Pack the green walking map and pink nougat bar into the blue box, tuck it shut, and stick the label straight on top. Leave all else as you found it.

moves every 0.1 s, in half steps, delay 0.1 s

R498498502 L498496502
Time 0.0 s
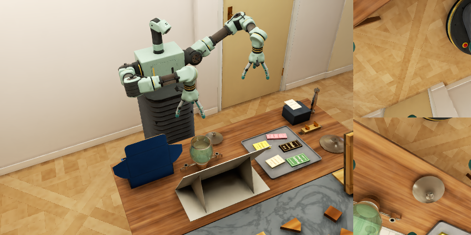C539 R501764584500600500593500537142t500418647i571541647m429541647e431712574 L601758658500600500407500463142t500582647i571459647m429459647e585702727

B502503501
B506511505
B511522511
B516532516
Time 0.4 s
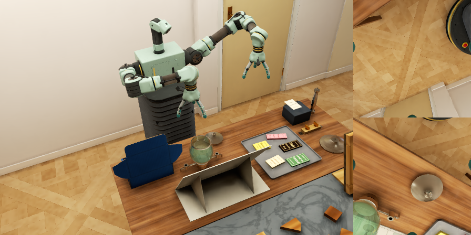C539 R504764584501600500593499538142t500418647i571541647m429541647e434712574 L604757659500600500408500462142t500582647i571459647m429459647e587701727

B521541520
R506498503 B524549523
B527555525
B528558527
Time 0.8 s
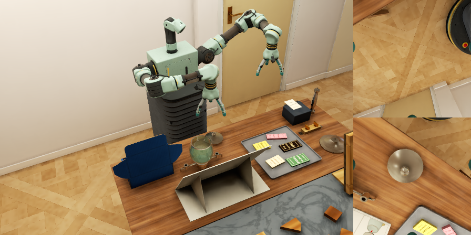C539 R532765586500600501590500543142t500418647i571541647m429541647e460712572 L627758666500600500410500456142t500582647i571459647m429459647e603702733

B529559528
B528558528
L494496501 B527555526
B524549524
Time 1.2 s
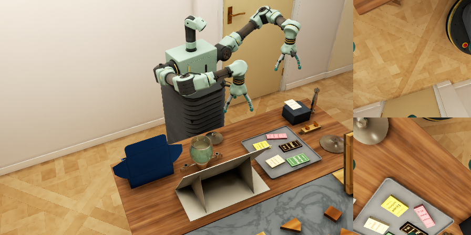C539 R568764591500600500586500551142t500418647i571541647m429541647e496712571 L656758679499600500414499449142t500582647i571459647m429459647e627702744

B521542520
B517533516
B512522511
B506511506
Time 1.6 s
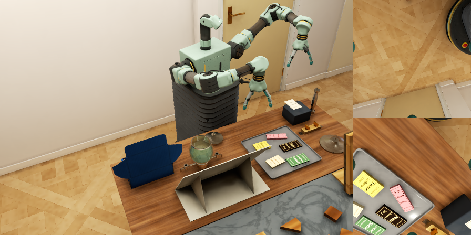C539 R592764596499600500583500555142t500418647i571541647m429541647e523712572 L675758689499600500417499444142t500582647i571459647m429459647e643701753

hold
hold
hold
hold
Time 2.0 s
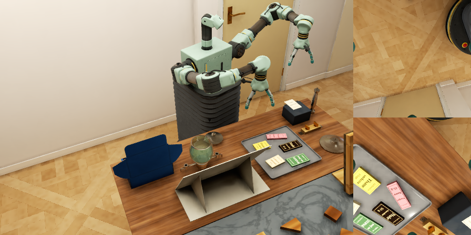C539 R593764597500600500583500556142t500418647i571541647m429541647e528712572 L675757690500600500417500444142t500582647i571459647m429459647e646701754

hold
hold
hold
hold
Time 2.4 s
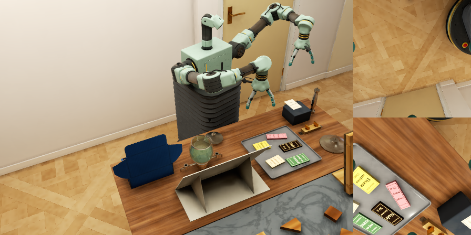C539 R594764597500600500583500556142t500418647i571541647m429541647e528712572 L677758690499600500417500444142t500582647i571459647m429459647e646702754

L496496501
R498498502 L498498502
L498502504498498502500
L494506503495494505500
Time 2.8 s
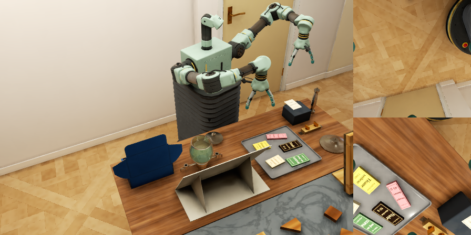C539 R594764597500600500583500556142t500418647i571541647m429541647e528712572 L676758690500600500417500444142t500582647i571459647m429459647e646702754

L489510505493490507500
L487512504491488511500
L483516504488486515500
L480522501486482518500
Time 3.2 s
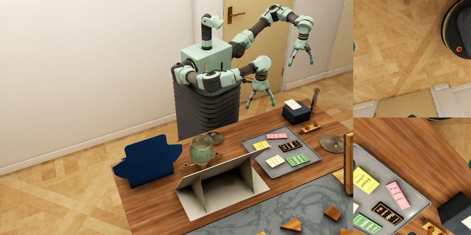C539 R594764597500600500583500556142t500418647i571541647m429541647e528712572 L675760691495600496420494440142t500582647i571459647m429459647e647705756

L476528497485480522500e516566520
L473530491483480524500e520576515
L468532482482482528500e523586511
L461532471482482532500e526592503
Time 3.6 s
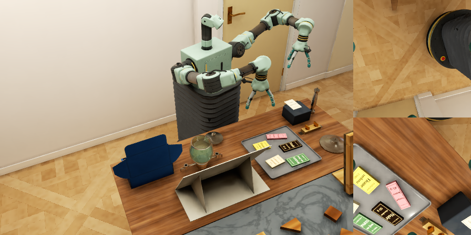C539 R594764597500600500583500556142t500418647i571541647m429541647e528712572 L672765690484598486429479433142t500582647i571459647m429459647e648714760

L455532460484484534500e529594492
L450530449483486536500e533600480
L443524438485490538500e536604466
L437518426487494541500e538606452
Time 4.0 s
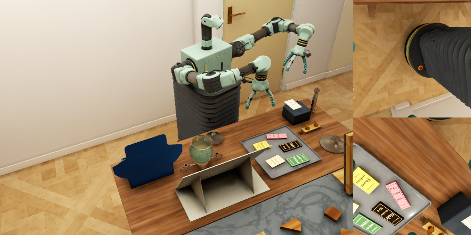C539 R594764597500600500583500556142t500418647i571541647m429541647e528712572 L665770683468591475441460430142t500582647i571459647m429459647e652728760

Re504498502 L434512417491496539500e542600435
L433506409495496538500e542592419
L432500401501496536500e542582402
L431496393510494533500e542564388
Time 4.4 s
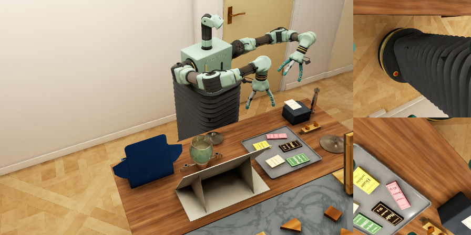C539 R594764597500600500583500556142t500418647i571541647m429541647e528712572 L655772670450581469454445431142t500582647i571459647m429459647e658744752

L437496389519490529500e539544378
L442498386527484524500e534526373
L444496384534480516500e531504367
L442492386539478509500e525486366
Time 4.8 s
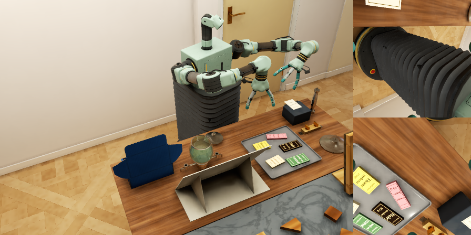C539 R594764597500600500583500556142t500418647i571541647m429541647e528712573 L645772652439575474467446422142t500582647i571459647m429459647e665752734

L443488390542476501500e517472361
L445484394543472493500e511454366
Re504502500 L450484399546468488500e502440371
Re502506500 L457486406545464481500e495428378
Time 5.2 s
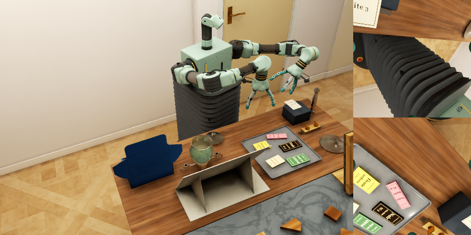C539 R594764597500600500583500556142t500418647i571541647m429541647e528711573 L637771634441579484479466408142t500582647i571459647m429459647e668749712

L464484415543460475500e488416390
L471482424538456468500e481414397
L478480433535454464500e475410410
L485476440531454464500e470410420
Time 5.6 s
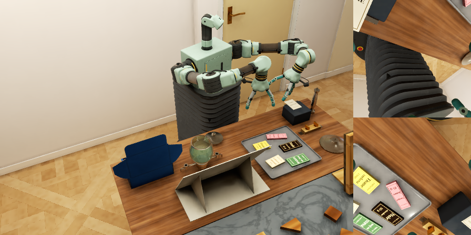C539 R594764597500600500583500556142t500418647i571541647m429541647e528712573 L632769621454589493497491400142t500582647i571459647m429459647e667737694

L493474447525454463500e465406429
L500472454521456462500e462410437
L505470460515458464500e462418449
L508470469512460465500e461422457
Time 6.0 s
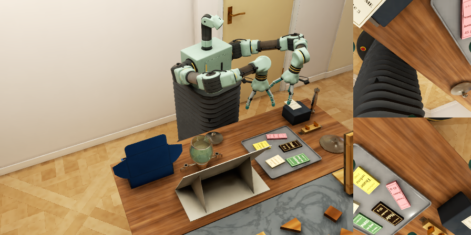C539 R594764597500600500583500556142t500418647i571541647m429541647e529712573 L632766612474597498521504402142t500582647i571459647m429459647e662722682

L511470475508464467500e462430463
L511472479506468470500e466440469
L510474483503474474500e469450476
L508478487502478480500e474462481
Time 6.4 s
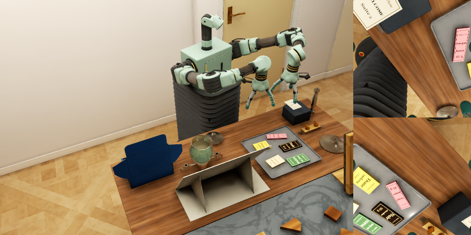C539 R594764597500600500583500556142t500418647i571541647m429541647e529712573 L634762608492600500541503409142t500582647i571459647m429459647e656710677

L507482493502484486500e482474486
L502488496501490492500e487484488
L500492498
hold
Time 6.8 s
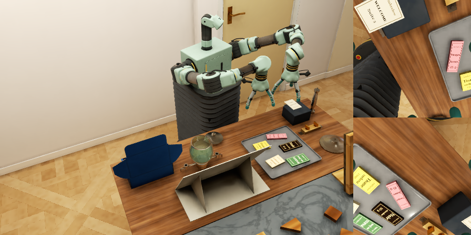C539 R594764597500600500583500556142t500418647i571541647m429541647e529712573 L636759607499600500549501413142t500582647i571459647m429459647e653704675

L498496500500500498500
hold
hold
hold
hold
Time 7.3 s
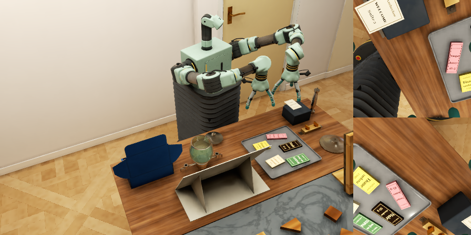C539 R594764597500600500583500556142t500418647i571541647m429541647e529712573 L636759606500600500549500413142t500582647i571459647m429459647e653704675

hold
L494496503
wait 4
R488500484500496500500t500505500i496498500m504498500 L489504491t500495500i495503500m505503500
R480502469500492500500t500512500i490494500m510494500 L482512482t500488500i489506500m511506500
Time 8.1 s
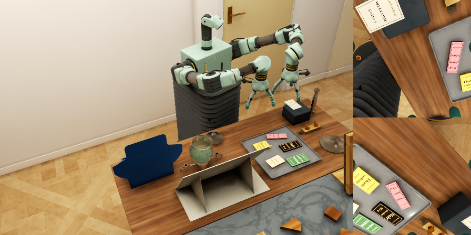C539 R594764597500600500583500556142t500418647i571541647m429541647e529712573 L636759607500600500549500413142t500582647i571459647m429459647e653704675

R471504456500488500500t500511500i490494500m510494500 L475520473t500488500i490506500m510506500
R468504452500488500500t500509499i491495499m509495499 L472522468t500491500i491505500m509505500
R466502449500488500500t500506500i491495500m509495500 L472524466t500494500i490506500m510506500
R468502452500488500500t500505500i490494500m510494500 L472524468498500500500t500495500i490506500m510506500
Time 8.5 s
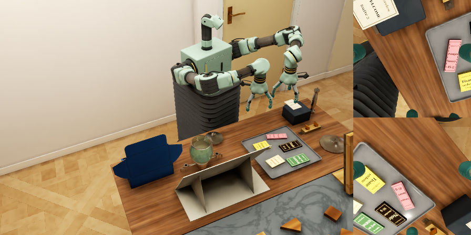C539 R591765591500600500580500560122t500431647i559534647m441534647e524712570 L633762603500600501549501413122t500569647i559466647m441466647e651705671

R468504452500486500500t500506500i490494500m510494500 L474524469t500495500i491505500m509505500
R468504452500486500500t500507500i490494500m510494500 L472522468t500493500i490505500m510505500
R468504452498486500500t500508500i492495500m508495500 L472524468t500492500i490506500m510506500
R468504450498488500500t500508500i496498500m504498500 L472522468t500492500i490506500m510506500
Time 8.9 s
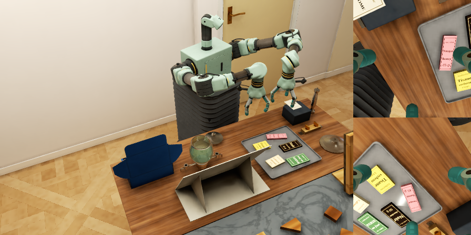C539 R586766582500600501575500566096t500440647i546527647m454527647e516712567 L628767597500600500549500413096t500560647i546473647m454473647e649708664

R468504450500488500500t500508500i497498500m503498500 L474524469t500492500i490506500m510506500
R468504450500488500500t500501500i499500500m501500500 L474524469t500492500i490506500m510506500
R468504452500488500500t500505500i487492498m513492498 L474524469t500491500i491505500m509505500
R468504452500486500500t500501500i499500500m501500500 L474522469t500490500i495503500m505503500
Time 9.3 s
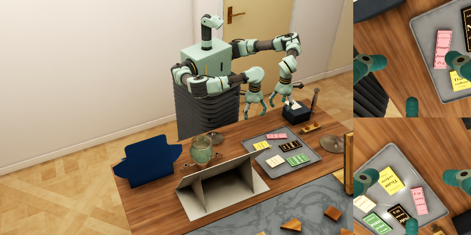C539 R581767575500600500571500571086t500447647i543525647m457525647e512713565 L625770592500600500549500413074t500551647i536479647m464479647e647710660

R468504452500486500500t500504500 L473524470t500488500i497502500m503502500
R468504452500486500500 L473522470t500495499i498501499m502501499
R468504452498488500500 L473524470t500492498i487507496m513507496
R470504452498488500500t500501500 L474524469t500496500i499500500m501500500
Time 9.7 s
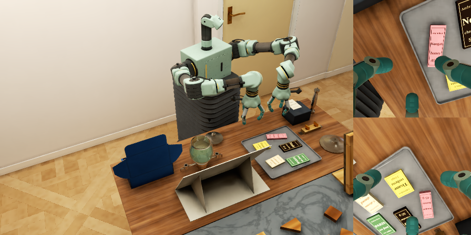C539 R576768567500600501565500576081t500450647i541524647m459524647e506713564 L621774587500600500549500413057t500539647i530482647m470482647e644713654

R470504452498488500500 L474524469t500491498i491506497m509505497
R470504452500486500500 L473524470t500499501i506497502m494497502
R470502452500486500500 L475526471
R470502452500486500500 L475528471
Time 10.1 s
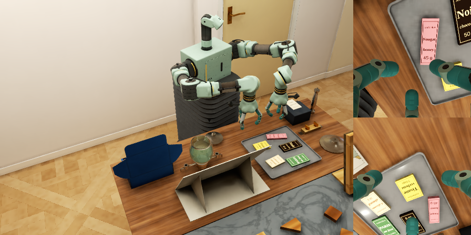C539 R572769559500600500560500580081t500451647i542524647m458524647e502714563 L617778582500600500549500413042t500532645i523487645m477486645e640716649

R470504452500488500500 L477530473
R468504452500488500500 L477532473
R468504452500488500500 L479536475
R470502452498488500500 L481542477
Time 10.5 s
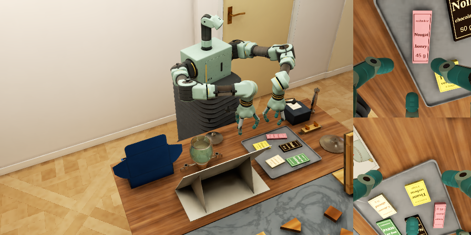C539 R567770551500600501554499584081t500451647i542524647m458524647e498714562 L613783577500600500549500413053t500535647i530483647m470483647e636719644

R470504452498488500500 L484552482
R470502452498488500500 L488562486
R469504454500486500500 L491576493
R471502456500486500500 L494582497
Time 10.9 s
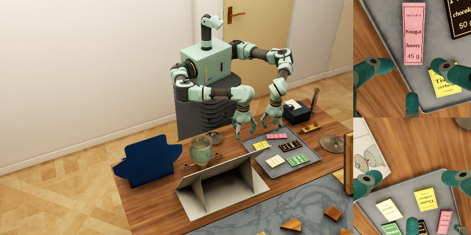C539 R562771542500600500548500588081t500451647i542524647m458524647e494715561 L610791573500600500549500413053t500535647i530483647m470483647e634725640

R480502469 L498564502
L500536504
hold
hold
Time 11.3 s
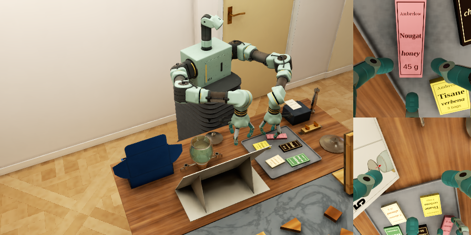C539 R559772536500600501543499591081t500451647i542524647m458524647e492715561 L610802572500600500549500413053t500535647i530483647m470483647e633732638

hold
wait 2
R500496502
L501498504
L503498504
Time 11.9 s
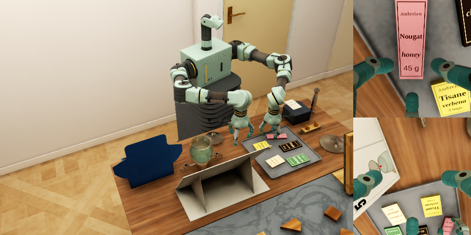C539 R558772536500600500542499591081t500451647i542524647m458524647e492715561 L610803572500600500549500413053t500535647i530483647m470483647e634732638

hold
hold
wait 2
L501500504
L500504504
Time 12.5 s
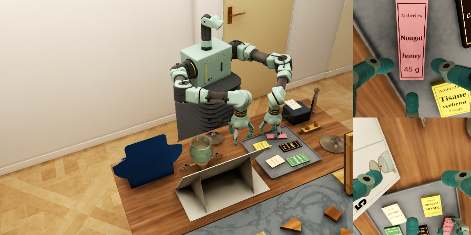C539 R558772536500600500542500591081t500451647i542524647m458524647e492715561 L610803573500600500549500413053t500535647i530483647m470483647e634732639

L500508504
L500512504
L500512504
L500512504
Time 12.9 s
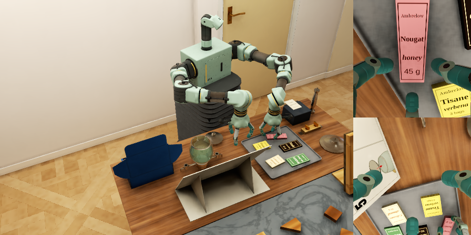C539 R558772536500600500542500591081t500451647i542524647m458524647e492715561 L610805573500600500549500413053t500535647i530483647m470483647e634733639

L500512502
L500514502
L500514502
L500514504
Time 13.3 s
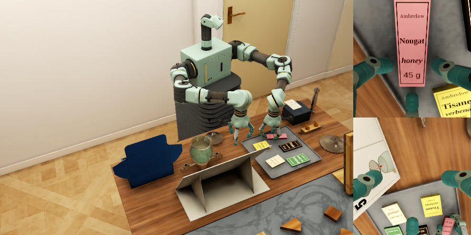C539 R558772536500600500542500591081t500451647i542524647m458524647e492715561 L610807573500600500549500413053t500535647i530483647m470483647e634735638

L501512504
L501512504
L501512504
L500498504
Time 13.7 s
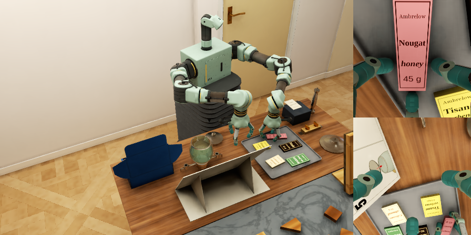C539 R558772536500600500542500591081t500451647i542524647m458524647e492715561 L610809573500600500549500413053t500535647i530483647m470483647e634736638

hold
Li500499500
hold
hold
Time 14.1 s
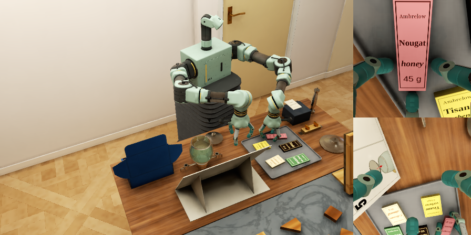C539 R558772536500600501542499591081t500451647i542524647m458524647e492715561 L610809573500600500549500413053t500535647i530483647m470483647e634736638

hold
L502496502t500495500i496503500m505502500
hold
Lt500495500i496503500m505503500
Lt500495500i496502500m505503500
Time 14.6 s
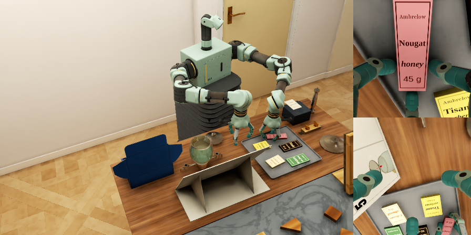C539 R558772536500600500542500591081t500451647i542524647m458524647e492715561 L610809573500600500549500413045t500530647i527485647m474485647e634736638

Lt500495500i496502500m504503500
Lt500499500i499500500m505503500
L500498504t500497499i497502499m503502499
Lt500493498i492505497m508504497
Lt500489496i487508495m511506495
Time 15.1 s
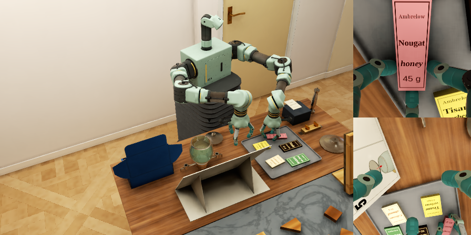C539 R558772536500600500542500591081t500451647i542524647m458524647e492715561 L610809573500600500549500413040t500528647i525485647m477487647e634736638

Lt500489496i487508495m511507495
Lm511507495
hold
Li488509494
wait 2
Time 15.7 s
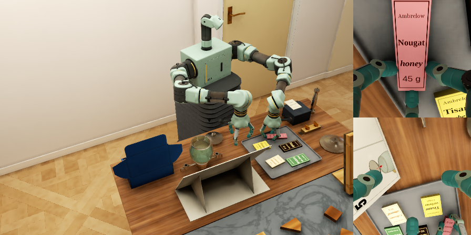C539 R558772536500600500542500591081t500451647i542524647m458524647e492715561 L610809573500600500549500413036t500526647i523486646m479488646e634736638

L500484502
L500466502
L500434502
L500406504
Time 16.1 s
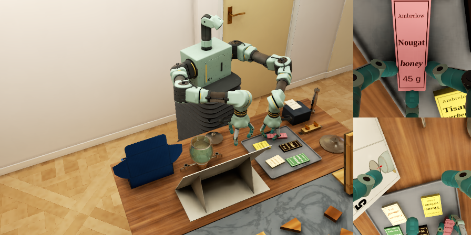C539 R558772536500600500542499591081t500451647i542524647m458524647e492715561 L610807573500600500549500413036t500527647i523486646m479488646e634735638

L497388508500498500500
L492382513500494500500
L485388520500486500500
L478398528500478500500i489510495m511505495
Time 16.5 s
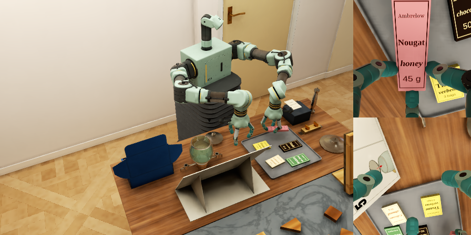C539 R558772536500600500542500591081t500451647i542524647m458525647e492715561 L610792573500600500550500413036t500527647i523486646m479488646e634725640

L473412535500470500500
L469422540500464500500
L464430546500460500500
L460434547500456500500i488508495m509506496
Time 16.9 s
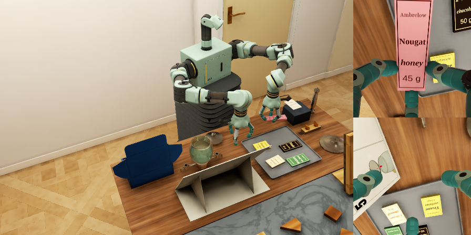C539 R558772536500600500542499591081t500451647i542524647m458524647e492715561 L606777578500600499562499421036t500527647i524487646m480487646e634715643

L457438551500454500500
L457438551500454502500
L457440553502454502500
L460444549502456500500
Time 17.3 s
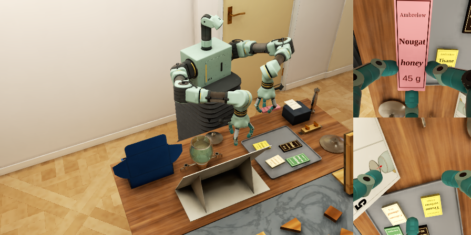C539 R558772536500600500542499591081t500451647i542524647m458524647e492715561 L599768585500600499579499439036t500527647i524487646m480488646e635709647

L471460539502468500500
L483476522
hold
hold
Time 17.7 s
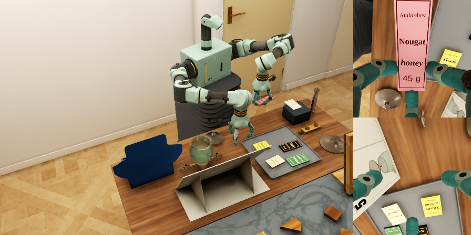C539 R558772536500600500542500591081t500451647i542524647m458524647e492715561 L594761591500600500589500455036t500527647i524486646m479488646e635705649

L500496504
hold
Li488509495m508506497 B500501501
B504507507
B511519518
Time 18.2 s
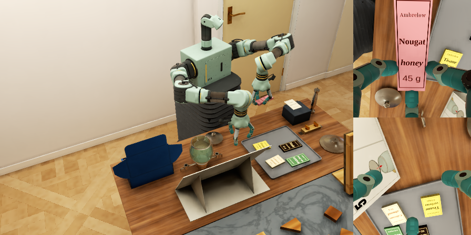C539 R559772536500600501542499591081t500451647i542524647m458524647e493715561 L594760591500600500590500456036t500527647i524487646m479488646e635705649

B518532530
B522542541
B526549547
B527552550
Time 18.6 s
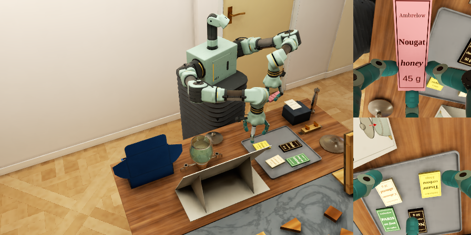C539 R584772541500600501535499594081t500451647i542525647m458524647e518715561 L615760598500600500593500463036t500527647i524486646m479488646e652705660

B526551548
B523544542
B518534533
B511522522
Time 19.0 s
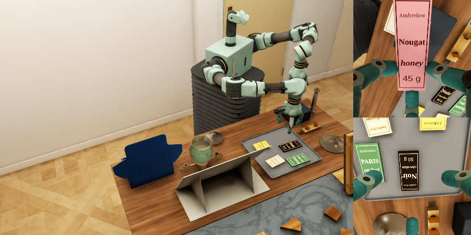C539 R629772554500600500521500598081t500451647i542525647m458525647e558715564 L652760616499600500597501477036t500527647i524486646m479488646e677704681

hold
Li488510494m508505497
hold
hold
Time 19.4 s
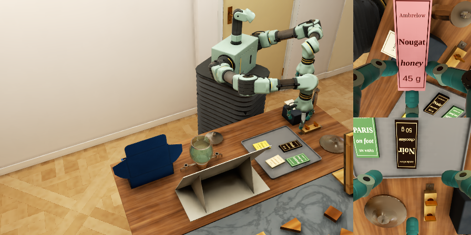C539 R640771559500600500517500598081t500451647i542525647m458525647e568715566 L660760622500600500598500481036t500527647i524486646m479488646e684704687

hold
hold
hold
hold
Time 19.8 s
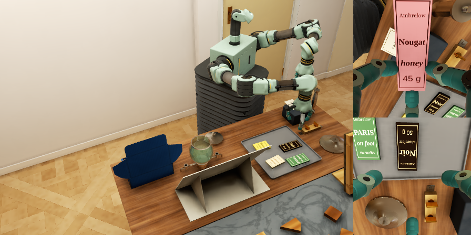C539 R640772558500600501517500598081t500451647i542525647m458525647e569715566 L660760621500600500598500481036t500527647i524486646m479488646e684705687

hold
hold
hold
hold
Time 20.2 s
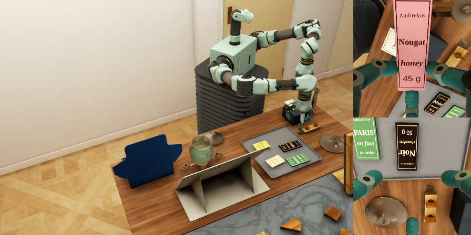C539 R639772558500600500518499598081t500451647i542525647m458525647e569715566 L659760621500600500598500480036t500527647i524486646m479488646e684705687

hold
R498500498
R498516466
R499536427
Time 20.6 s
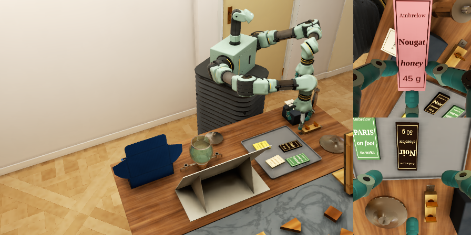C539 R639772558500600500518500598081t500451647i542525647m458525647e569715566 L659760621500600500598500480036t500527647i524486646m479488646e684705687

R499552397
R498560389
R497564397498502500500
R497568411 Lm507505497
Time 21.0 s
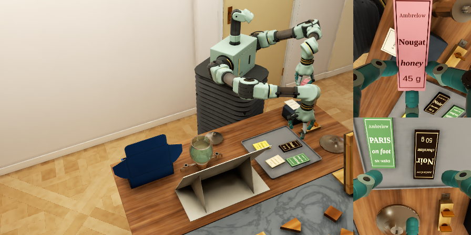C539 R639779545500600501518499598081t500451647i542525647m458525647e572720565 L659760621500600500598500480036t500527647i524486646m479488646e684705687

R498576435
R497582457
R499588480
R499586492
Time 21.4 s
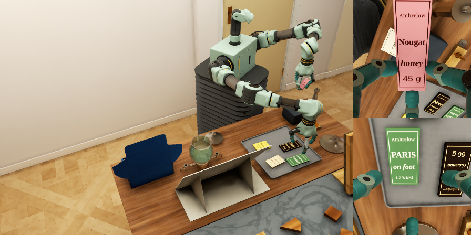C539 R639791532500600501518499598081t500451647i542525647m458525647e577729565 L659760621500600500598500480036t500527647i524487646m479488646e684705687

R498564500
hold
hold
hold
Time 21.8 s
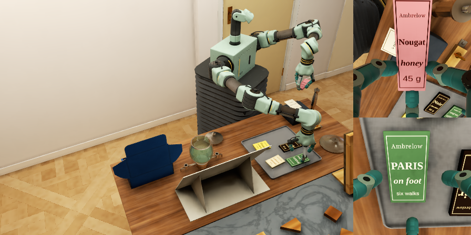C539 R639803531500600500518500598081t500451647i542525647m458525647e577735565 L659760621500600500598500480036t500527647i524487646m479488646e684705687

hold
R500498504
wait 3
R500500504
R500506504
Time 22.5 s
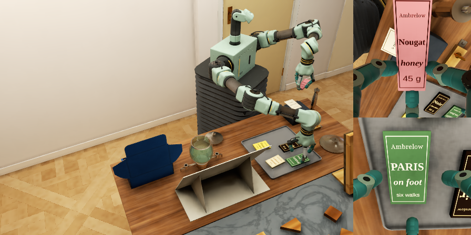C539 R639803531500600500518500598081t500451647i542525647m458525647e577736565 L659760621500600500598500480036t500527647i524487646m479488646e684705687

R500510502 Lt501489496m506504498
R500512502
R500512502
R500510504
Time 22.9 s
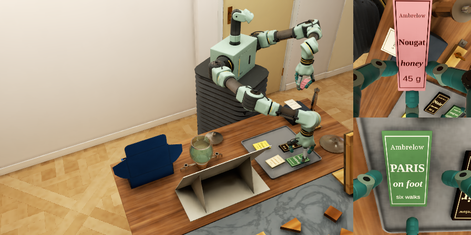C539 R639805530500600500518500598081t500451647i542525647m458525647e578737565 L659760621500600500598500480036t500527647i524486646m478488646e684705687

R500508504
R500508504 Lt500493497i493509496m503502499
R500508504
R498508504 Lt500491497i492509496
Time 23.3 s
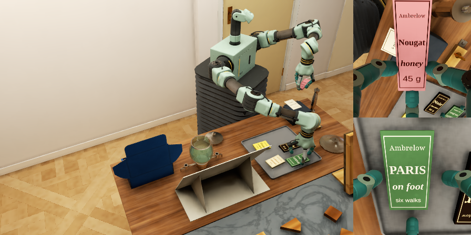C539 R640807530500600500518500598081t500451647i542525647m458525647e578738565 L659760621500600500598500480037t500527647i524486646m478488646e684705687

R497506508
R495502511
R494498515
R494496517
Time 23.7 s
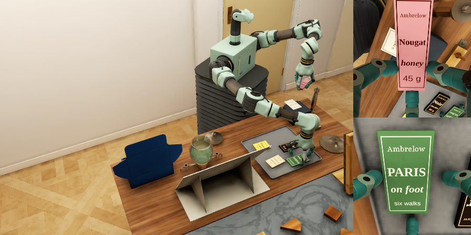C539 R639809531500600500518500598081t500451647i542525647m458525647e578739565 L659760621500600500598500480037t500527647i524487646m478488646e684705687

hold
R497498506
R500498498
R501498494
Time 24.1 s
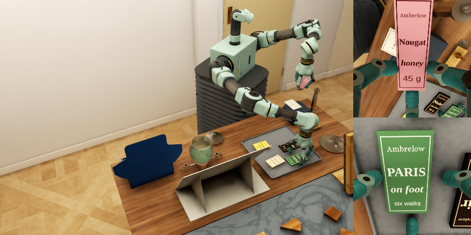C539 R639809532500600500518500598081t500451647i542525647m458525647e576739564 L659760621500600500598500480037t500527647i524487646m478488646e684705687

R503500494
R500504498
R500506500
R500510502i500499500m499499500
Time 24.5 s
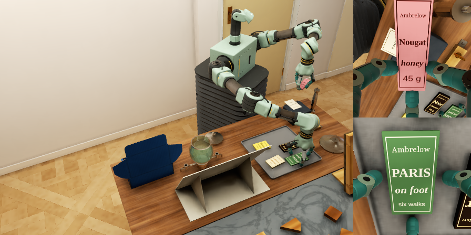C539 R639809531500600500518500598082t500451647i542525647m458525647e578739565 L659760621500600500598500480037t500527647i524487646m478488646e684705687

R500496504
hold
R498496502
hold
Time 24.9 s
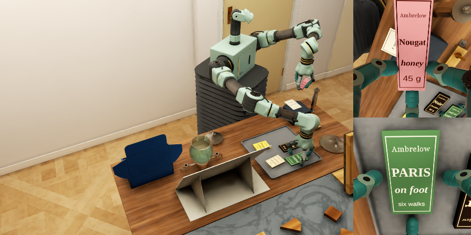C539 R639809531500600500518500598082t500451647i543524647m458524647e578739565 L659760621500600500598500480037t500527647i524487646m478488646e684705687

Ri499499500
hold
Rt500505500i495497500m504497500
Rm504498500
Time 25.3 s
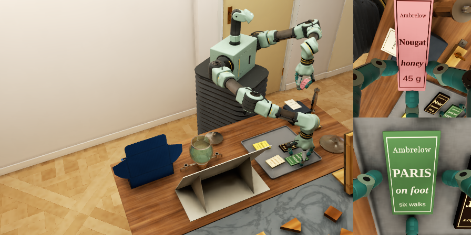C539 R639809531500600500518500598081t500451647i542524647m458524647e578739565 L659760621500600500598500480037t500527647i524487646m478488646e684705687

Rt500505500m504498500
Rt500505500i496498500m505498500
Rt500505500i496498500m504498500
Rt500505500i496498500m504498500
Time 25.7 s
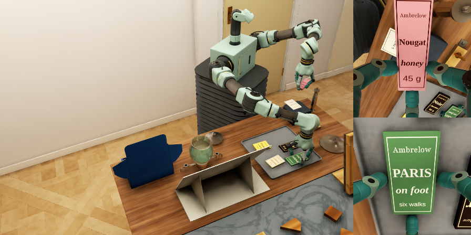C539 R639809531500600500518500598070t500458647i537521647m462522647e578739565 L659760621500600500598500480037t500527647i524487646m478488646e684705687

Rt500505500i496498500m504497500
Rt500501500i499499500m501499500
Rt500505499i494496499m506497499
Rt500509497i489493497m511494497
Rt500511497i486492496m514492496
hold
Rt500505499i493495499m506496499
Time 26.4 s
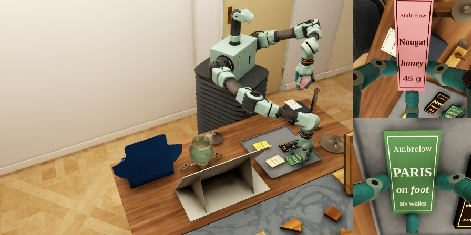C539 R640808531500600500518500598058t500463646i532520646m468519646e578739565 L659760621500600500598500480037t500527647i524487646m478488646e684705687

Ri497497500
Rt500502500i496496500m503498500
Rt500503499i495496498m504498499
Rt500504499i494495498m505497499
R498500502t500505499i492494498m506497498
R498488502m507496498
R498468502 Li491507497m503503499
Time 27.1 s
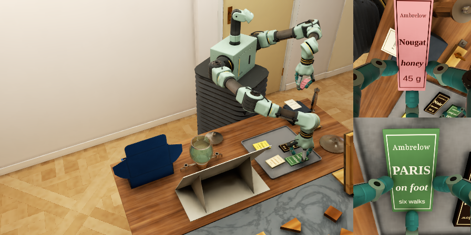C539 R640808531500600500518500598054t500466645i530519646m470517645e578739565 L659760621500600500598500480037t500527647i524487646m478488646e684705687

R498430504
R497396508
R498376516500498500500t500506498 L501496508
R498378530500494500500 L506496515
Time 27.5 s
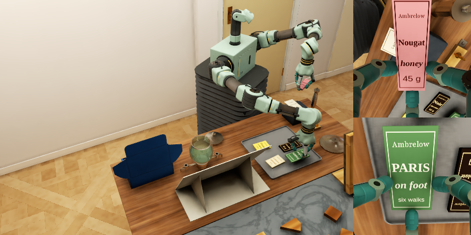C539 R639795531500600500518500598052t500465646i530518646m472516645e577731565 L659760621500600500598500480037t500527647i524486647m478488647e684704687

R498392552500490500500 L522498537
R497410576500486502500 L537498559i492509496
R496428600500482502500 L549498577
R495440620500478500500 L552498587
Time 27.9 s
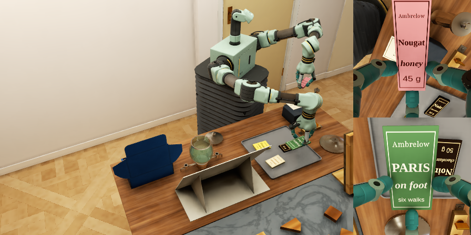C539 R639781539500600500513500599052t500465646i530518646m472515645e574723565 L663760626500600500598500480037t500527647i524486647m478488647e686705691

R496450632500474500500 L553498589
R493456638500472500500 L553498589
R495460640500472500500 L554498587
R495460640502472500500 L554498587
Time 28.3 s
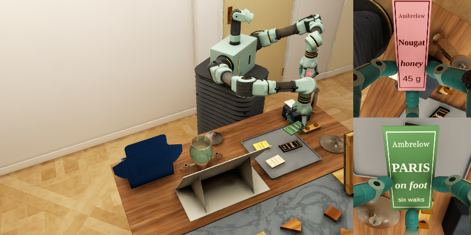C539 R639774559500600499499501600052t500465646i530519646m472515645e568716565 L672760640500600500598500481037t500527647i524486647m478488647e692705705

R495460640502474500500 L554496587
R495460640502474502500 L554496587
R493460640502472502500 L554498587502498500500
R495460640500472502500 L552498583
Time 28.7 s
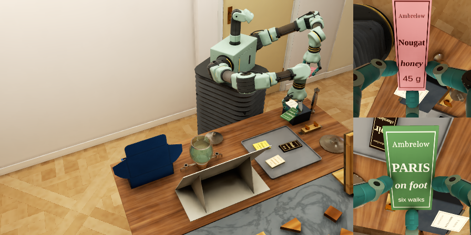C539 R638768581500600499484501599052t500465646i530519646m472515645e569712567 L680760654500600500598500481037t500527647i524486647m478488647e696706720

R493462640500472500500 L544498570
R494464630500474500500 L532498554
R495474592502482500500 L518498532500500498500
R494484550
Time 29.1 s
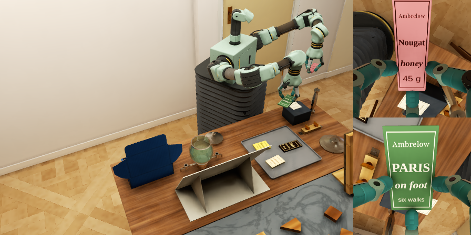C539 R638762603500600499469501595052t500465646i530519646m472515645e574707571 L687760664499600500598501481037t500527647i524486647m478488647e697707733

R496494518
hold
hold
hold
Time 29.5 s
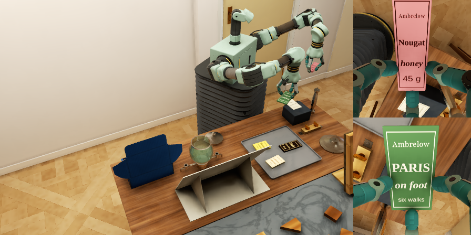C539 R637761607499600500467500594052t500465646i530519646m472515645e576706572 L688760665500600500598500481037t500527647i524486647m478488647e697707735

Lt500492497i491509495m504502498
hold
R496496501 L496496500
R496494501 L494496499
hold
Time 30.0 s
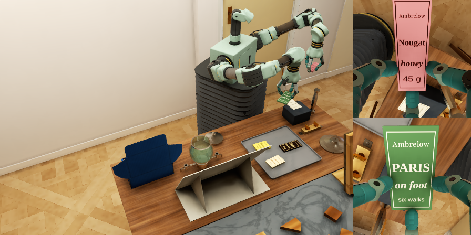C539 R637761607499600500467500594052t500465646i530519646m472515645e576706572 L688760665500600500598500481037t500527647i524486646m478488646e697707735

hold
hold
hold
B499498500
B498495498
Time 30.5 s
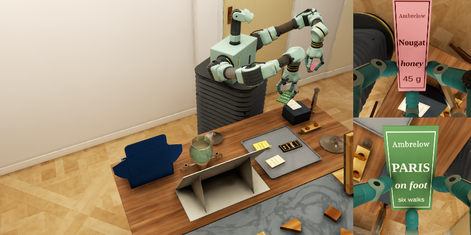C539 R637761607499600500467500594052t500465646i530519646m472515645e576706572 L688760665500600500598500481037t500527647i524486646m478488646e697707735

B496489497
B493483495
B491477493
B489472491
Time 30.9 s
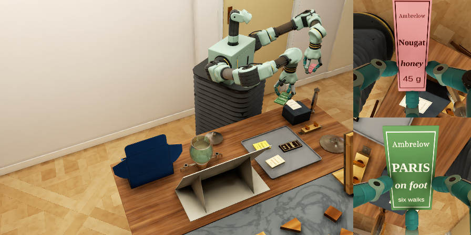C539 R631761604499600500468500595052t500465646i530519646m472515645e571706570 L683760662500600500598500480037t500527647i524486646m478488646e693707732

B487467491
B484462489
B483457487
B481453486
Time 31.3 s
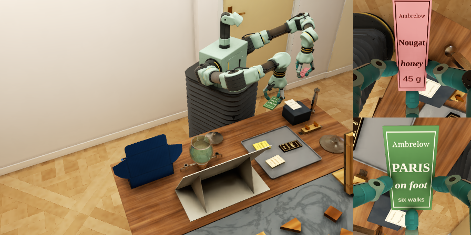C539 R614761595499600500471500596052t500465646i530519646m472515645e554706563 L667760651500600500597500477037t500527647i524486646m478488646e681707721

R494498499 B479449485
B477445484
B476442483
B475439482
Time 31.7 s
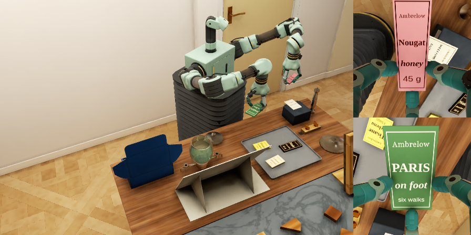C539 R587761582499600500475500597052t500465646i530519646m472515645e527706554 L643760635500600500596500473037t500527647i524486646m478488646e661707706

B474437481
B473435481
B473433480
B472431480
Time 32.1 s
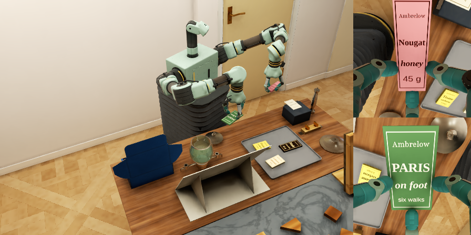C539 R554761568499600500481500598052t500465646i530519646m472515645e493706544 L613760618500600500594500467037t500527647i524486646m478488646e635707688

B471431480
B471431480
B472431479
B472432480
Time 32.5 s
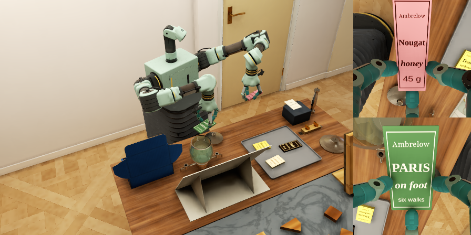C539 R517761555499600500487500599052t500465646i530519646m472515645e455706534 L579760602500600500592500462037t500527647i524486646m478488646e606707670

B472434480
B473435481
B474437481
B475439482
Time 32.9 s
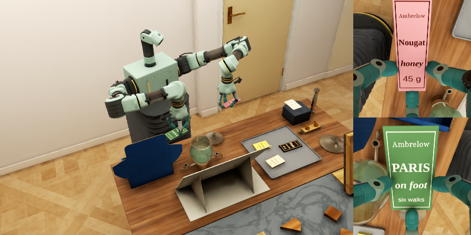C539 R481761545500600500493500600052t500465646i530519646m472515645e418706528 L545760588500600500590500456037t500527647i524486646m478488646e576707654

B477443483
B478446484
B479450485
B481454487
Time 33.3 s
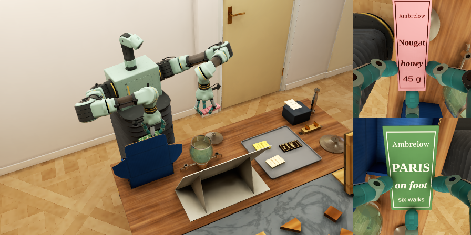C539 R450761537500600500498500600052t500465646i530519646m472515645e385706524 L516760577500600500588500452037t500527647i524486646m478488646e550707642

B483458488
L502498502 B485462489
B487468490
B490473492
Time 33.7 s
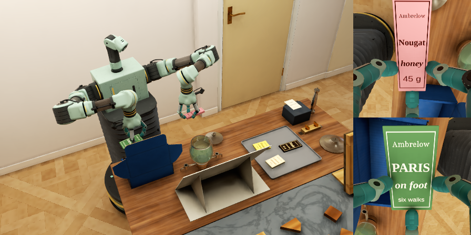C539 R427761533500600500501500600052t500465646i530519646m472515645e361706522 L495760571500600500586500449037t500527647i524486646m478488646e530707634

B492478494
B494484496
B495490497
hold
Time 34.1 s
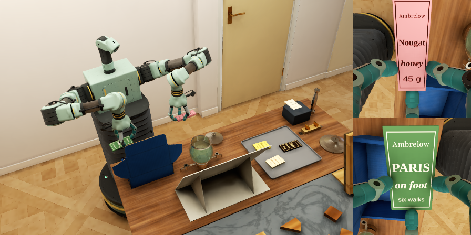C539 R416761531500600500503500600052t500465646i530519646m472515645e348706521 L485760567501600500585500447037t500527647i524486646m478488646e519707629

hold
hold
hold
hold
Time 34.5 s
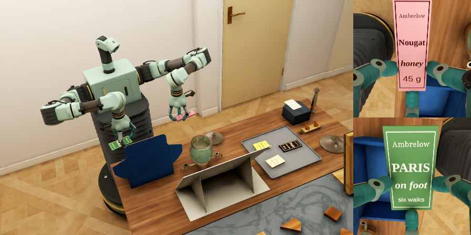C539 R416761532499600500503500600052t500465646i530519646m472515645e347706521 L485760568500600500585500447037t500527647i524486646m478488646e518707629

hold
hold
hold
hold
R537524497498504500500
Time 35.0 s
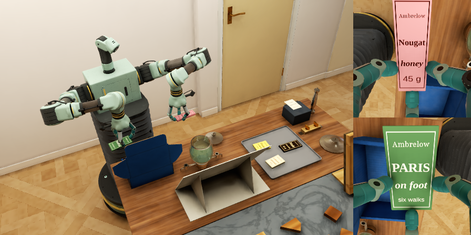C539 R416761532499600500503500600052t500465646i530519646m472515645e347706521 L484760568500600500585500447037t500527647i524486646m478488646e518707629

R574548491498508498500
R606570487496512498500
R617578482496514498500
R613584484494512497500
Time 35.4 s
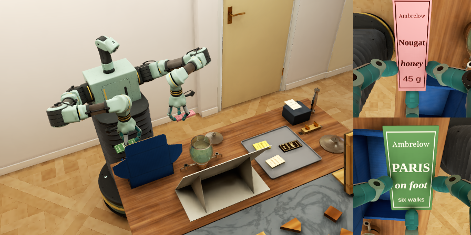C539 R425766531500600499507501600052t500465646i530519646m472515645e356709521 L484760568500600500585500447037t500527647i524486646m478488646e518707629

R599588484494512497500
R574596485
R546602484
R524606485498502498500
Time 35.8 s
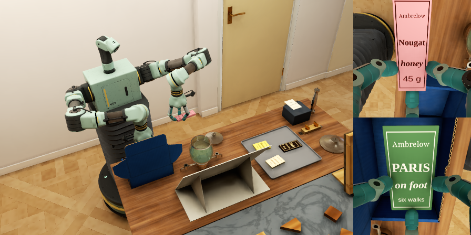C539 R442781528500600497513503599052t500465646i530519646m472515645e372718522 L485760568500600500585500447037t500527647i524486646m478488646e518707629

R509604489
R503598494
R500590498
R498570502
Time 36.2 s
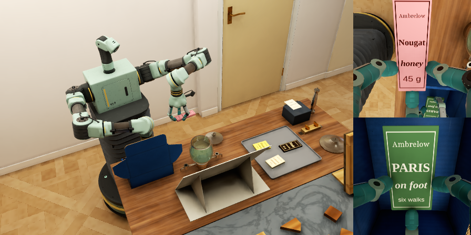C539 R445798525501600497514503599052t500465646i530519646m472515645e375729521 L485760568500600500585500447037t500527647i524486646m478488646e518707629

R498550502
R498528502
hold
hold
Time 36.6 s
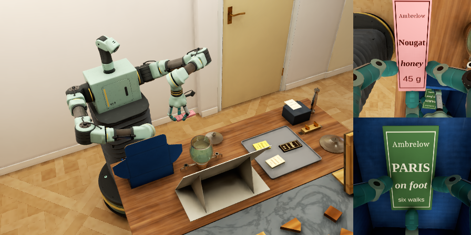C539 R446808525501600497514503599052t500465646i530519646m472515645e376736520 L485760568500600500585500447037t500527647i524486646m478488646e518707629

hold
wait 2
R496500500
hold
hold
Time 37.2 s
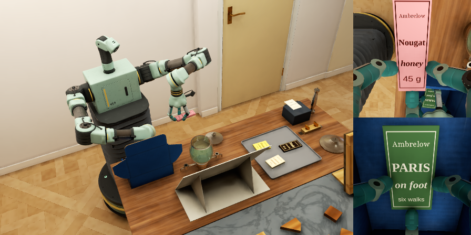C539 R446808525501600497514503599052t500465646i529519646m473515645e376736520 L485760568500600500585500447037t500527647i524486646m478488646e518707629

Rt500505499i494495498m503499499
Rt500499500i500498500m498502501
Rt500492501i507502501m491506502
Rt500490501i510504501m489507502
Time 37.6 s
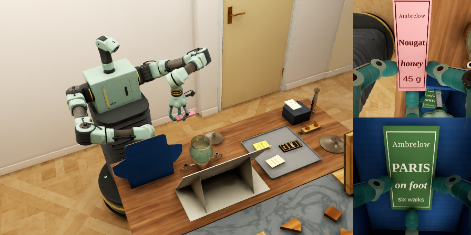C539 R445808525501600497514503599053t500464646i529519646m472516645e376736520 L485760568500600500585500447037t500527647i524486646m478488646e518707629

Ri511505501 Li492509496m504501499
Ri506503500
Ri502501500m498501500
hold
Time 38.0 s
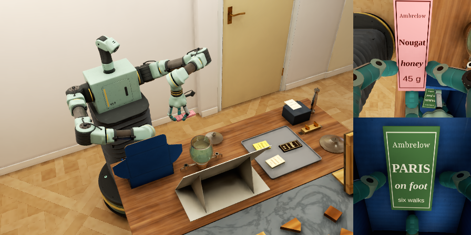C539 R445808525501600497514503599074t500455647i540523647m462522647e376737520 L485760568500600500585500447037t500527647i524486646m478487646e518707629

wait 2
R498496502
hold
R498488502
R498476502
R496452501t500505500i496497500m504497500 L483502490
R496422503 L459510471500502500500
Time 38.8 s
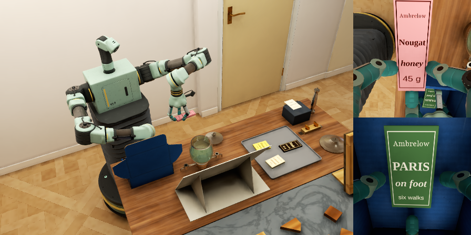C539 R445807525501600497514503599074t500455647i539523647m462522647e376736520 L485760568500600500585500447037t500527647i524486646m478487646e518707629

R491398505500500498500t500505500i496497500m504497500 L432518447498504500500
R485382504502500496500t500505500i495498500m505498500 L410526428498506498500
R464390496505500491500t500505500i495498500m505498500 L397530419498506498500
R436412482508500483500t500505500i495498500m505498500 L394534414498506500500
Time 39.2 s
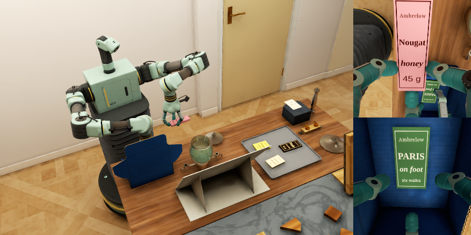C539 R444791526502600497514503599061t500462647i534520647m467519647e374727521 L475764559501600500584499445037t500527647i524486646m478487646e515708620

R405440466513500473500t500505500i495497500m505497500 L392534414498506500500
R383462453516500468500t500505500i495497500m505497500 L390534414498506500500
R370474447519500464500t500505500i495497500m505497500 L390534414496506500500
R366480447517500462500t500505500i495497500m505497500 L390534414496506500500
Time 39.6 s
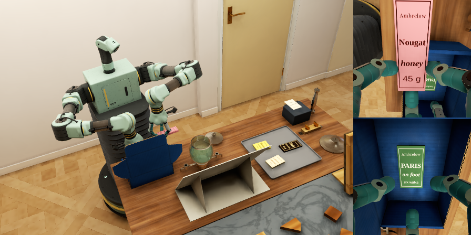C539 R428781519519598505514492599047t500469647i528516647m473516647e347726515 L456770544501600499582499442037t500527647i524486646m478487646e501711598

R364482447517498460500t500505500i495497500m505497500 L392534414496506500500t500491497m504503499
R366482447517498460500t500505500i495497500m505497500 L394534414496506500500m503503499
R366482445519500460500t500505500i495497500m505497500 L403538419t500490496m505504498
R366482445519500462500t500505500i495497500m505497500 L416548427498504500500t500491497m504503499
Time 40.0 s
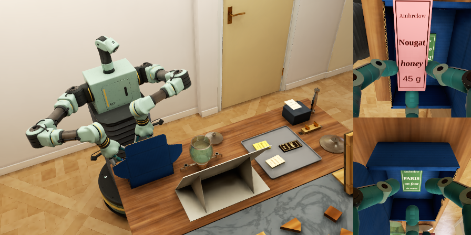C539 R410779512537592513510481598035t500475647i523513647m478513647e323732516 L441775531501600498580498440037t500527647i524486646m478487646e490714586

R385486453516500468500t500505500i495497500m505497500 L439564442498504500500t500490496m505503498
R421488470511500477500t500505500i495497500m505497500 L465582459t500489496i490510495m506504498
R459492487t500505500i495497500m505497500 L487592474i489511494m508505497
Rt500505500i495497500m505497500 L500596488
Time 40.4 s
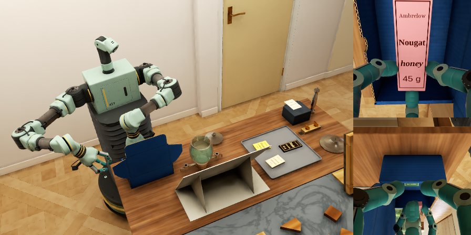C539 R393777505552583521506472596022t500481647i517510647m484509647e302739523 L431786521502600498579497439037t500527646i524486646m478487646e477720577

Rt500505500i495497500m505497500 L503594494t500493497i493508496m503502499
Rt500505500i495497500m505497500 L500588500i493508497
Rt500505500i495497500m505497500 L498574502t500491497i492508496
Rt500505500i495497500m505497500 L500556504
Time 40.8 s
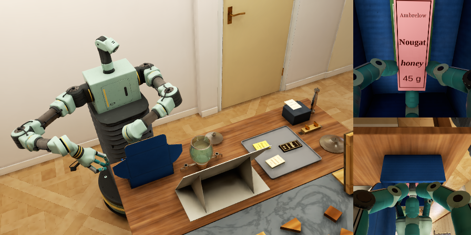C539 R392777504553582521506471596009t500487647i511507647m490506647e300739524 L431801520501600497579497439037t500527646i524487646m478488646e477731574

Rt500505500i495497499m505497499 L502536502
Rt500505500i495496499m505497499 L501518504
Ri497498499m502499499
Rt500504498i494496497m506496497
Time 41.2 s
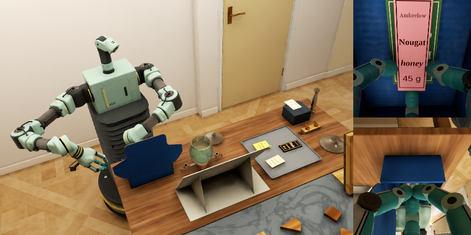C539 R392777504553582521506471596000t500492647i507504647m493504648e299739524 L431808520502600497579497439037t500527646i524487646m478487646e477736574

Rt500505497i493496496m507496496
hold
hold
Rt500504498
hold
R503496504 L504496502
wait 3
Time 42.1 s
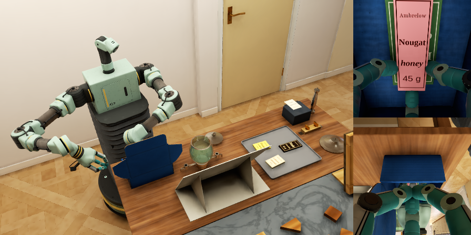C539 R392777504553582521506471595000t500492647i507504647m494504647e300739524 L432808520502600497579497438037t500527646i524487646m478487646e477736574

hold
Lt500495498i495505498m502501499
R501498504i494497497m506496497 Lt500499500i499500500m501500500
Lt500501500i501499500m499499500
Lt500503500i502499500m497499500
Lt500504500i503499500m496498500
Ri495497497
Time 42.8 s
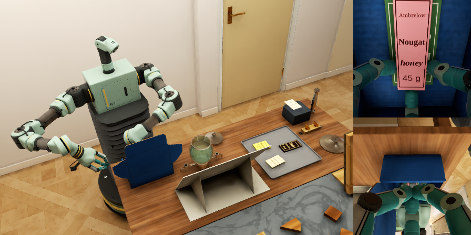C539 R393777504553582521506471596000t500492647i507504647m494504647e300739524 L432808520502600497579497439041t500529647i526485647m477486647e477736574

Lm496498500
hold
Rt500504498
hold
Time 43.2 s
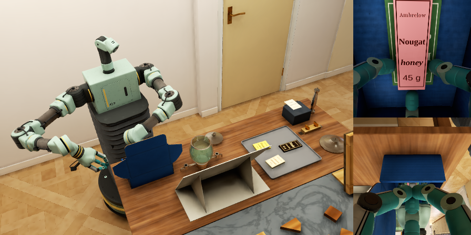C539 R393777504553582521506471596000t500492647i507504647m494503647e300739524 L432808520502600497579497439048t500532647i528484647m473484647e477736574

hold
Rm506497497
Rt500503498 L500490504
L500478504
Ri495497497 L503468504500494500500t500495500i495502500m504502500
L509468505500484500500
Rt500504498 L515476508500472502500t500495500m504502500
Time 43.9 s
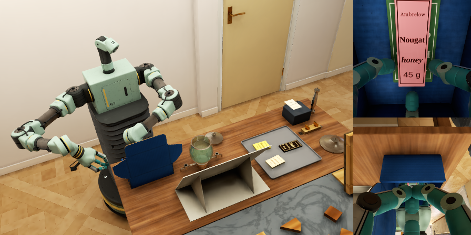C539 R393777504553582521506471596000t500492647i507503647m494503647e300739524 L432805520502600497579497439046t500531647i527485647m473484647e477734574

Rm505497497 L521486511500462502500t500495500i496503500m504502500
L523492511502456502500t500495500i496503500m504503500
L525494513502454502500t500495500i496503500m504503500
R502496496500500498500 L523496513502452500500t500495500i495502500m504503500
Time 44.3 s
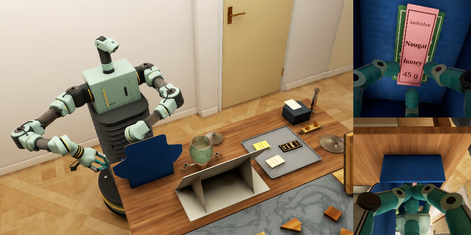C539 R393777504553582521506471596000t500492647i507503647m494503647e300739524 L435803521501600498590498457032t500523647i521488647m478488647e480733576

R504492486500500496500 L525496513502452500500t500495500i495502500m504502500
R509488461503500490500 L523496511500452500500t500495500i495502500m504502500
R517480426506500485500 L525496511500452502500t500495500i496503500m504502500
R529476401509500479500 L525496511500452502500t500495500i496503500m504502500
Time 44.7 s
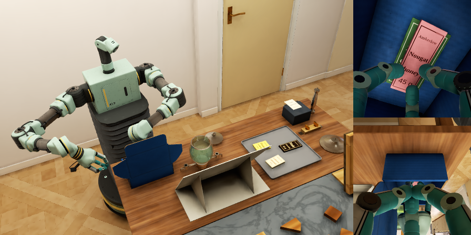C539 R393776502555581522506470595000t500492647i507503647m494503647e301740524 L438802522501600499598498479022t500518647i516490647m482490647e482734577

R537474394509502477500 L525496513502452502500t500495500i496503500m504502500
R545478415507502479500 L525496513502452502500t500495500i495503500m505502500
R552482452 L523494513502452502500t500495500i495503500m505503500
R550488484 L521496513502456500500t500495500i495503500m505503500
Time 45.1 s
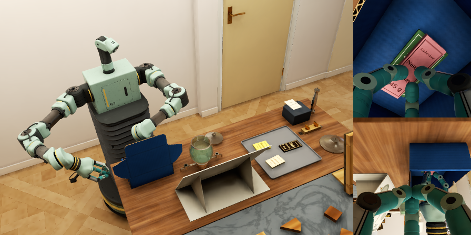C539 R398772486564573526502465594000t500492647i507503647m494503647e310740519 L442802524501600500600499505011t500511647i512493647m487492647e486735579

L517500510500466500500t500495500i495503500m505503500
L513508508500476500500t500496500i495503500m505503500
R506496503i496497497 L507514505m505503499
L503518504t500496498i495503497m504502498
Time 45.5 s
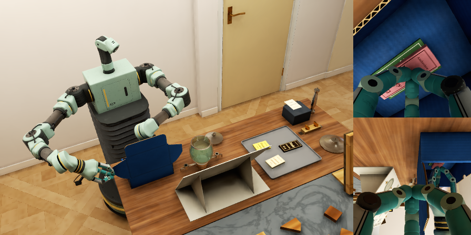C539 R405771484566571526501465594000t500492647i507503647m494503647e316741518 L445802525500600500597500526001t500507648i507496648m492495647e488736580

L502520502t500494497i493504496m506504497
L502518502
Rt500503498
L502512502t500491496i490506494m509505494
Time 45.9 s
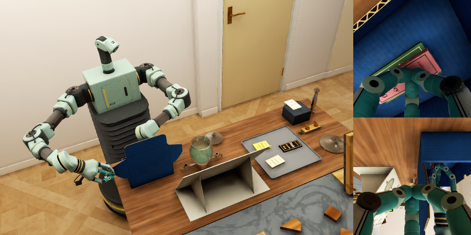C539 R405771484566571526502465594000t500492647i507503647m494503647e316741518 L445805525500600500596500528000t500506647i506496647m493496647e489738580

Lt500488494i485509491m514508491
Lt500488493
L502512502i485509491
hold
R509498509
R525498527 Lt500488494
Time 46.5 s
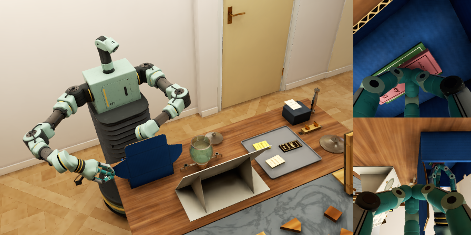C539 R405771484566571526502465594000t500491646i507503647m494503647e316741517 L445805525500600500596500528000t500506647i506496647m494496647e489738580

R531498546
R520496563
R505496575
R500496583
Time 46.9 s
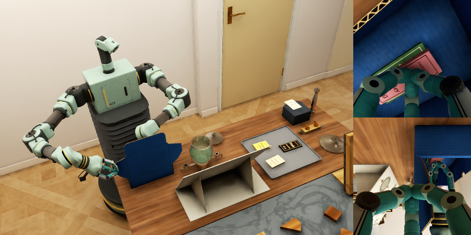C539 R408771492566571525502465594000t500491647i508502646m494503647e314742518 L445805525500600500596500528000t500506647i506496647m494496647e489738580

R509498586
R524496584500504500500i495499498
R537498575500510500500
R545498562500522500500e500500500
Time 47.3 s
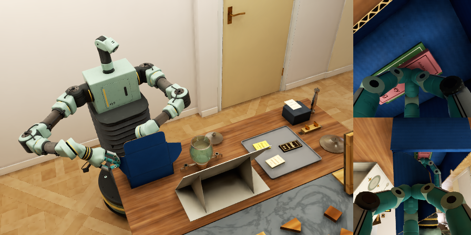C539 R410771503566571524503465594000t500491647i507502646m494501647e310743520 L445805525500600500596500528000t500506647i506496647m494496647e489738580

R546498550502532500500e500496500
R548498538500542500500
R549496530500548498500m504499498
R550496522500550498500
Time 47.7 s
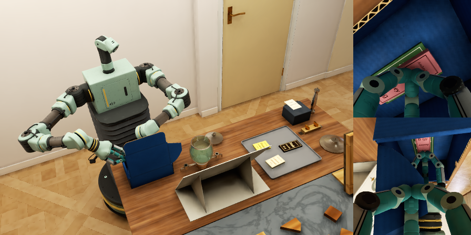C539 R417771510569571512520465592000t500491647i507502647m494502647e309742520 L445805525500600500596500528000t500506647i506496647m494496647e489738580

R551496514500552498500
R550496506500552498500m504499497
R551496498500552498500
R551498492500548500500t500503498
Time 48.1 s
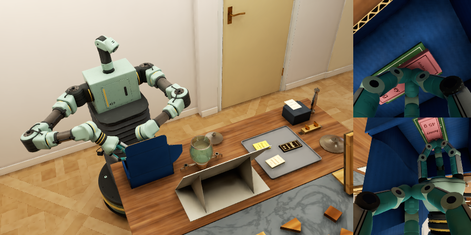C539 R424771512570571493544465583000t500491646i507503647m494503647e313741519 L445805525500600500596500528000t500506647i506496647m494496647e488738580

R550498486500542500500
R545496481500534500500
R537496476500524500500
R531496474
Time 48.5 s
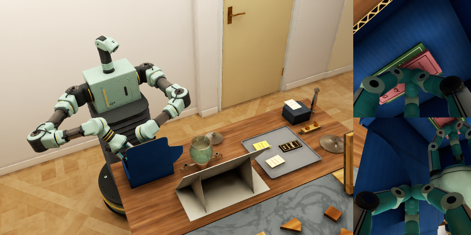C539 R431771509567571478561465571000t500491646i507503647m494503646e322739516 L445805525500600500596500528000t500505647i506496647m494496647e488738580

R525498475
hold
R509498491
hold
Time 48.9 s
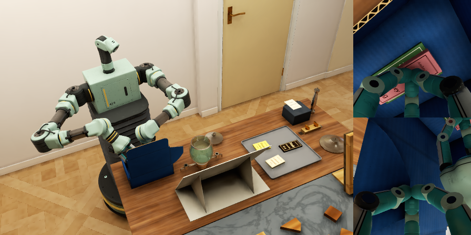C539 R435771505566571475564465568000t500491646i507503647m494503646e327739515 L445805525500600500596500528000t500505647i506496647m494496647e488738580

Rt500506498i492496496m507496496
Rt500505498i493497497m506497497
hold
Rt500505498m507496497
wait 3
Rt500506498i492496496m508496496
hold
hold
R497500506m508495495e494494501
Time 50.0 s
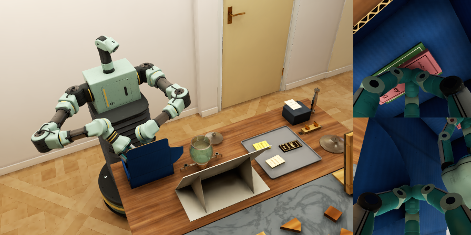C539 R435771505566571475564465568000t500493647i507503647m494504647e327739515 L445805525500600500596500528000t500506647i506496647m494496647e488738580

R490500513t500507497i490495495m510494495e490496501
R479500524t500508496i489494494m511493494e479498503
R465498538t500505497i492496496m508495496e467498506
R455500551t500506497i491495495m509494495
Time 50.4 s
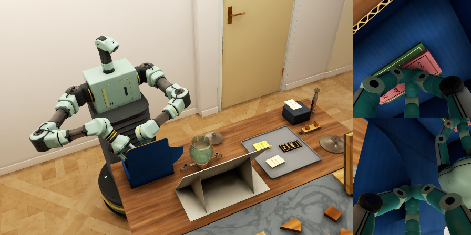C539 R433771507566571475564465568000t500493647i507503647m495504648e326738515 L445805525500600500596500528000t500505647i506496647m494496647e488738580

R450498564501500504500t500507496i490495494m510494494
R453498571505500511500t500509496i488494493m511493493 L503492504
R462500576508500519500t500510495i487493492m513493492 L505452509
R477504570511500528500t500511495i486493492m514492491 L508412513
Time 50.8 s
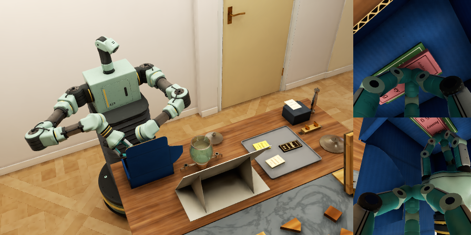C539 R425771516564573476565466568000t500493647i506503647m495503648e320737517 L445805525500600500596500528000t500505647i506496647m494496647e488738580

R493508558514500536500t500509495i488494492m512493492 L514380518498506502500
R507510541515500542500t500503498i494497497m506496497 L523382523495512505500
R521514525516498546500i495497497m505497497 L537402525491522509500
R531516514518498547500 L551426525486532512500
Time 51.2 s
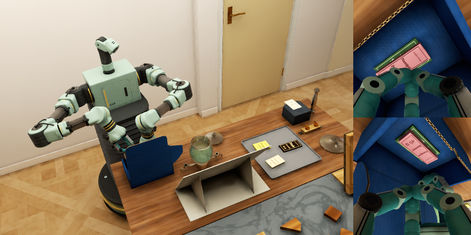C539 R424773525549585481571474566000t500492647i507503647m494503648e327731516 L447788528499600499597501525000t500505647i506496648m494496647e491728583

R535520506518500549500 L561444526484540514500
R536522504518500549500 L567456529482544514500t500490495i488508492m511507493
R536524502516500546500 L569460529482544516500t500496498i494504497m504503498
R532528502515500542500 L569460529482546516500
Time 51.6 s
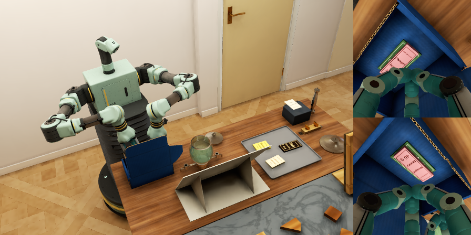C539 R429778526522597492576488564000t500492647i507503647m494503648e348723516 L458778532489599490599511500000t500506647i506496648m493496647e504724596

R530536500513500538500 L569462529482546516500t500496497i494503496
R527548495512500532500 L569462527482546516500i494503496m505503497
R521564491509500523500 L569462527482546516500
R516578486 L567462525482546516500
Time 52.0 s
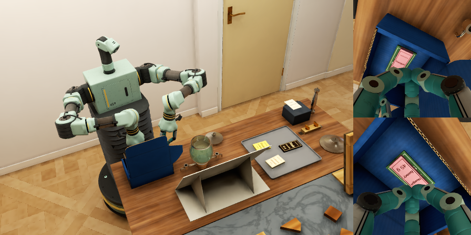C539 R433785525503600499577498564000t500492647i507503647m494503648e362723518 L469773536477596485595519474000t500507647i506496647m493496647e513725607

R510590483 L567462525482544516500
R506590483500500502500 L566464520482544516500
R504582486i495497497 L565464512482542516500
R503564490 L565468498482538516500t500496498i495503497m505502497
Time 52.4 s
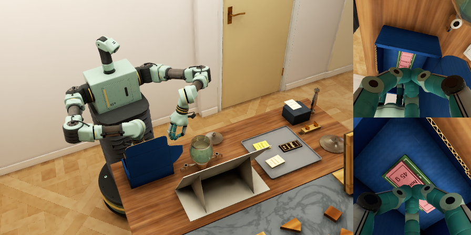C539 R435798523500600500577500564000t500492647i507503647m494503648e365730518 L478768539466592483585523453000t500507647i506496647m493496647e517726614

R501546494 L563472482484530514500
R498532498 L558476459488524515500
R498518500 L555482434490516513500
R496514501m504497497 L547488415493508511500
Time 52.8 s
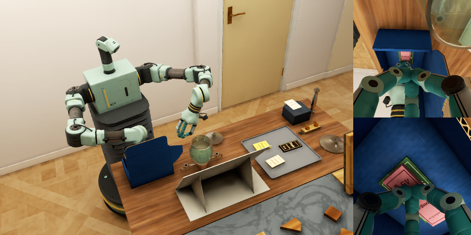C539 R436805522500600500577500564000t500492647i507502647m495503647e366736517 L490763534454587482573526437000t500507647i506496647m493495647e517726613

Rt500507496i491496494m509495494 L540498406495504509500
R496514500t500511494i486493491m513492491 L523510414495500507500
Rm514492491 L500526436i495502497
L483532462
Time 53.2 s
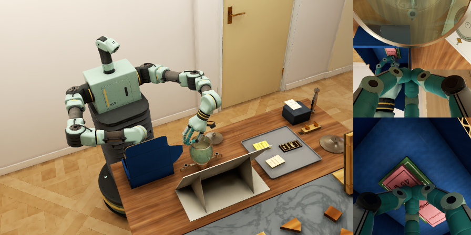C539 R436805522500600500577500564000t500493646i507502646m495503646e366736517 L494763521449584481571528435000t500507647i506496647m493495647e509726602

Ri486493492 L482526482
hold
Rt500511495m514492492 L494504497500500500500
L496500500
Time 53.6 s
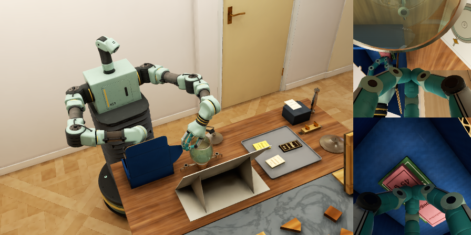C539 R436805522500600500577500564000t500493646i506502646m495503646e366736517 L493767517449584480571527435000t500506647i506495647m493495647e506728597

hold
Ri485493492
L487504506
L468514512
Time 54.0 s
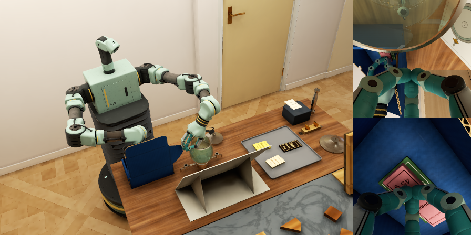C539 R436805522500600500577500564000t500493646i506502646m495503646e366736517 L492767517449584480571527435000t500506647i506495647m493495647e506728597

L454520527
L450516546
L450508558
L446502564
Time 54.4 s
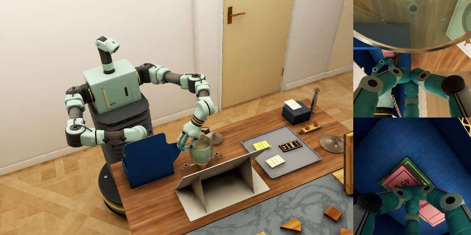C539 R436805522500600500577500564000t500493647i506502647m495503647e366736517 L486770522450584480571527435000t500507647i507496647m493495647e510731602

L435500556500500504500t500497498
L426498543497496510500
L424498529494490515500
L429500517492478519500m504501498
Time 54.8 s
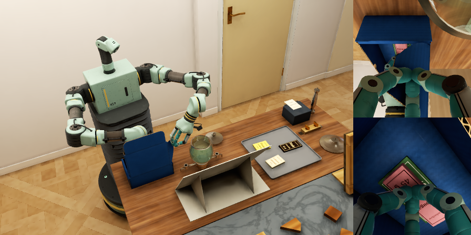C539 R436805522500600500577500564000t500493647i506502647m495503647e366736517 L477771530448583479571528436000t500507647i507496647m493497646e516734610

L437498506489468521500
L446500497490460519500
L451498490490456517500
L454500484492452513500m504501498
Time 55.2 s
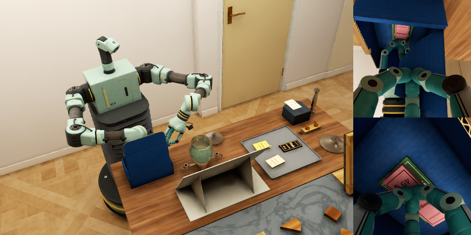C539 R436805522500600500577500564000t500493647i506502647m495503647e366736517 L467771530445576465578532447000t500507647i506496647m493497646e520740616

L456498478493450509500
L459498473495450505500
L462496467496450503500t500497498
L467498462498452502500
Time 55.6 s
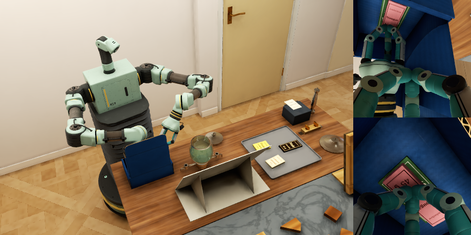C539 R436805522500600500577500564000t500493647i506502647m495503647e366736517 L461771526453572448588535468000t500507647i506496647m493496646e521744618

L471498458498456502500
L479498455500464502500
L485498456500474500500
L493498457
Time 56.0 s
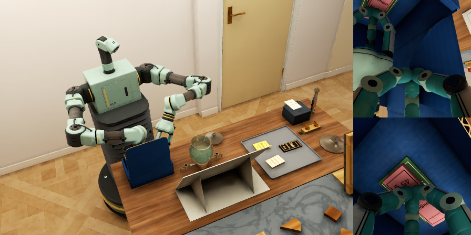C539 R436805522500600500577500564000t500493647i506502647m495503647e366736517 L458771520465571438593536489000t500507646i506496647m494496646e518743613

L497498463
L499498474
L500498484
hold
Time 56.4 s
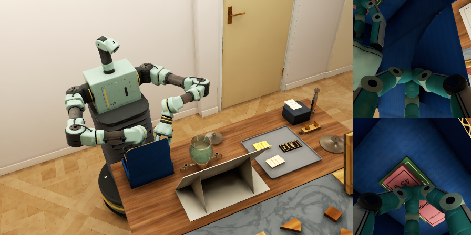C539 R436805522500600500577500564000t500493647i506502647m495503647e366736517 L457771514468571437593535493000t500507646i506496647m494496646e515742608

Lm503501498
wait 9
L498498502
L497498508
L499498522
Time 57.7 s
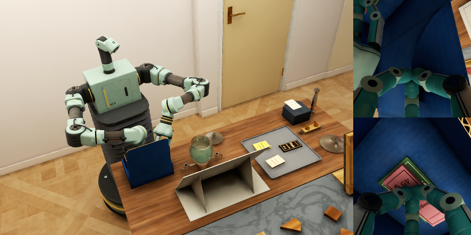C539 R436805522500600500577500564000t500493647i506502647m495503647e366736517 L457771514469571437593535493000t500507646i506495647m493496646e515742607

L499498542
L500496563
L501494573
R495496505 L501480575502500498500
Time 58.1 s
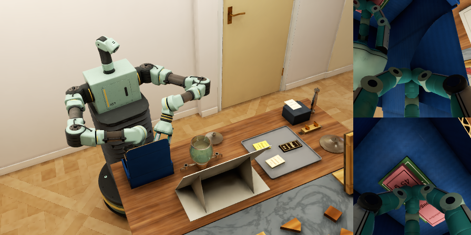C539 R436805522500600500577500564000t500493647i506502647m495503647e366736517 L457771519469571437593535493000t500507646i506495647m493496646e517742611

R493458509 L497458570506500497500
R488420517 L493430556508500497500t500496498
R481384524500498498500 L482402534508500497500
R463384538501490494500 L473384509506502497500e479416475
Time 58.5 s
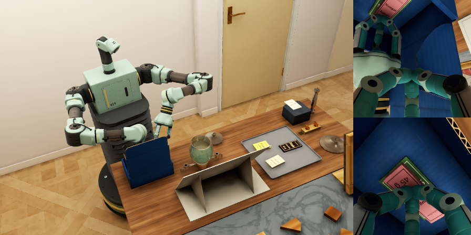C539 R435801522500600500577500563000t500493647i506503647m495503647e365733517 L458766530470573438594534494000t500507646i506495647m493496646e521738618

R439410551503476488500 L465378488508504499500
R415440552504466484500 L464384469512508500500
R400462540504458482500 L463400455518514500500
R393474517502456480500 L464418447526520501500
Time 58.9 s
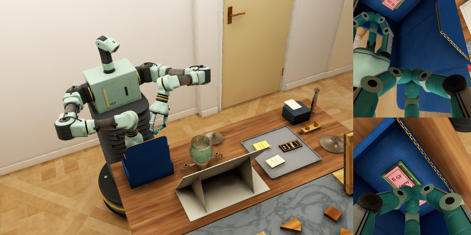C539 R428785529505600501570496571000t500493647i506503647m495503647e355724517 L454748529469576442594534494000t500507646i506495647m493496646e516725613

R393480487502452482500t500505498i492496496m508495496 L467432441532524502500
R394484465500452482500t500504498i495497497m505496497 L469444440534526502500
R400486449500454484500t500504498 L471450440536528502500
R411488440498456484500 L475458440534526502500
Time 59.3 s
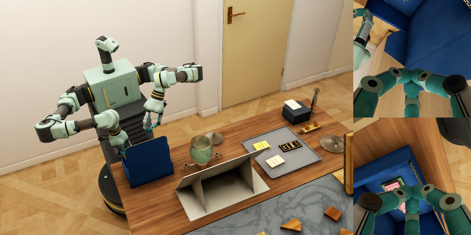C539 R411782529514599505550489586000t500492647i507503647m494503648e333725516 L449737521463583459593536489000t500507646i506495647m493496646e505713600

R428490431498456486500 L483466439528524503500m504502498
R452490417498454486500 L494476439522518503500
R482490401498454488500 L506488438
R510490384498454488500e527496493 L515496443
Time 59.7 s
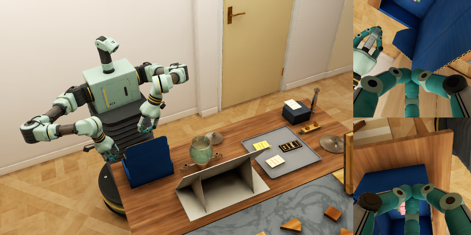C539 R399780518522597508526486596000t500492647i507503647m494503648e317727519 L445731511457588480590540483000t500507646i506495647m493496646e485705587

R532492373497454490500t500504498 L515500462
R547492369495454489500m505497497 L510500483498500500500m505501498
R554492376495454491500
R561496395495456491500
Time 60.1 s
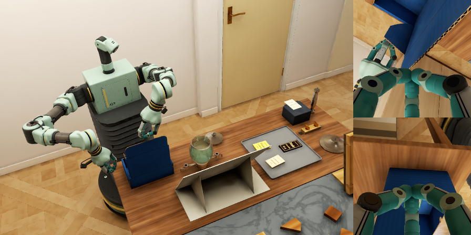C539 R402779499525596514500485599000t500492647i507503647m494503648e323726517 L447731503456588483589541482000t500507646i506495647m493496646e470704580

R572502426497462492500 L501498506
R583508462497468494500
R595514498499474496500
R604518525498478498500
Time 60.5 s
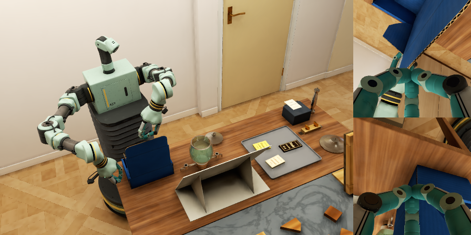C539 R413780484526595519478487597000t500492647i507503647m494503648e340726515 L447731503456588483590541482000t500507646i506495647m493495646e470704579

R610520542500480498500
R611522550500482498500i495497497
R612522552500484498500
R605520549500484498500
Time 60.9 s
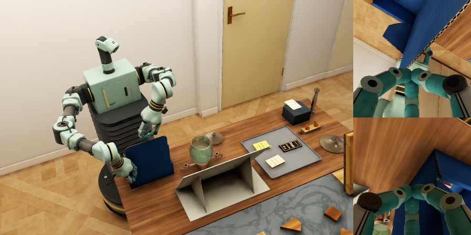C539 R430783489524594522467487593000t500492647i507503647m494503647e357728516 L447731503457588483590540482000t500507646i506495647m493495646e470704579

R574514537
R540506521
Lt500496499
hold
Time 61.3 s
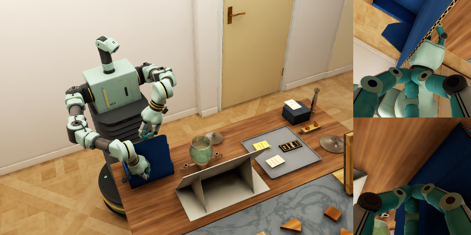C539 R443786495523594524460487591000t500492647i507503647m494503647e369730519 L448731503456588483590541482000t500507646i506495647m493495646e470704579

hold
R500498504 Lt500496498
hold
Lm505502498
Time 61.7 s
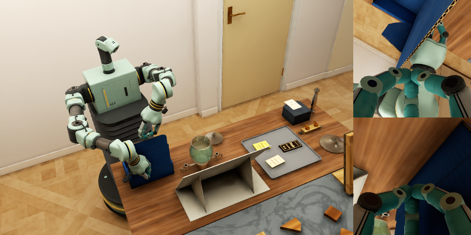C539 R444786495524594524460487591000t500492647i507503647m494503647e370731519 L447731503456588483590541482000t500506646i506495647m493495646e470704579

hold
R497498506t500503498
hold
hold
Rt500504498
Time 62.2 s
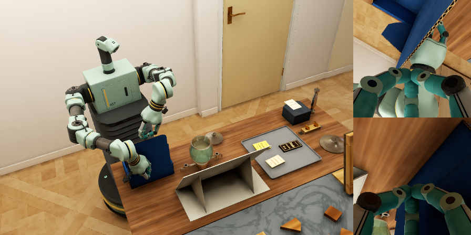C539 R444786495524594524460487591000t500491647i507503647m494503647e370731519 L447731503456588483590541482000t500506646i506495647m493495647e470704579

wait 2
L500510512500498500500
L500518518500496500500
L501522520
L502520518
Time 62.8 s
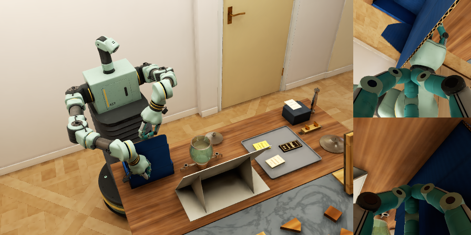C539 R443786495524594524460487591000t500491647i507502647m494503647e370731519 L447733504457589483590540483000t500506646i506495647m493495647e475705581

L500516516
L496514518
L491508521
L488506529
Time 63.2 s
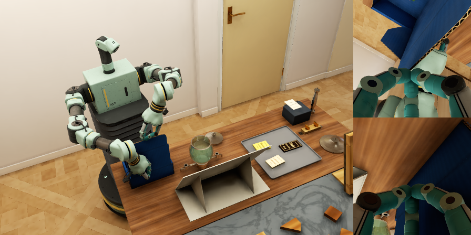C539 R444786495524594524460487591000t500491647i507502647m494503647e369731519 L447736506457588482590540483000t500506646i506495647m493495647e480707583

R505496509500498500500 L488504535
R512496514 L485506538
R520498519 L485508538t500494497i491506495m509505495
R524498521500498500500 L483510538t500491495i487508491m513507492
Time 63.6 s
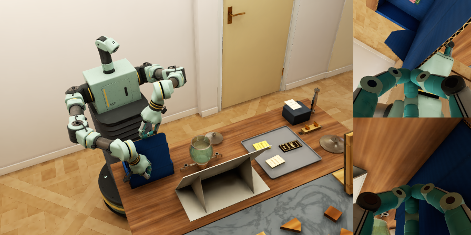C539 R444786496523594524459487590000t500491647i507502647m494503647e370731519 L446736510457588482590540483000t500505646i506494647m493495647e485707586

R523498523500498500500 L483514536
R521498523500498500500 L484516534
R520496521 L484520532t500495497i490506494m510506494
R518496520 L486524531t500493496i488508492m512507492
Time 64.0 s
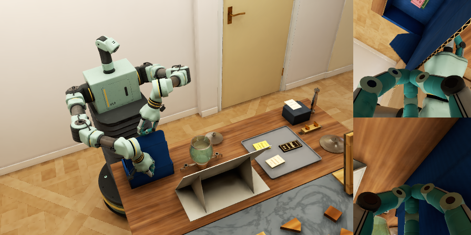C539 R448786499523594524459487590000t500491647i507502647m494503647e373731520 L444737515457588482590540483000t500504645i506494646m494494646e491709589

R514496516 L487528527t500494496i488508492
R510498513 L487534525t500496498i490506494m509505494
R507496511m504498497 L487538521t500496497i488508492m511507493
R503496510 L486542518
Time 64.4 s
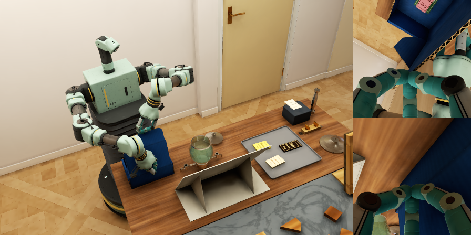C539 R451785502523594524458487590000t500491647i507502647m494503647e376731521 L442740521456588482590541483000t500501643i506492647m494492646e496712592

R499494508 L486546518t500498498i489509492m511508493
R497490508 L486548516500498498500i489509492m511508493
R495488507 L486548516498498498500t500499499
R495484509 L488542519494496497500i489507493m511506493
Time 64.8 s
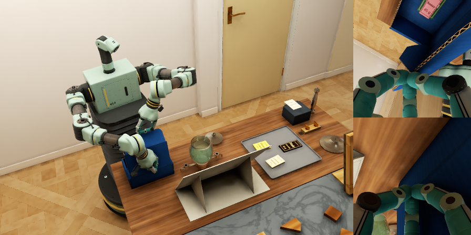C539 R452785503523594524458487590000t500492647i507502647m494503647e375730521 L441745524457588482590541483000t500502642i506492646m494493646e498715593

R492480513 L487538521492496497500m510506493
R492476515 L489538523490494497500
R492476515 L489538521489494495500t500498498i490507493
R492476515m505497497 L489538521487494494500i490506493m510505494
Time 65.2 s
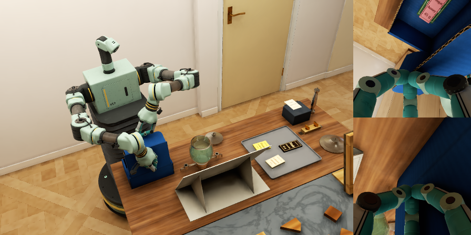C539 R451783504523594525458487590000t500492647i507502647m494503647e374729520 L439751527458588478591539484000t500503642i506493646m494493645e502719595

R495482511 L492528513t500503502i498502499m502501500
Ri495498497 L495516509494496497500t500512504i504498502m496497502
Lt500510504i503499502m498498502
Lt500509503m499499501
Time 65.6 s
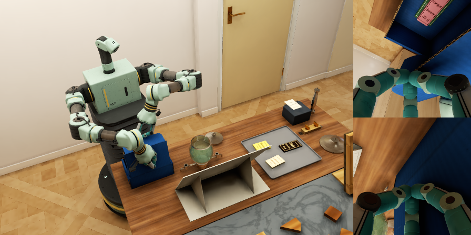C539 R450780505523594525458487590000t500491647i507502647m494503647e372727520 L438756529461588472592536484001t500505642i507493647m492493646e505722597

L500502500t500506502i499501500m501501500
R498498504 Lt500505503i498502500m502503500
Ri496498497 Li497503500m502503500
Lt500508503i501501500m503503500
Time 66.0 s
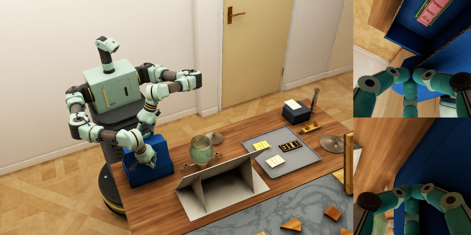C539 R450780506523594525458487590000t500491647i507502647m494503647e372727520 L438756529461588471592536485004t500510644i508493648m492493647e505722597

Lt500504501i497503497m503503497
Rt500503498 L500502500t500499499i491505494m508505494
R495494505500498500500 L498510500494496497500t500494498i486507492m512507492
R493490509 L494520499491492495500i488506493m511505493
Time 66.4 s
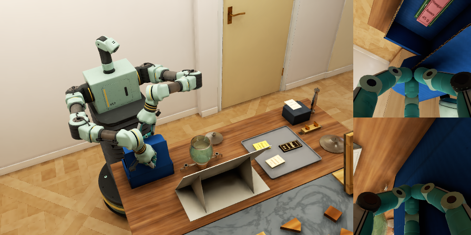C539 R450780506523594525458487590000t500492647i507502646m494503647e372727520 L438757529461588471592536485001t500511644i507496646m494497646e505722598

R493488511500496500500 L492528501489490495500
R490488513 L492532503487490494500
R490490515 L491534505487490494500i490505493m510504494
R492494515 L493534507487492494500
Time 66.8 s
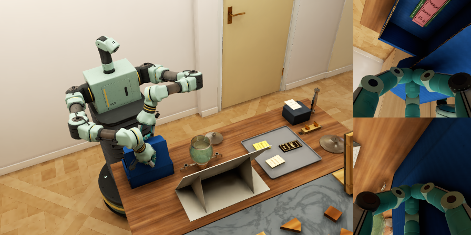C539 R450779507522594525457487589000t500491647i508501646m494503646e371726520 L437760529465587465594532487000t500508643i506497646m494497645e506724598

R492498517 L493534511487492494500m509504494
R492502517i495500498 L492532513487492494500t500500499i493503495m507503495
R492504517 L490532517489494495500t500498499i491505494m509504494
R492508517 L490534519489494495500t500498499m509504494
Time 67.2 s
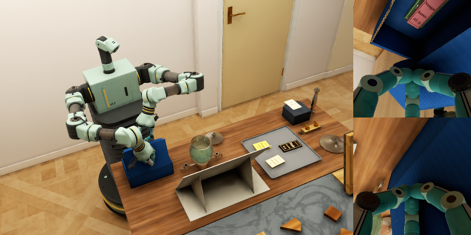C539 R448778509522594525456487589000t500491647i508501646m494503646e369726519 L436766530470585456595528490000t500508643i506497645m494497645e508727599

R492510517i496500498 L489536521490494497500m508504494
R494512515 L487536523490494497500i492505494
R494514515 L487538523490494497500
R494516513 L487540523491496495500t500498499m507504495
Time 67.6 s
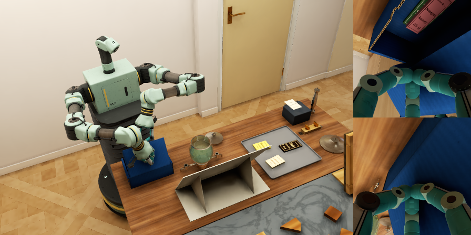C539 R448779511522594525456487589000t500491647i507501646m494503646e368726519 L435771533473583451596526491000t500508643i506497645m494497644e509730600

R492516513 L489544521492496497500
R492516513 L490544519492496497500t500501501i496503497m504502498
R492514513t500503498 L490544519492494497500t500499499i493504494m507504495
R495514511 L492542517492494497500e499524496
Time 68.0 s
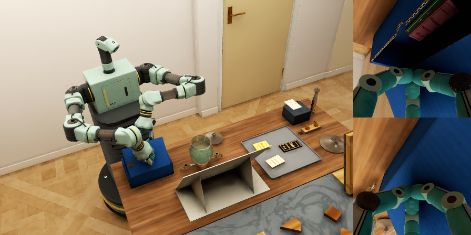C539 R447782513522594525456487589000t500491647i507501646m494503646e366728518 L433779537476581446597523492000t500508643i506497645m494497644e509735600

R495514511 L492538513494496497500i493505495
R495514511i497500499 L493532511496498498500t500504502i500500501m499500500
R495514511 L495524509t500503503i498501500m501501500
R495514511 L495514509t500499501i492504496m506504497
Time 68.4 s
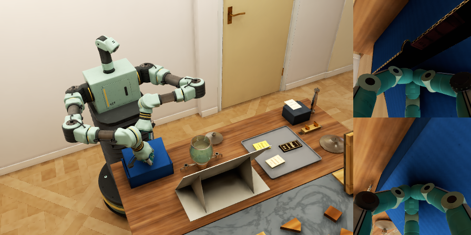C539 R446784514522594525456487589000t500491646i507502646m494503646e365729518 L432784539479580444597522494000t500509642i507497644m494497644e509737599

R495516511 L495508509t500496499i489506494m510505495
R495516511 L496502514
R495518509 L501494522499506496500m510505495
R495518509 L510486533499514494500i489505494
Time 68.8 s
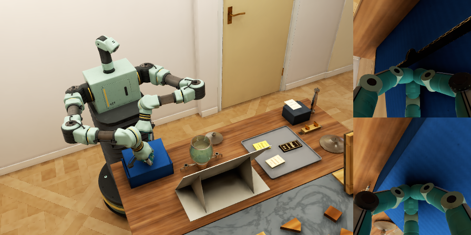C539 R446785515523594525456487589000t500490646i507501645m494502646e364730517 L432787540479580443597521494000t500509643i506498645m494498644e509738599

R495518507 L525478543500522488500
R495518507t500503498 L540474549498530486500m510505494
R495516507 L561472546494534481500t500499500i494502497m505501497e550466583
R495518507 L580476538491538479500t500506502i505496500m495495500
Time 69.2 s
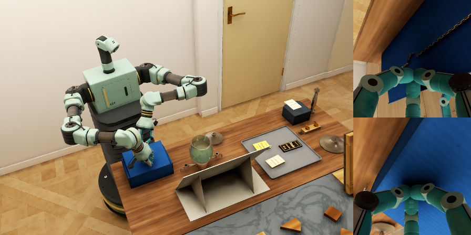C539 R445787516523594525456487589000t500490646i506501645m494502646e363731517 L436784547477580445597515482000t500510644i506498645m494498645e515735608

R497518508 L597480530489540476500t500511503i511492502m489492502
R497518506t500507497i493498497m509495495 L608482524487542476500i512492501m489492502
R497516506t500511495i488495493m514493492 L614482520487542476500
R497516506i487495493 L616484521485542476500
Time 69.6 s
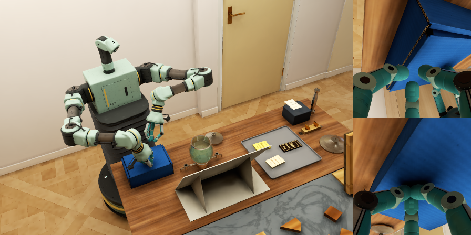C539 R445789517523594525456487589000t500491646i507501645m494502646e363732517 L449781551476580445593503463018t500519646i514492646m486492646e522732622

R498512504t500511496 L614484520485540476500
R498514504m513492492 L610486520485540476500e521500605
Ri487494493 L606488519483540474500e513500592
Ri486493493 L602488519483540474500
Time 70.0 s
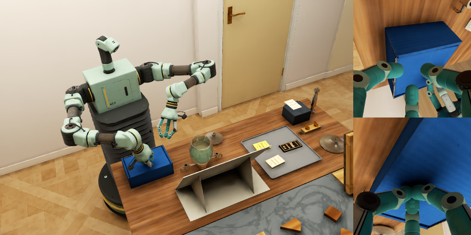C539 R445790517523594524457488589000t500493646i506502646m495503647e362733517 L467779554474579445582488444026t500521647i518490646m482490647e528732641

Rm514491491 L597490518483540474500
R497512506t500510495 L594490520481540473500
R497496506i486493492 L590492519481540473500
R495476505t500511495 L586494519481540471500
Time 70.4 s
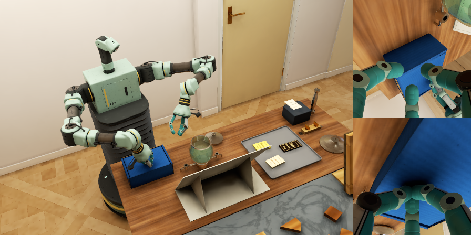C539 R445790517523594524457488589000t500493646i506502646m495503647e362733517 L483778557472578443565472429026t500521647i519490646m482490647e529733655

R494454503 L582494518481540471500
R484434498t500510495i487494493m513493492 L580494520479538471500
R455432488t500510495i486493492m514492492 L578494522479538473500
R422438480t500511495m514491491 L576496524479538473500
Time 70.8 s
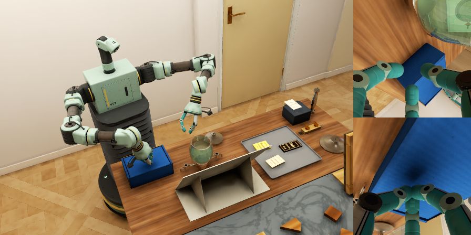C539 R445785517522594525456487589000t500493647i506502647m495503647e362730517 L498777560471576442543456421026t500521647i519490646m482490647e529735664

R393444471 L574498521479538473500
R375446464t500511494 L572498521479538471500
R368448461 L572498519479538471500
R366448461t500508496i489495494m511493493 L574498521479538471500
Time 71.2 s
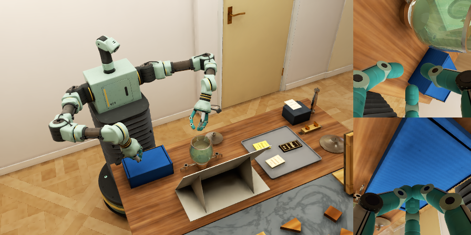C539 R431776513522594525457487589000t500493647i506503647m495503647e349724516 L510777563469573439520442421026t500521647i519490646m482490647e528738670

R366448463t500503498i494498497m505496497 L574498521479538473500
R366450463 L574498521479538473500
R366450463i494498497 L574498521479538473500
R366450463 L570496519479536473500e501500494
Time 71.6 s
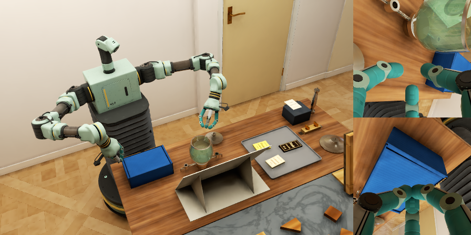C539 R410768506523594525457487589000t500492647i507503647m494504648e331720517 L522777567467571438494433426026t500521647i519490646m482490647e528739673

R366448463 L549496514484526480500e501498492
R373452464i495498497m505496496 L525498507e501496492
R406464474 L508498503
hold
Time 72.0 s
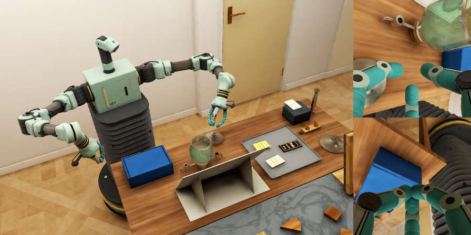C539 R389760500523594525456487589000t500492647i507503647m494503648e316716521 L531777569465569437475428435026t500521647i519490646m482490647e528739673

hold
Rm505496497
hold
hold
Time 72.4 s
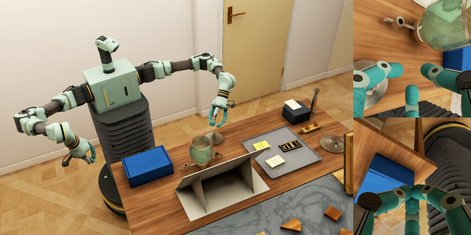C539 R383758498523594525456487589000t500492647i507503647m494504647e312715523 L531777569465569437474428436026t500521647i519490646m482490647e528739673

hold
R496498501
hold
Rt500503498 L496496500
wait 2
Ri495499497
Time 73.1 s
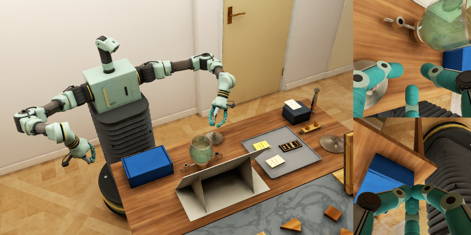C539 R382758498522594525456487589000t500492647i507503647m494503647e312715523 L531777569465569437474428435026t500521647i519490646m482490647e528739673

Rt500504498
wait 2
B501502501
B502508502
B504516505
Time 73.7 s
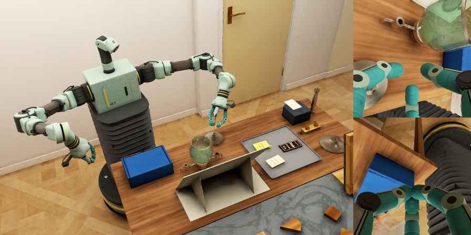C539 R383758498522594525456487589000t500492647i507503646m494503647e313715523 L531777569466569437474428435026t500521647i519490646m482490647e528739673

B506525508
B509534511
L505502505 B511542513
B512548515
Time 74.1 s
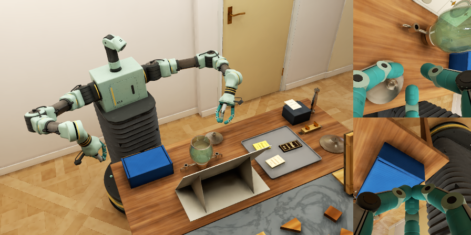C539 R402758502522594526453487587000t500492647i507503646m494503647e331715524 L548777577468569436476428435026t500521647i519490646m482490647e542739681

B513554517
B515559519
B516562520
B516565521
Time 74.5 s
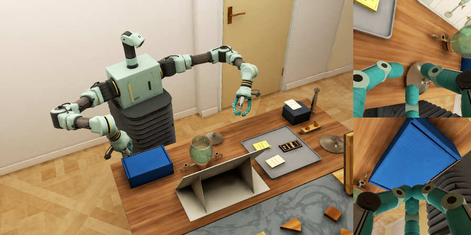C539 R429758508520594527449487585000t500492647i507503646m494503647e354715527 L572777590471569434479428434026t500521647i519490646m482490647e558739692

B516568521
R500496504 B517568521
B517567521
B516565521
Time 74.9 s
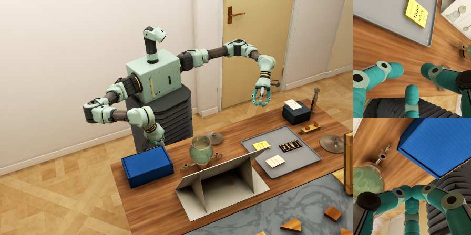C539 R467758519518594528444487582000t500492647i507503646m494503647e389715533 L604777610475569432484428433026t500521647i519490646m482490647e583739710

B515563520
B514558519
B513553517
B512547515
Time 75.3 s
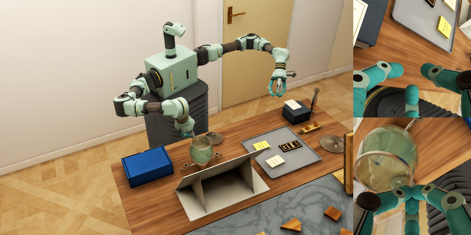C539 R500758531517594529439486578000t500492647i507503646m494503647e422715540 L632777630479569431488428432026t500521647i519490646m482490647e605739729

B510540512
B508532510
B506524508
B504515505
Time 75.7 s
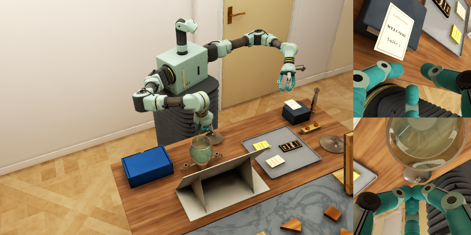C539 R520758539516594530437486576000t500492647i507503646m494503647e444715546 L648777643481569430490428431026t500521647i519490646m482490647e619739742

B502507502
hold
hold
hold
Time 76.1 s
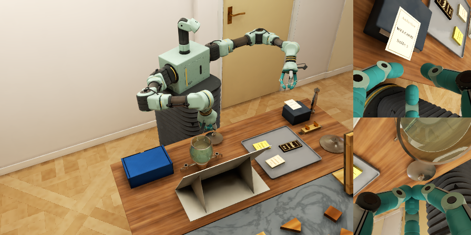C539 R523758541516594530436487576000t500492647i507503646m494503647e449715548 L650777645482569430490428431026t500521647i519490646m482490647e622739745

hold
hold
hold
hold
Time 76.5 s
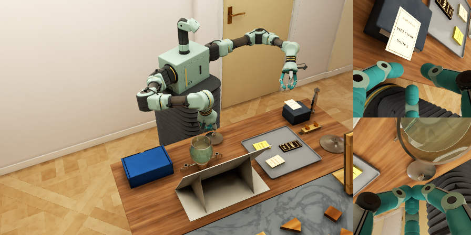C539 R523758541516594530436487576000t500492647i507503646m494503647e449715548 L650777645482569430491428431026t500521647i519490646m482490647e622739745

hold
L494504499493508489500
L494514497487514476500
L493520495480520467500
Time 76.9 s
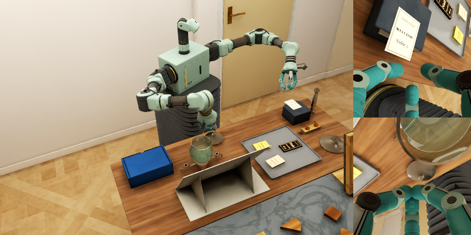C539 R523758541516594530436487576000t500492647i507503646m494503647e449715548 L650777645482569430487427432026t500521647i519490646m482490647e622739745

L493524495478522463500
Rt500504498 L493524495476524463500
L493524495476524463500
L493524495476524463500
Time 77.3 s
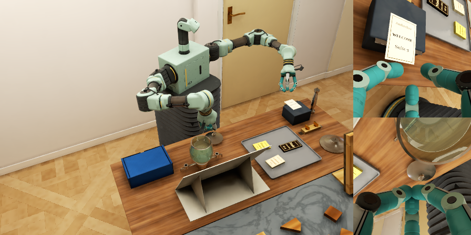C539 R523758541516594530436487576000t500492646i507503646m494503647e449715548 L649782643486562423462425446026t500521647i519490646m482490647e620742749

L493524495479524461500
L493524495479524461500
L493524493478524463500
L493524491478522465500
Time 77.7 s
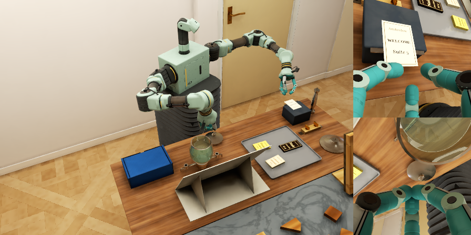C539 R523758541516594530436487576000t500492646i507503646m494503647e449715548 L649786642488556418443429459026t500521647i519490646m482490647e619744751

L495524489480520467500
L500526484483516474500
L502524480488512480500
L502518482493508489500
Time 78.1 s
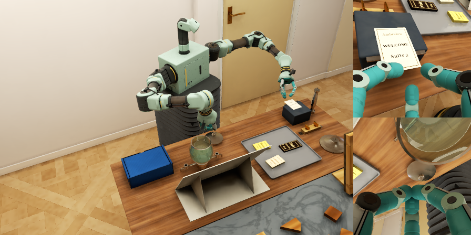C539 R523758541516594530436487576000t500492646i507503646m494503647e449715548 L648790640488549414428436473026t500521647i519490646m482490647e619746751

L501510490497504494500
L499502496
hold
hold
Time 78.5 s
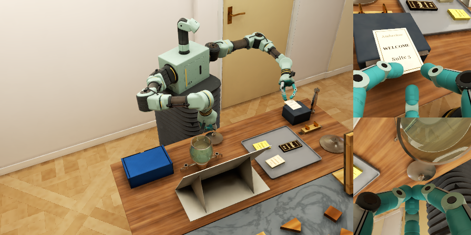C539 R523758541516594530436487576000t500492646i507503646m494503647e449715548 L649792638487548413425438477026t500521647i519490646m482490647e620748749

L501498490
L505500478
L510500469
L510500469500498500500
L507498477
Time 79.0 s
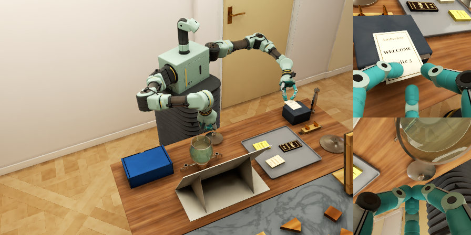C539 R523758541516594530436487576000t500492646i507503646m494503647e449715548 L650792636487548413425438477026t500521647i519490646m482490647e621749746

hold
hold
Lt500495500i497501501m504502500
L498496500t500494500i496502501m505503500
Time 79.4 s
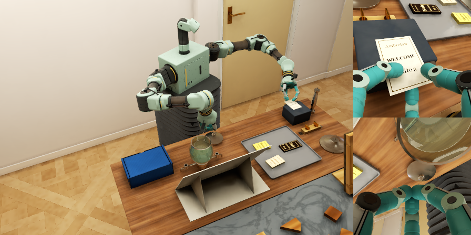C539 R523758541516594530436487576000t500492646i507503646m494503647e449715548 L651792633488548413425438476026t500521647i519490646m482490647e622749744

Lt500494500i496502500
Lt500494500i495503500m505503500
Lt500494500i495503500m505503500
Lt500494500i495503500m505503500
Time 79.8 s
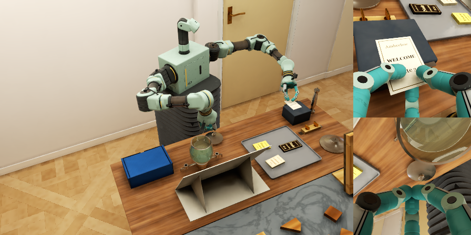C539 R523758541516594530436487576000t500492646i507503646m494503647e449715548 L651792633488548413425438476014t500514647i514492647m487492647e622749744

Lt500494500i494503500m505503500
Lt500494499i494503499m505503499
Lt500499499i494503499m506503499
Lt500497499i496501498m504503498
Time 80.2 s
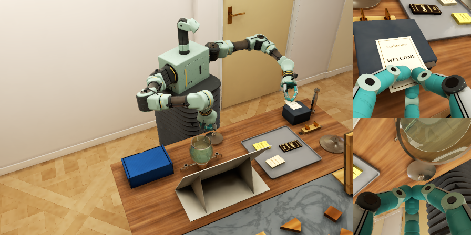C539 R523758541516594530436487576000t500492646i507503646m494503647e449715548 L651792633488548413425438476003t500507647i509495648m491495648e622749744

Lt500494497i493503496m508505495
L498496500t500492496i492503495m509505494
Lt500495497i494502497m507504496
Lm506504496
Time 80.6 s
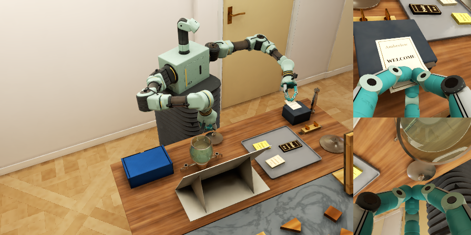C539 R523758541516594530436487576000t500492646i507503646m494503647e449715548 L651792633488548413425438476000t500507647i508496647m492495647e622749744

L498496502
hold
hold
Rt500505498
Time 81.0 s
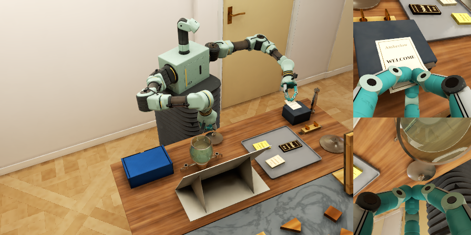C539 R523758541516594530436487576000t500492647i507503646m494504647e449715548 L651792633488548413425438476000t500506647i508496647m492495647e623749744

hold
L498496502
Rt500504498i495498498
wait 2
L498484500502500500500
L500472498506500503500
L500462496510500503500
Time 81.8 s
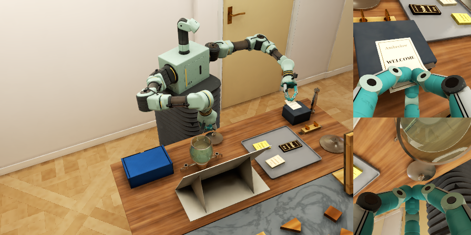C539 R523758541516594530436487576000t500492647i507503647m494504647e449715548 L651791633488549413425438476000t500506647i508496647m492495647e622749744

L500458496512500503500
L500452496514500504500e510470481
L500444496515500506500
L499434496517500506500
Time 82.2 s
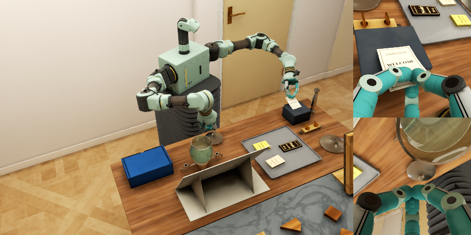C539 R523758541516594530436487576000t500492647i507503647m494504647e449715548 L651785632487554417427438472000t500506647i508496647m492495647e623746742

L498428498519500506500
L497426496521500507500
L491426495521500509500
L477434489519498508500
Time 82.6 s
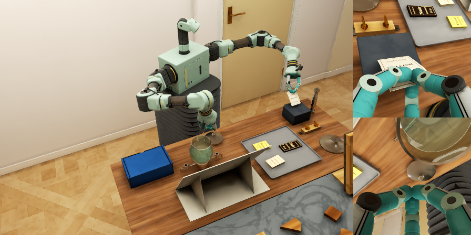C539 R523758541516594530436487576000t500492647i507503647m494504647e449715548 L651775631484561423429439465000t500506647i508496647m492495647e625740739

L456444480517498506500
L425462469514496504500
L397478457510494503500
L375490450506492503500e505482478
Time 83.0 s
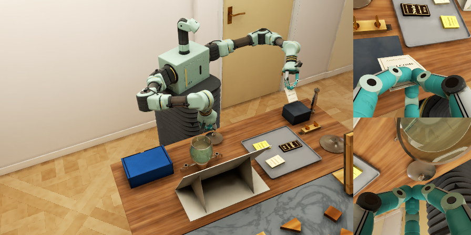C539 R523758541516594530436487576000t500492647i507503647m494504647e449715548 L644767628483568428432439459000t500506647i508496647m492495647e626735735

L366494447504492502500e505478472
L362498446504492502500
L360498444503492504500
L362498444503490504500
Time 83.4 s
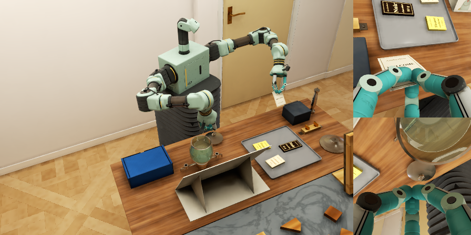C539 R523758541516594530436487576000t500492647i507503647m494504647e449715548 L624767619486570430434440454000t500506647i508496647m492495647e626731732

L362496444503490504500t500496498m505505497
L362496446505490505500
L360496446504492502500e505460394
L362498446504492502500
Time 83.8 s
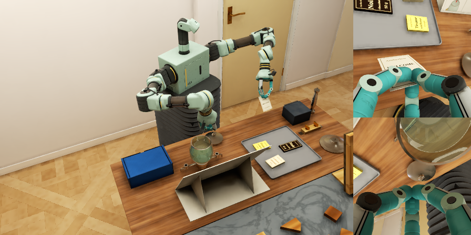C539 R523758541516594530436487576000t500492647i507503647m494504647e449715548 L602767610488571431438440449000t500506647i508496647m492495647e628727721

L362498446504492502500
L362498446503490504500
L362498446503490504500
L362498446503490504500e461460346
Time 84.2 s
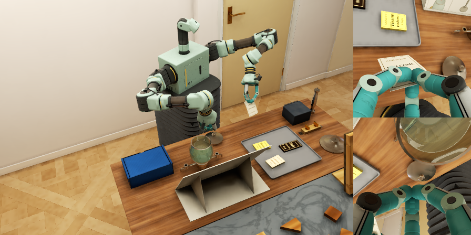C539 R523758541516594530436487576000t500492647i507503647m494504647e449715548 L580767601490573432441441445000t500506647i508496647m492495647e628721701

L362498446505492505500e447462342
L362498446504492502500
L362498446504492502500
L364498447504490502500
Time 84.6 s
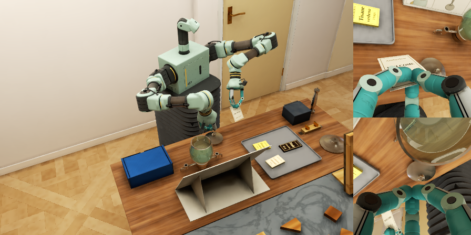C539 R523758540516594530436487576000t500492647i507503647m494504647e449715548 L559767592492575434445441440000t500506647i508496647m492495647e620714676

L364498447504490502500
L364498447504490502500
L369498451504492502500e389482385
Rm504496497 L405498466e417488423
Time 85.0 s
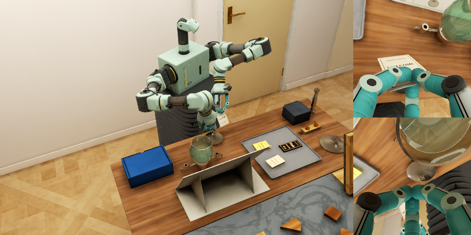C539 R523758540516594530436487576000t500492647i507503647m494504647e449715548 L537767583495576436449442436000t500506647i508496647m492495647e605710653

L446498483e453494460
hold
L496496501500500502500
hold
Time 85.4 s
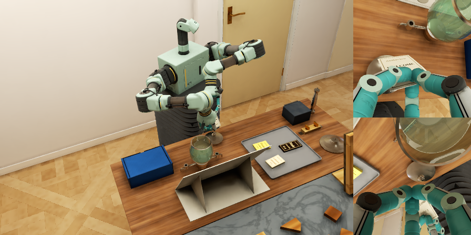C539 R523758540516594530436487576000t500492647i507503647m494504647e449715548 L528767579495577436451443435000t500507647i508496647m492495647e594708643

L500498502
hold
hold
L501498504
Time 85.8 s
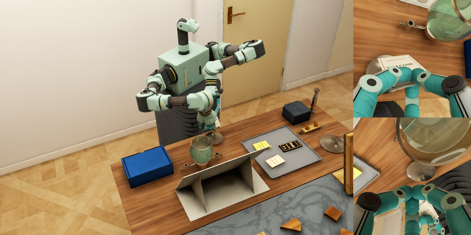C539 R523758540516594530436487576000t500492647i507503647m494504647e449715548 L528767579495577436451443435000t500507647i508496647m492495647e594708643

L503498504
hold
L501498504
hold
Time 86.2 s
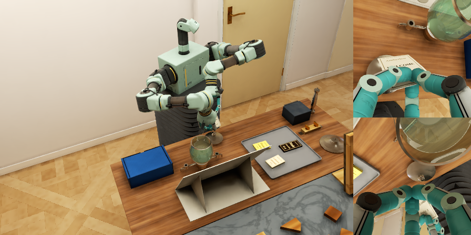C539 R523758540516594530436487576000t500492647i507503647m494504647e449715548 L528767579495577436451443435000t500507647i508496647m492495647e595708643

hold
B499498499
B498491495
B495480490
B492470485
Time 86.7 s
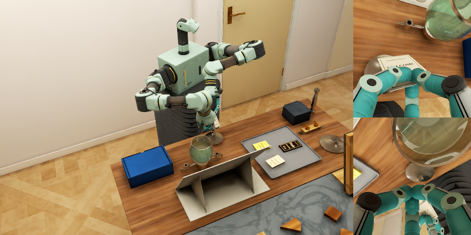C539 R520758540516594529437486576000t500492647i507503647m494504647e447715547 L526767579494577436450442435000t500506647i508496647m492495647e593708642

Rt500503498 B489461480
B486453475
B484447472
B483443470
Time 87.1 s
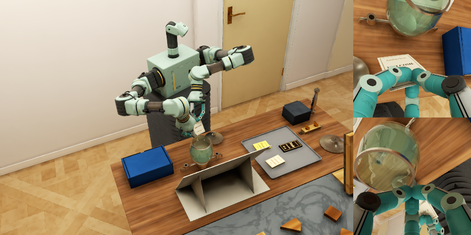C539 R494758530518594529442486580000t500492646i507503647m494503647e424715543 L502767568490577437446442438000t500507647i508496647m492495647e576708629

Rm505497497 B483441469
B483440469
B483441469
B483444471
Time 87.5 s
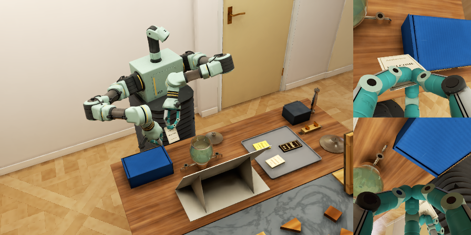C539 R451758518521594527451486586000t500492646i507503647m494504647e380715538 L463767555484577438440443444000t500507647i508496647m492495647e540708606

B485449473
B487456476
B489464481
B492473486
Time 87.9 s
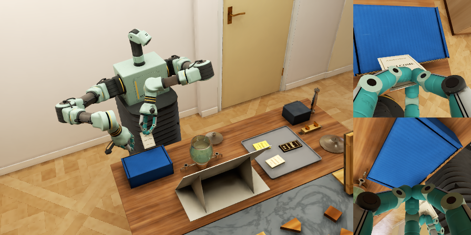C539 R423758513523594525456487589000t500492646i507503647m494504647e357715538 L438767550480577439436443448000t500507647i508496647m492495647e521708597

Rt500504498 B496482491
hold
hold
hold
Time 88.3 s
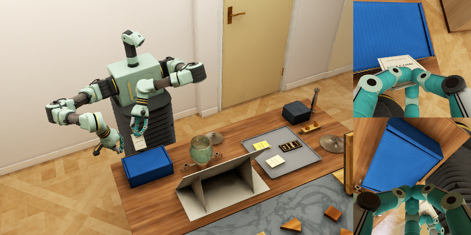C539 R414758511523594525458487590000t500492646i507503647m494504647e346715538 L429767548478577440435443450000t500507647i508496647m492495647e511709592

hold
hold
hold
hold
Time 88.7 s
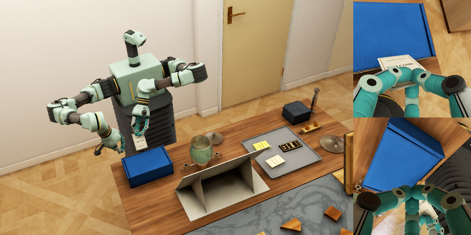C539 R415758512523594525458487590000t500492646i507503647m494504647e345715538 L430767548478577440435442450000t500507647i508496647m492495647e511708592

hold
hold
R514510504496502500500i496499497 L515502474500498502500
R526526503494502501500 L527508443498496504500
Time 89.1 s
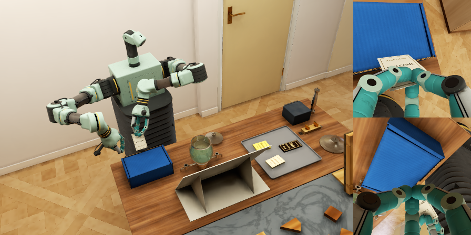C539 R415758512523594525458487590000t500492646i507503647m494504647e345715538 L430767548478577440435442450000t500507647i508496647m492495647e511708592

R536538502492504501500 L541514416497494506500
R544544501490502501500i496498498 L546516409497494508500
R544542501490504501500m504496497 L543520415497494506500
R544542503490504501500 L535522426497496506500
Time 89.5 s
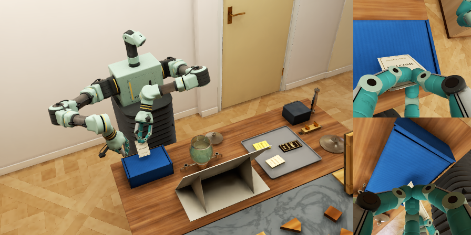C539 R420764511523595520460490591000t500492646i507503646m494504647e347718537 L436770535478576439439440448000t500507647i508496647m492495647e515714592

R544542503490504501500 L528524441
R544544503490504501500 L522526456
R544544503490504501500 L513528477
R544542505490502501500 L504528497
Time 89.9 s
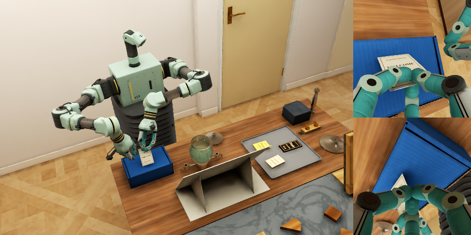C539 R427771511522596515462495592000t500492646i507503646m494503647e351721535 L440774525477575438441439448000t500507647i508496647m492495647e517720591

R543540509492502501500i495498498 L497526512
R543538511492502499500 L493526521
R544536516 L491526523
R544536518 L493526523
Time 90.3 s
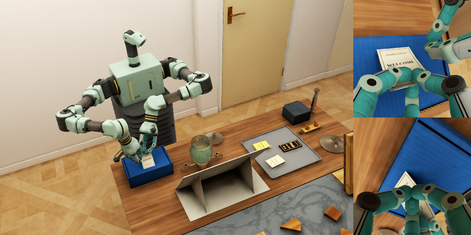C539 R434778512522597510463499593000t500492646i507503646m494503647e355724533 L440779526477575438441438448000t500507647i508496647m492495647e517724590

R544534520 L493528521
R542534521 L493528521
R539532523 L496528518
R534530520 L496524516
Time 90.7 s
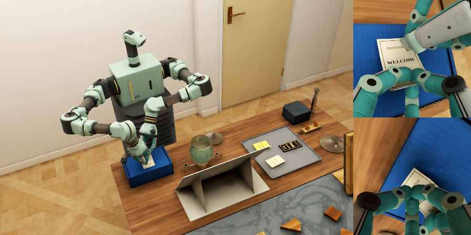C539 R441784514523597509463500593000t500492646i507503646m494503647e360727531 L439784529477575438441438448000t500507647i508496647m492495647e517727590

R524526517 L497516512
R515524510 L499508508
R507520507
R503518504
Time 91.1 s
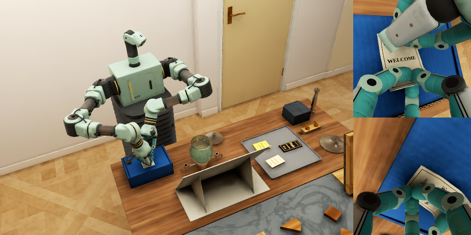C539 R444789516523597509463500593000t500492646i507503646m494503647e363731530 L438786531477575438441438448000t500507647i508496647m492495647e517729589

R501512504
R500508502500500502500 Lt500495498
R500508502500500502500t500507497i492496496m509494495
Rt500511495i487493493m514492492
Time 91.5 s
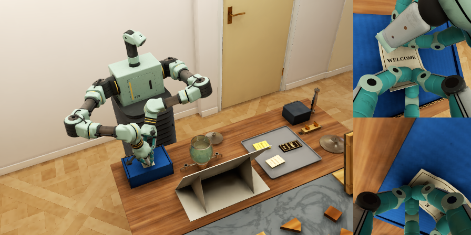C539 R445790517523597509463500593000t500492646i506503646m494503647e363731530 L438786531477575438441438448000t500506647i508496647m492495647e517729589

Rm514492491
R500508504
Rt500513493i483491489m518489488 Lt500497498i496502498m504504497
Rt500523485i472484477m529483475 Lt500499499i499501499m501501499
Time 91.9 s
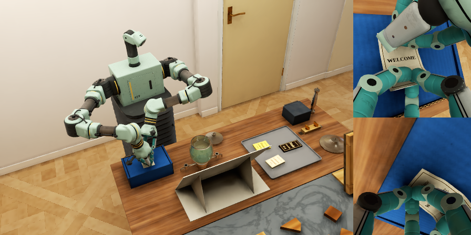C539 R445790516523597508463501593000t500493646i506503646m494503647e363731530 L438787531477575438441438448000t500506647i508496647m492495647e517729589

Rt500531477i464479463m537478461 Lt500501500i501500500m499500500
Rt500531476i463479462m538478460 Lt500502500i502499500m498499500
Lt500503500i503498500m497498500
Lt500504500i504497500m496498500
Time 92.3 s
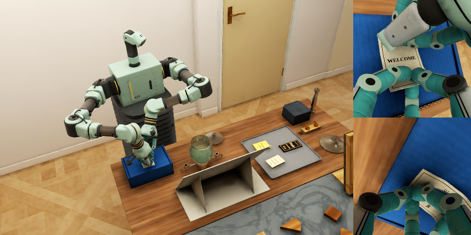C539 R445790516523597508463501593000t500494645i505503645m495503646e363731530 L438787531477575438441438448003t500508647i509496647m491494647e517729589

Lt500507500m494497500
Rt500530477 Lt500505500
Lm495498500
hold
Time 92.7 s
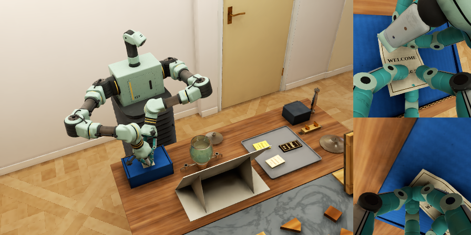C539 R445790516523597508463501593000t500494645i505503645m495503646e363731530 L438787531477575438441438448014t500515647i513493647m486491647e517729589

hold
hold
L499496506
L496496516m499501500
L491494527e494488499
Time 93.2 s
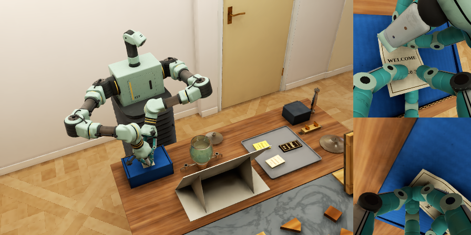C539 R445790516523597508463501593000t500494645i505503645m495503646e363731530 L438787531477575438441438448016t500515647i513493647m485490647e517729589

L489492539m500502500
R500504504 L495488544t500504500i504497500m498499500
R500494504 L514482546t500512500i510493500m492495500
R499482506 L536472549i510494500
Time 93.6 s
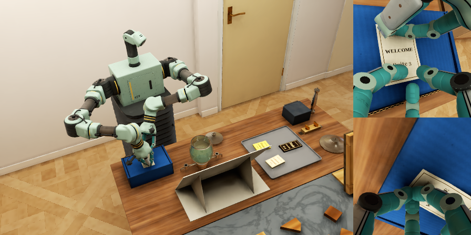C539 R445790516523597508463501593000t500494645i505503645m495503646e363731530 L437786536477575438441438448019t500517647i515492647m483491647e517726590

R493480523 L556462551
R487482541t500528480i466481467m535480465 L566458555m498498500
R482496546t500530477i463479463m537478461 L570456555
R485508538i463479462 L570456553
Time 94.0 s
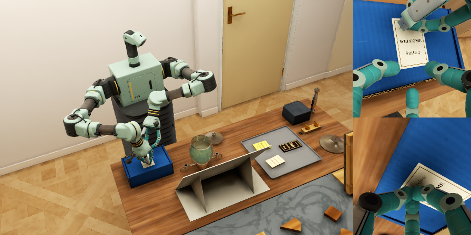C539 R444788519522597509463500593000t500494645i505503646m495503646e362730530 L444781543477575437441438448037t500527647i523487647m477487647e524723595

R491516525 L570456553
R496518514 L572456551
R499514506 L572456553e567472579
R500506504t500525482i468482471m532481469 L568456551
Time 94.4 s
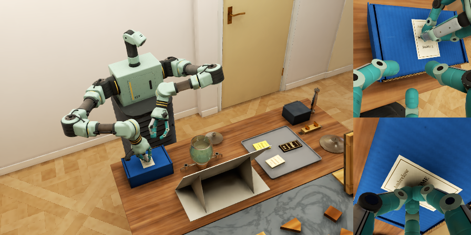C539 R442790523522597509463500593000t500494645i505503646m495503646e359731531 L455774551477575437441438448038t500527647i523487647m477486647e535719605

R500494504t500530477i464480462m537478460 L548468538
R499482506i463479462 L528482522
R493480523
R485482538
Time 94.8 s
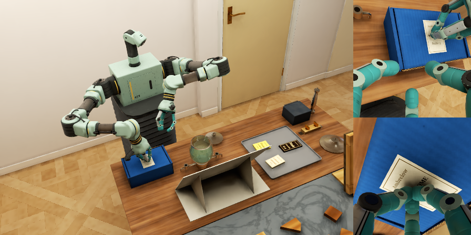C539 R442790524522597509463500593000t500494645i505503646m495503646e359731531 L464769557477574437441438448038t500527647i523487647m477486647e543715615

R482496544
R485508538
R491516523
R497520512
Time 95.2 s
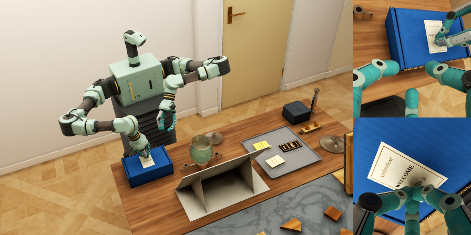C539 R440789529522597509463500593000t500494645i505503646m495503646e357731531 L464769558477575438441438448038t500527647i523487647m477486647e543715616

R499516506t500528479i466481466m535479464
R500506504t500522484i471484474m529482473
R500494504t500529477i464480463m536478461
R502482496
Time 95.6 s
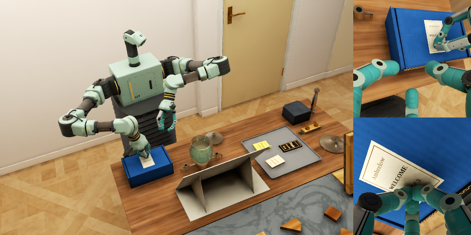C539 R439791530523597508463501593000t500494645i505502646m495503646e356732531 L464769558477575438441438448038t500527647i523487647m477486647e543715616

R515476464t500530477 L500498502
R529478427t500527480i466481467m535480465
R532492419t500530477i464479462m538478460
R527506433
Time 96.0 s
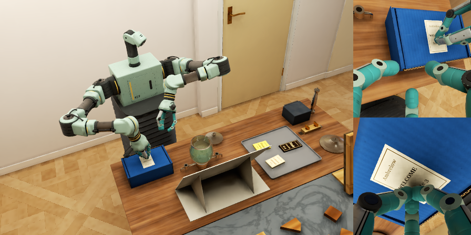C539 R441788526522597509463500593000t500494645i505503646m495503646e358730531 L464769557477575438441438448038t500527647i523487647m477486647e543715616

R517516460
R508518481
R503514494
R500504500t500525482i468483471m532481469
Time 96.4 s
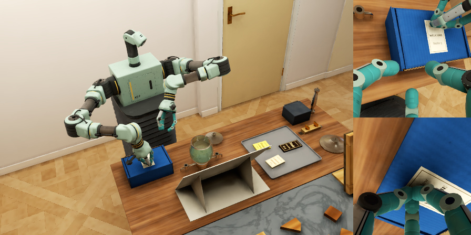C539 R445790517522597509463500593000t500494645i505502646m495503646e363731530 L464769557477575438441438448038t500527647i523487647m477486647e543715616

R500488500t500530477i464480462m537478460
R494468499t500529477i464480463m537479461
R466446498t500521485i473485476m528484474
R434430498t500502496i494497493m507496492
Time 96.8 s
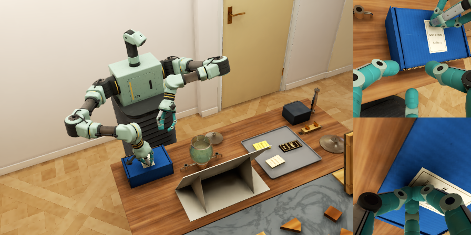C539 R444789516522597509463500593000t500494645i505503646m495503646e364731530 L464769557477575438441438448038t500527647i523487647m477486647e543715616

R405424498t500488501i510506501m490506500
R393424499t500487501i512507501m488507500
R390424496t500489502e415462534
R396430495i506504501
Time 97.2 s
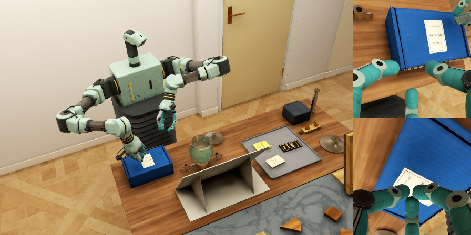C539 R432778516522597508463500593011t500485646i511506645m489506645e352725533 L464769558477575438441438448038t500527647i523487647m477486647e543715616

R426448497
R460470501
R486486502
hold
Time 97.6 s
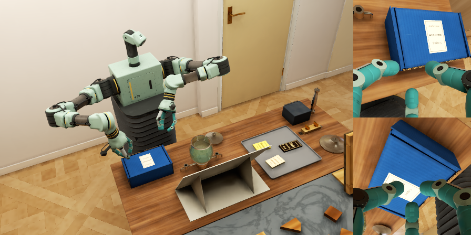C539 R419770515523597509463500593024t500480647i517510646m483510646e342721538 L464769557477575438441438448038t500527647i523487647m477486647e543715616

hold
hold
hold
hold
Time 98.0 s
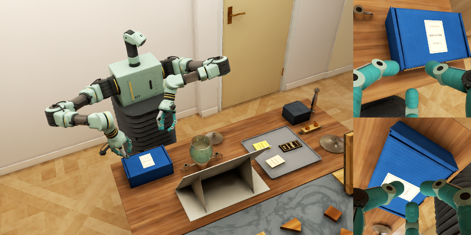C539 R418769515522597509463500593024t500480647i517510646m483510646e342721538 L464769557477575438441438448038t500527647i523487647m477486647e543715616

hold
R500496502 L500496504
hold
hold
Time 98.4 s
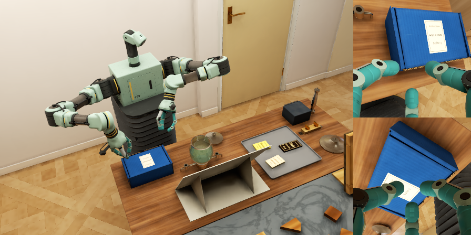C539 R418769515522597509463500593024t500480647i517510646m483510646e342721538 L464769557477575438441438448038t500527647i523487647m477486647e543715616

hold
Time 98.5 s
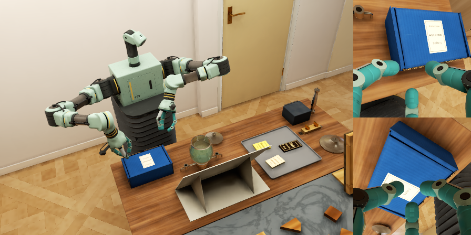C539 R418769515522597509463500593024t500480647i517510646m483510646e342721538 L464769557477575438441438448038t500527647i523487647m477486647e543715616

hold
R502498502
done
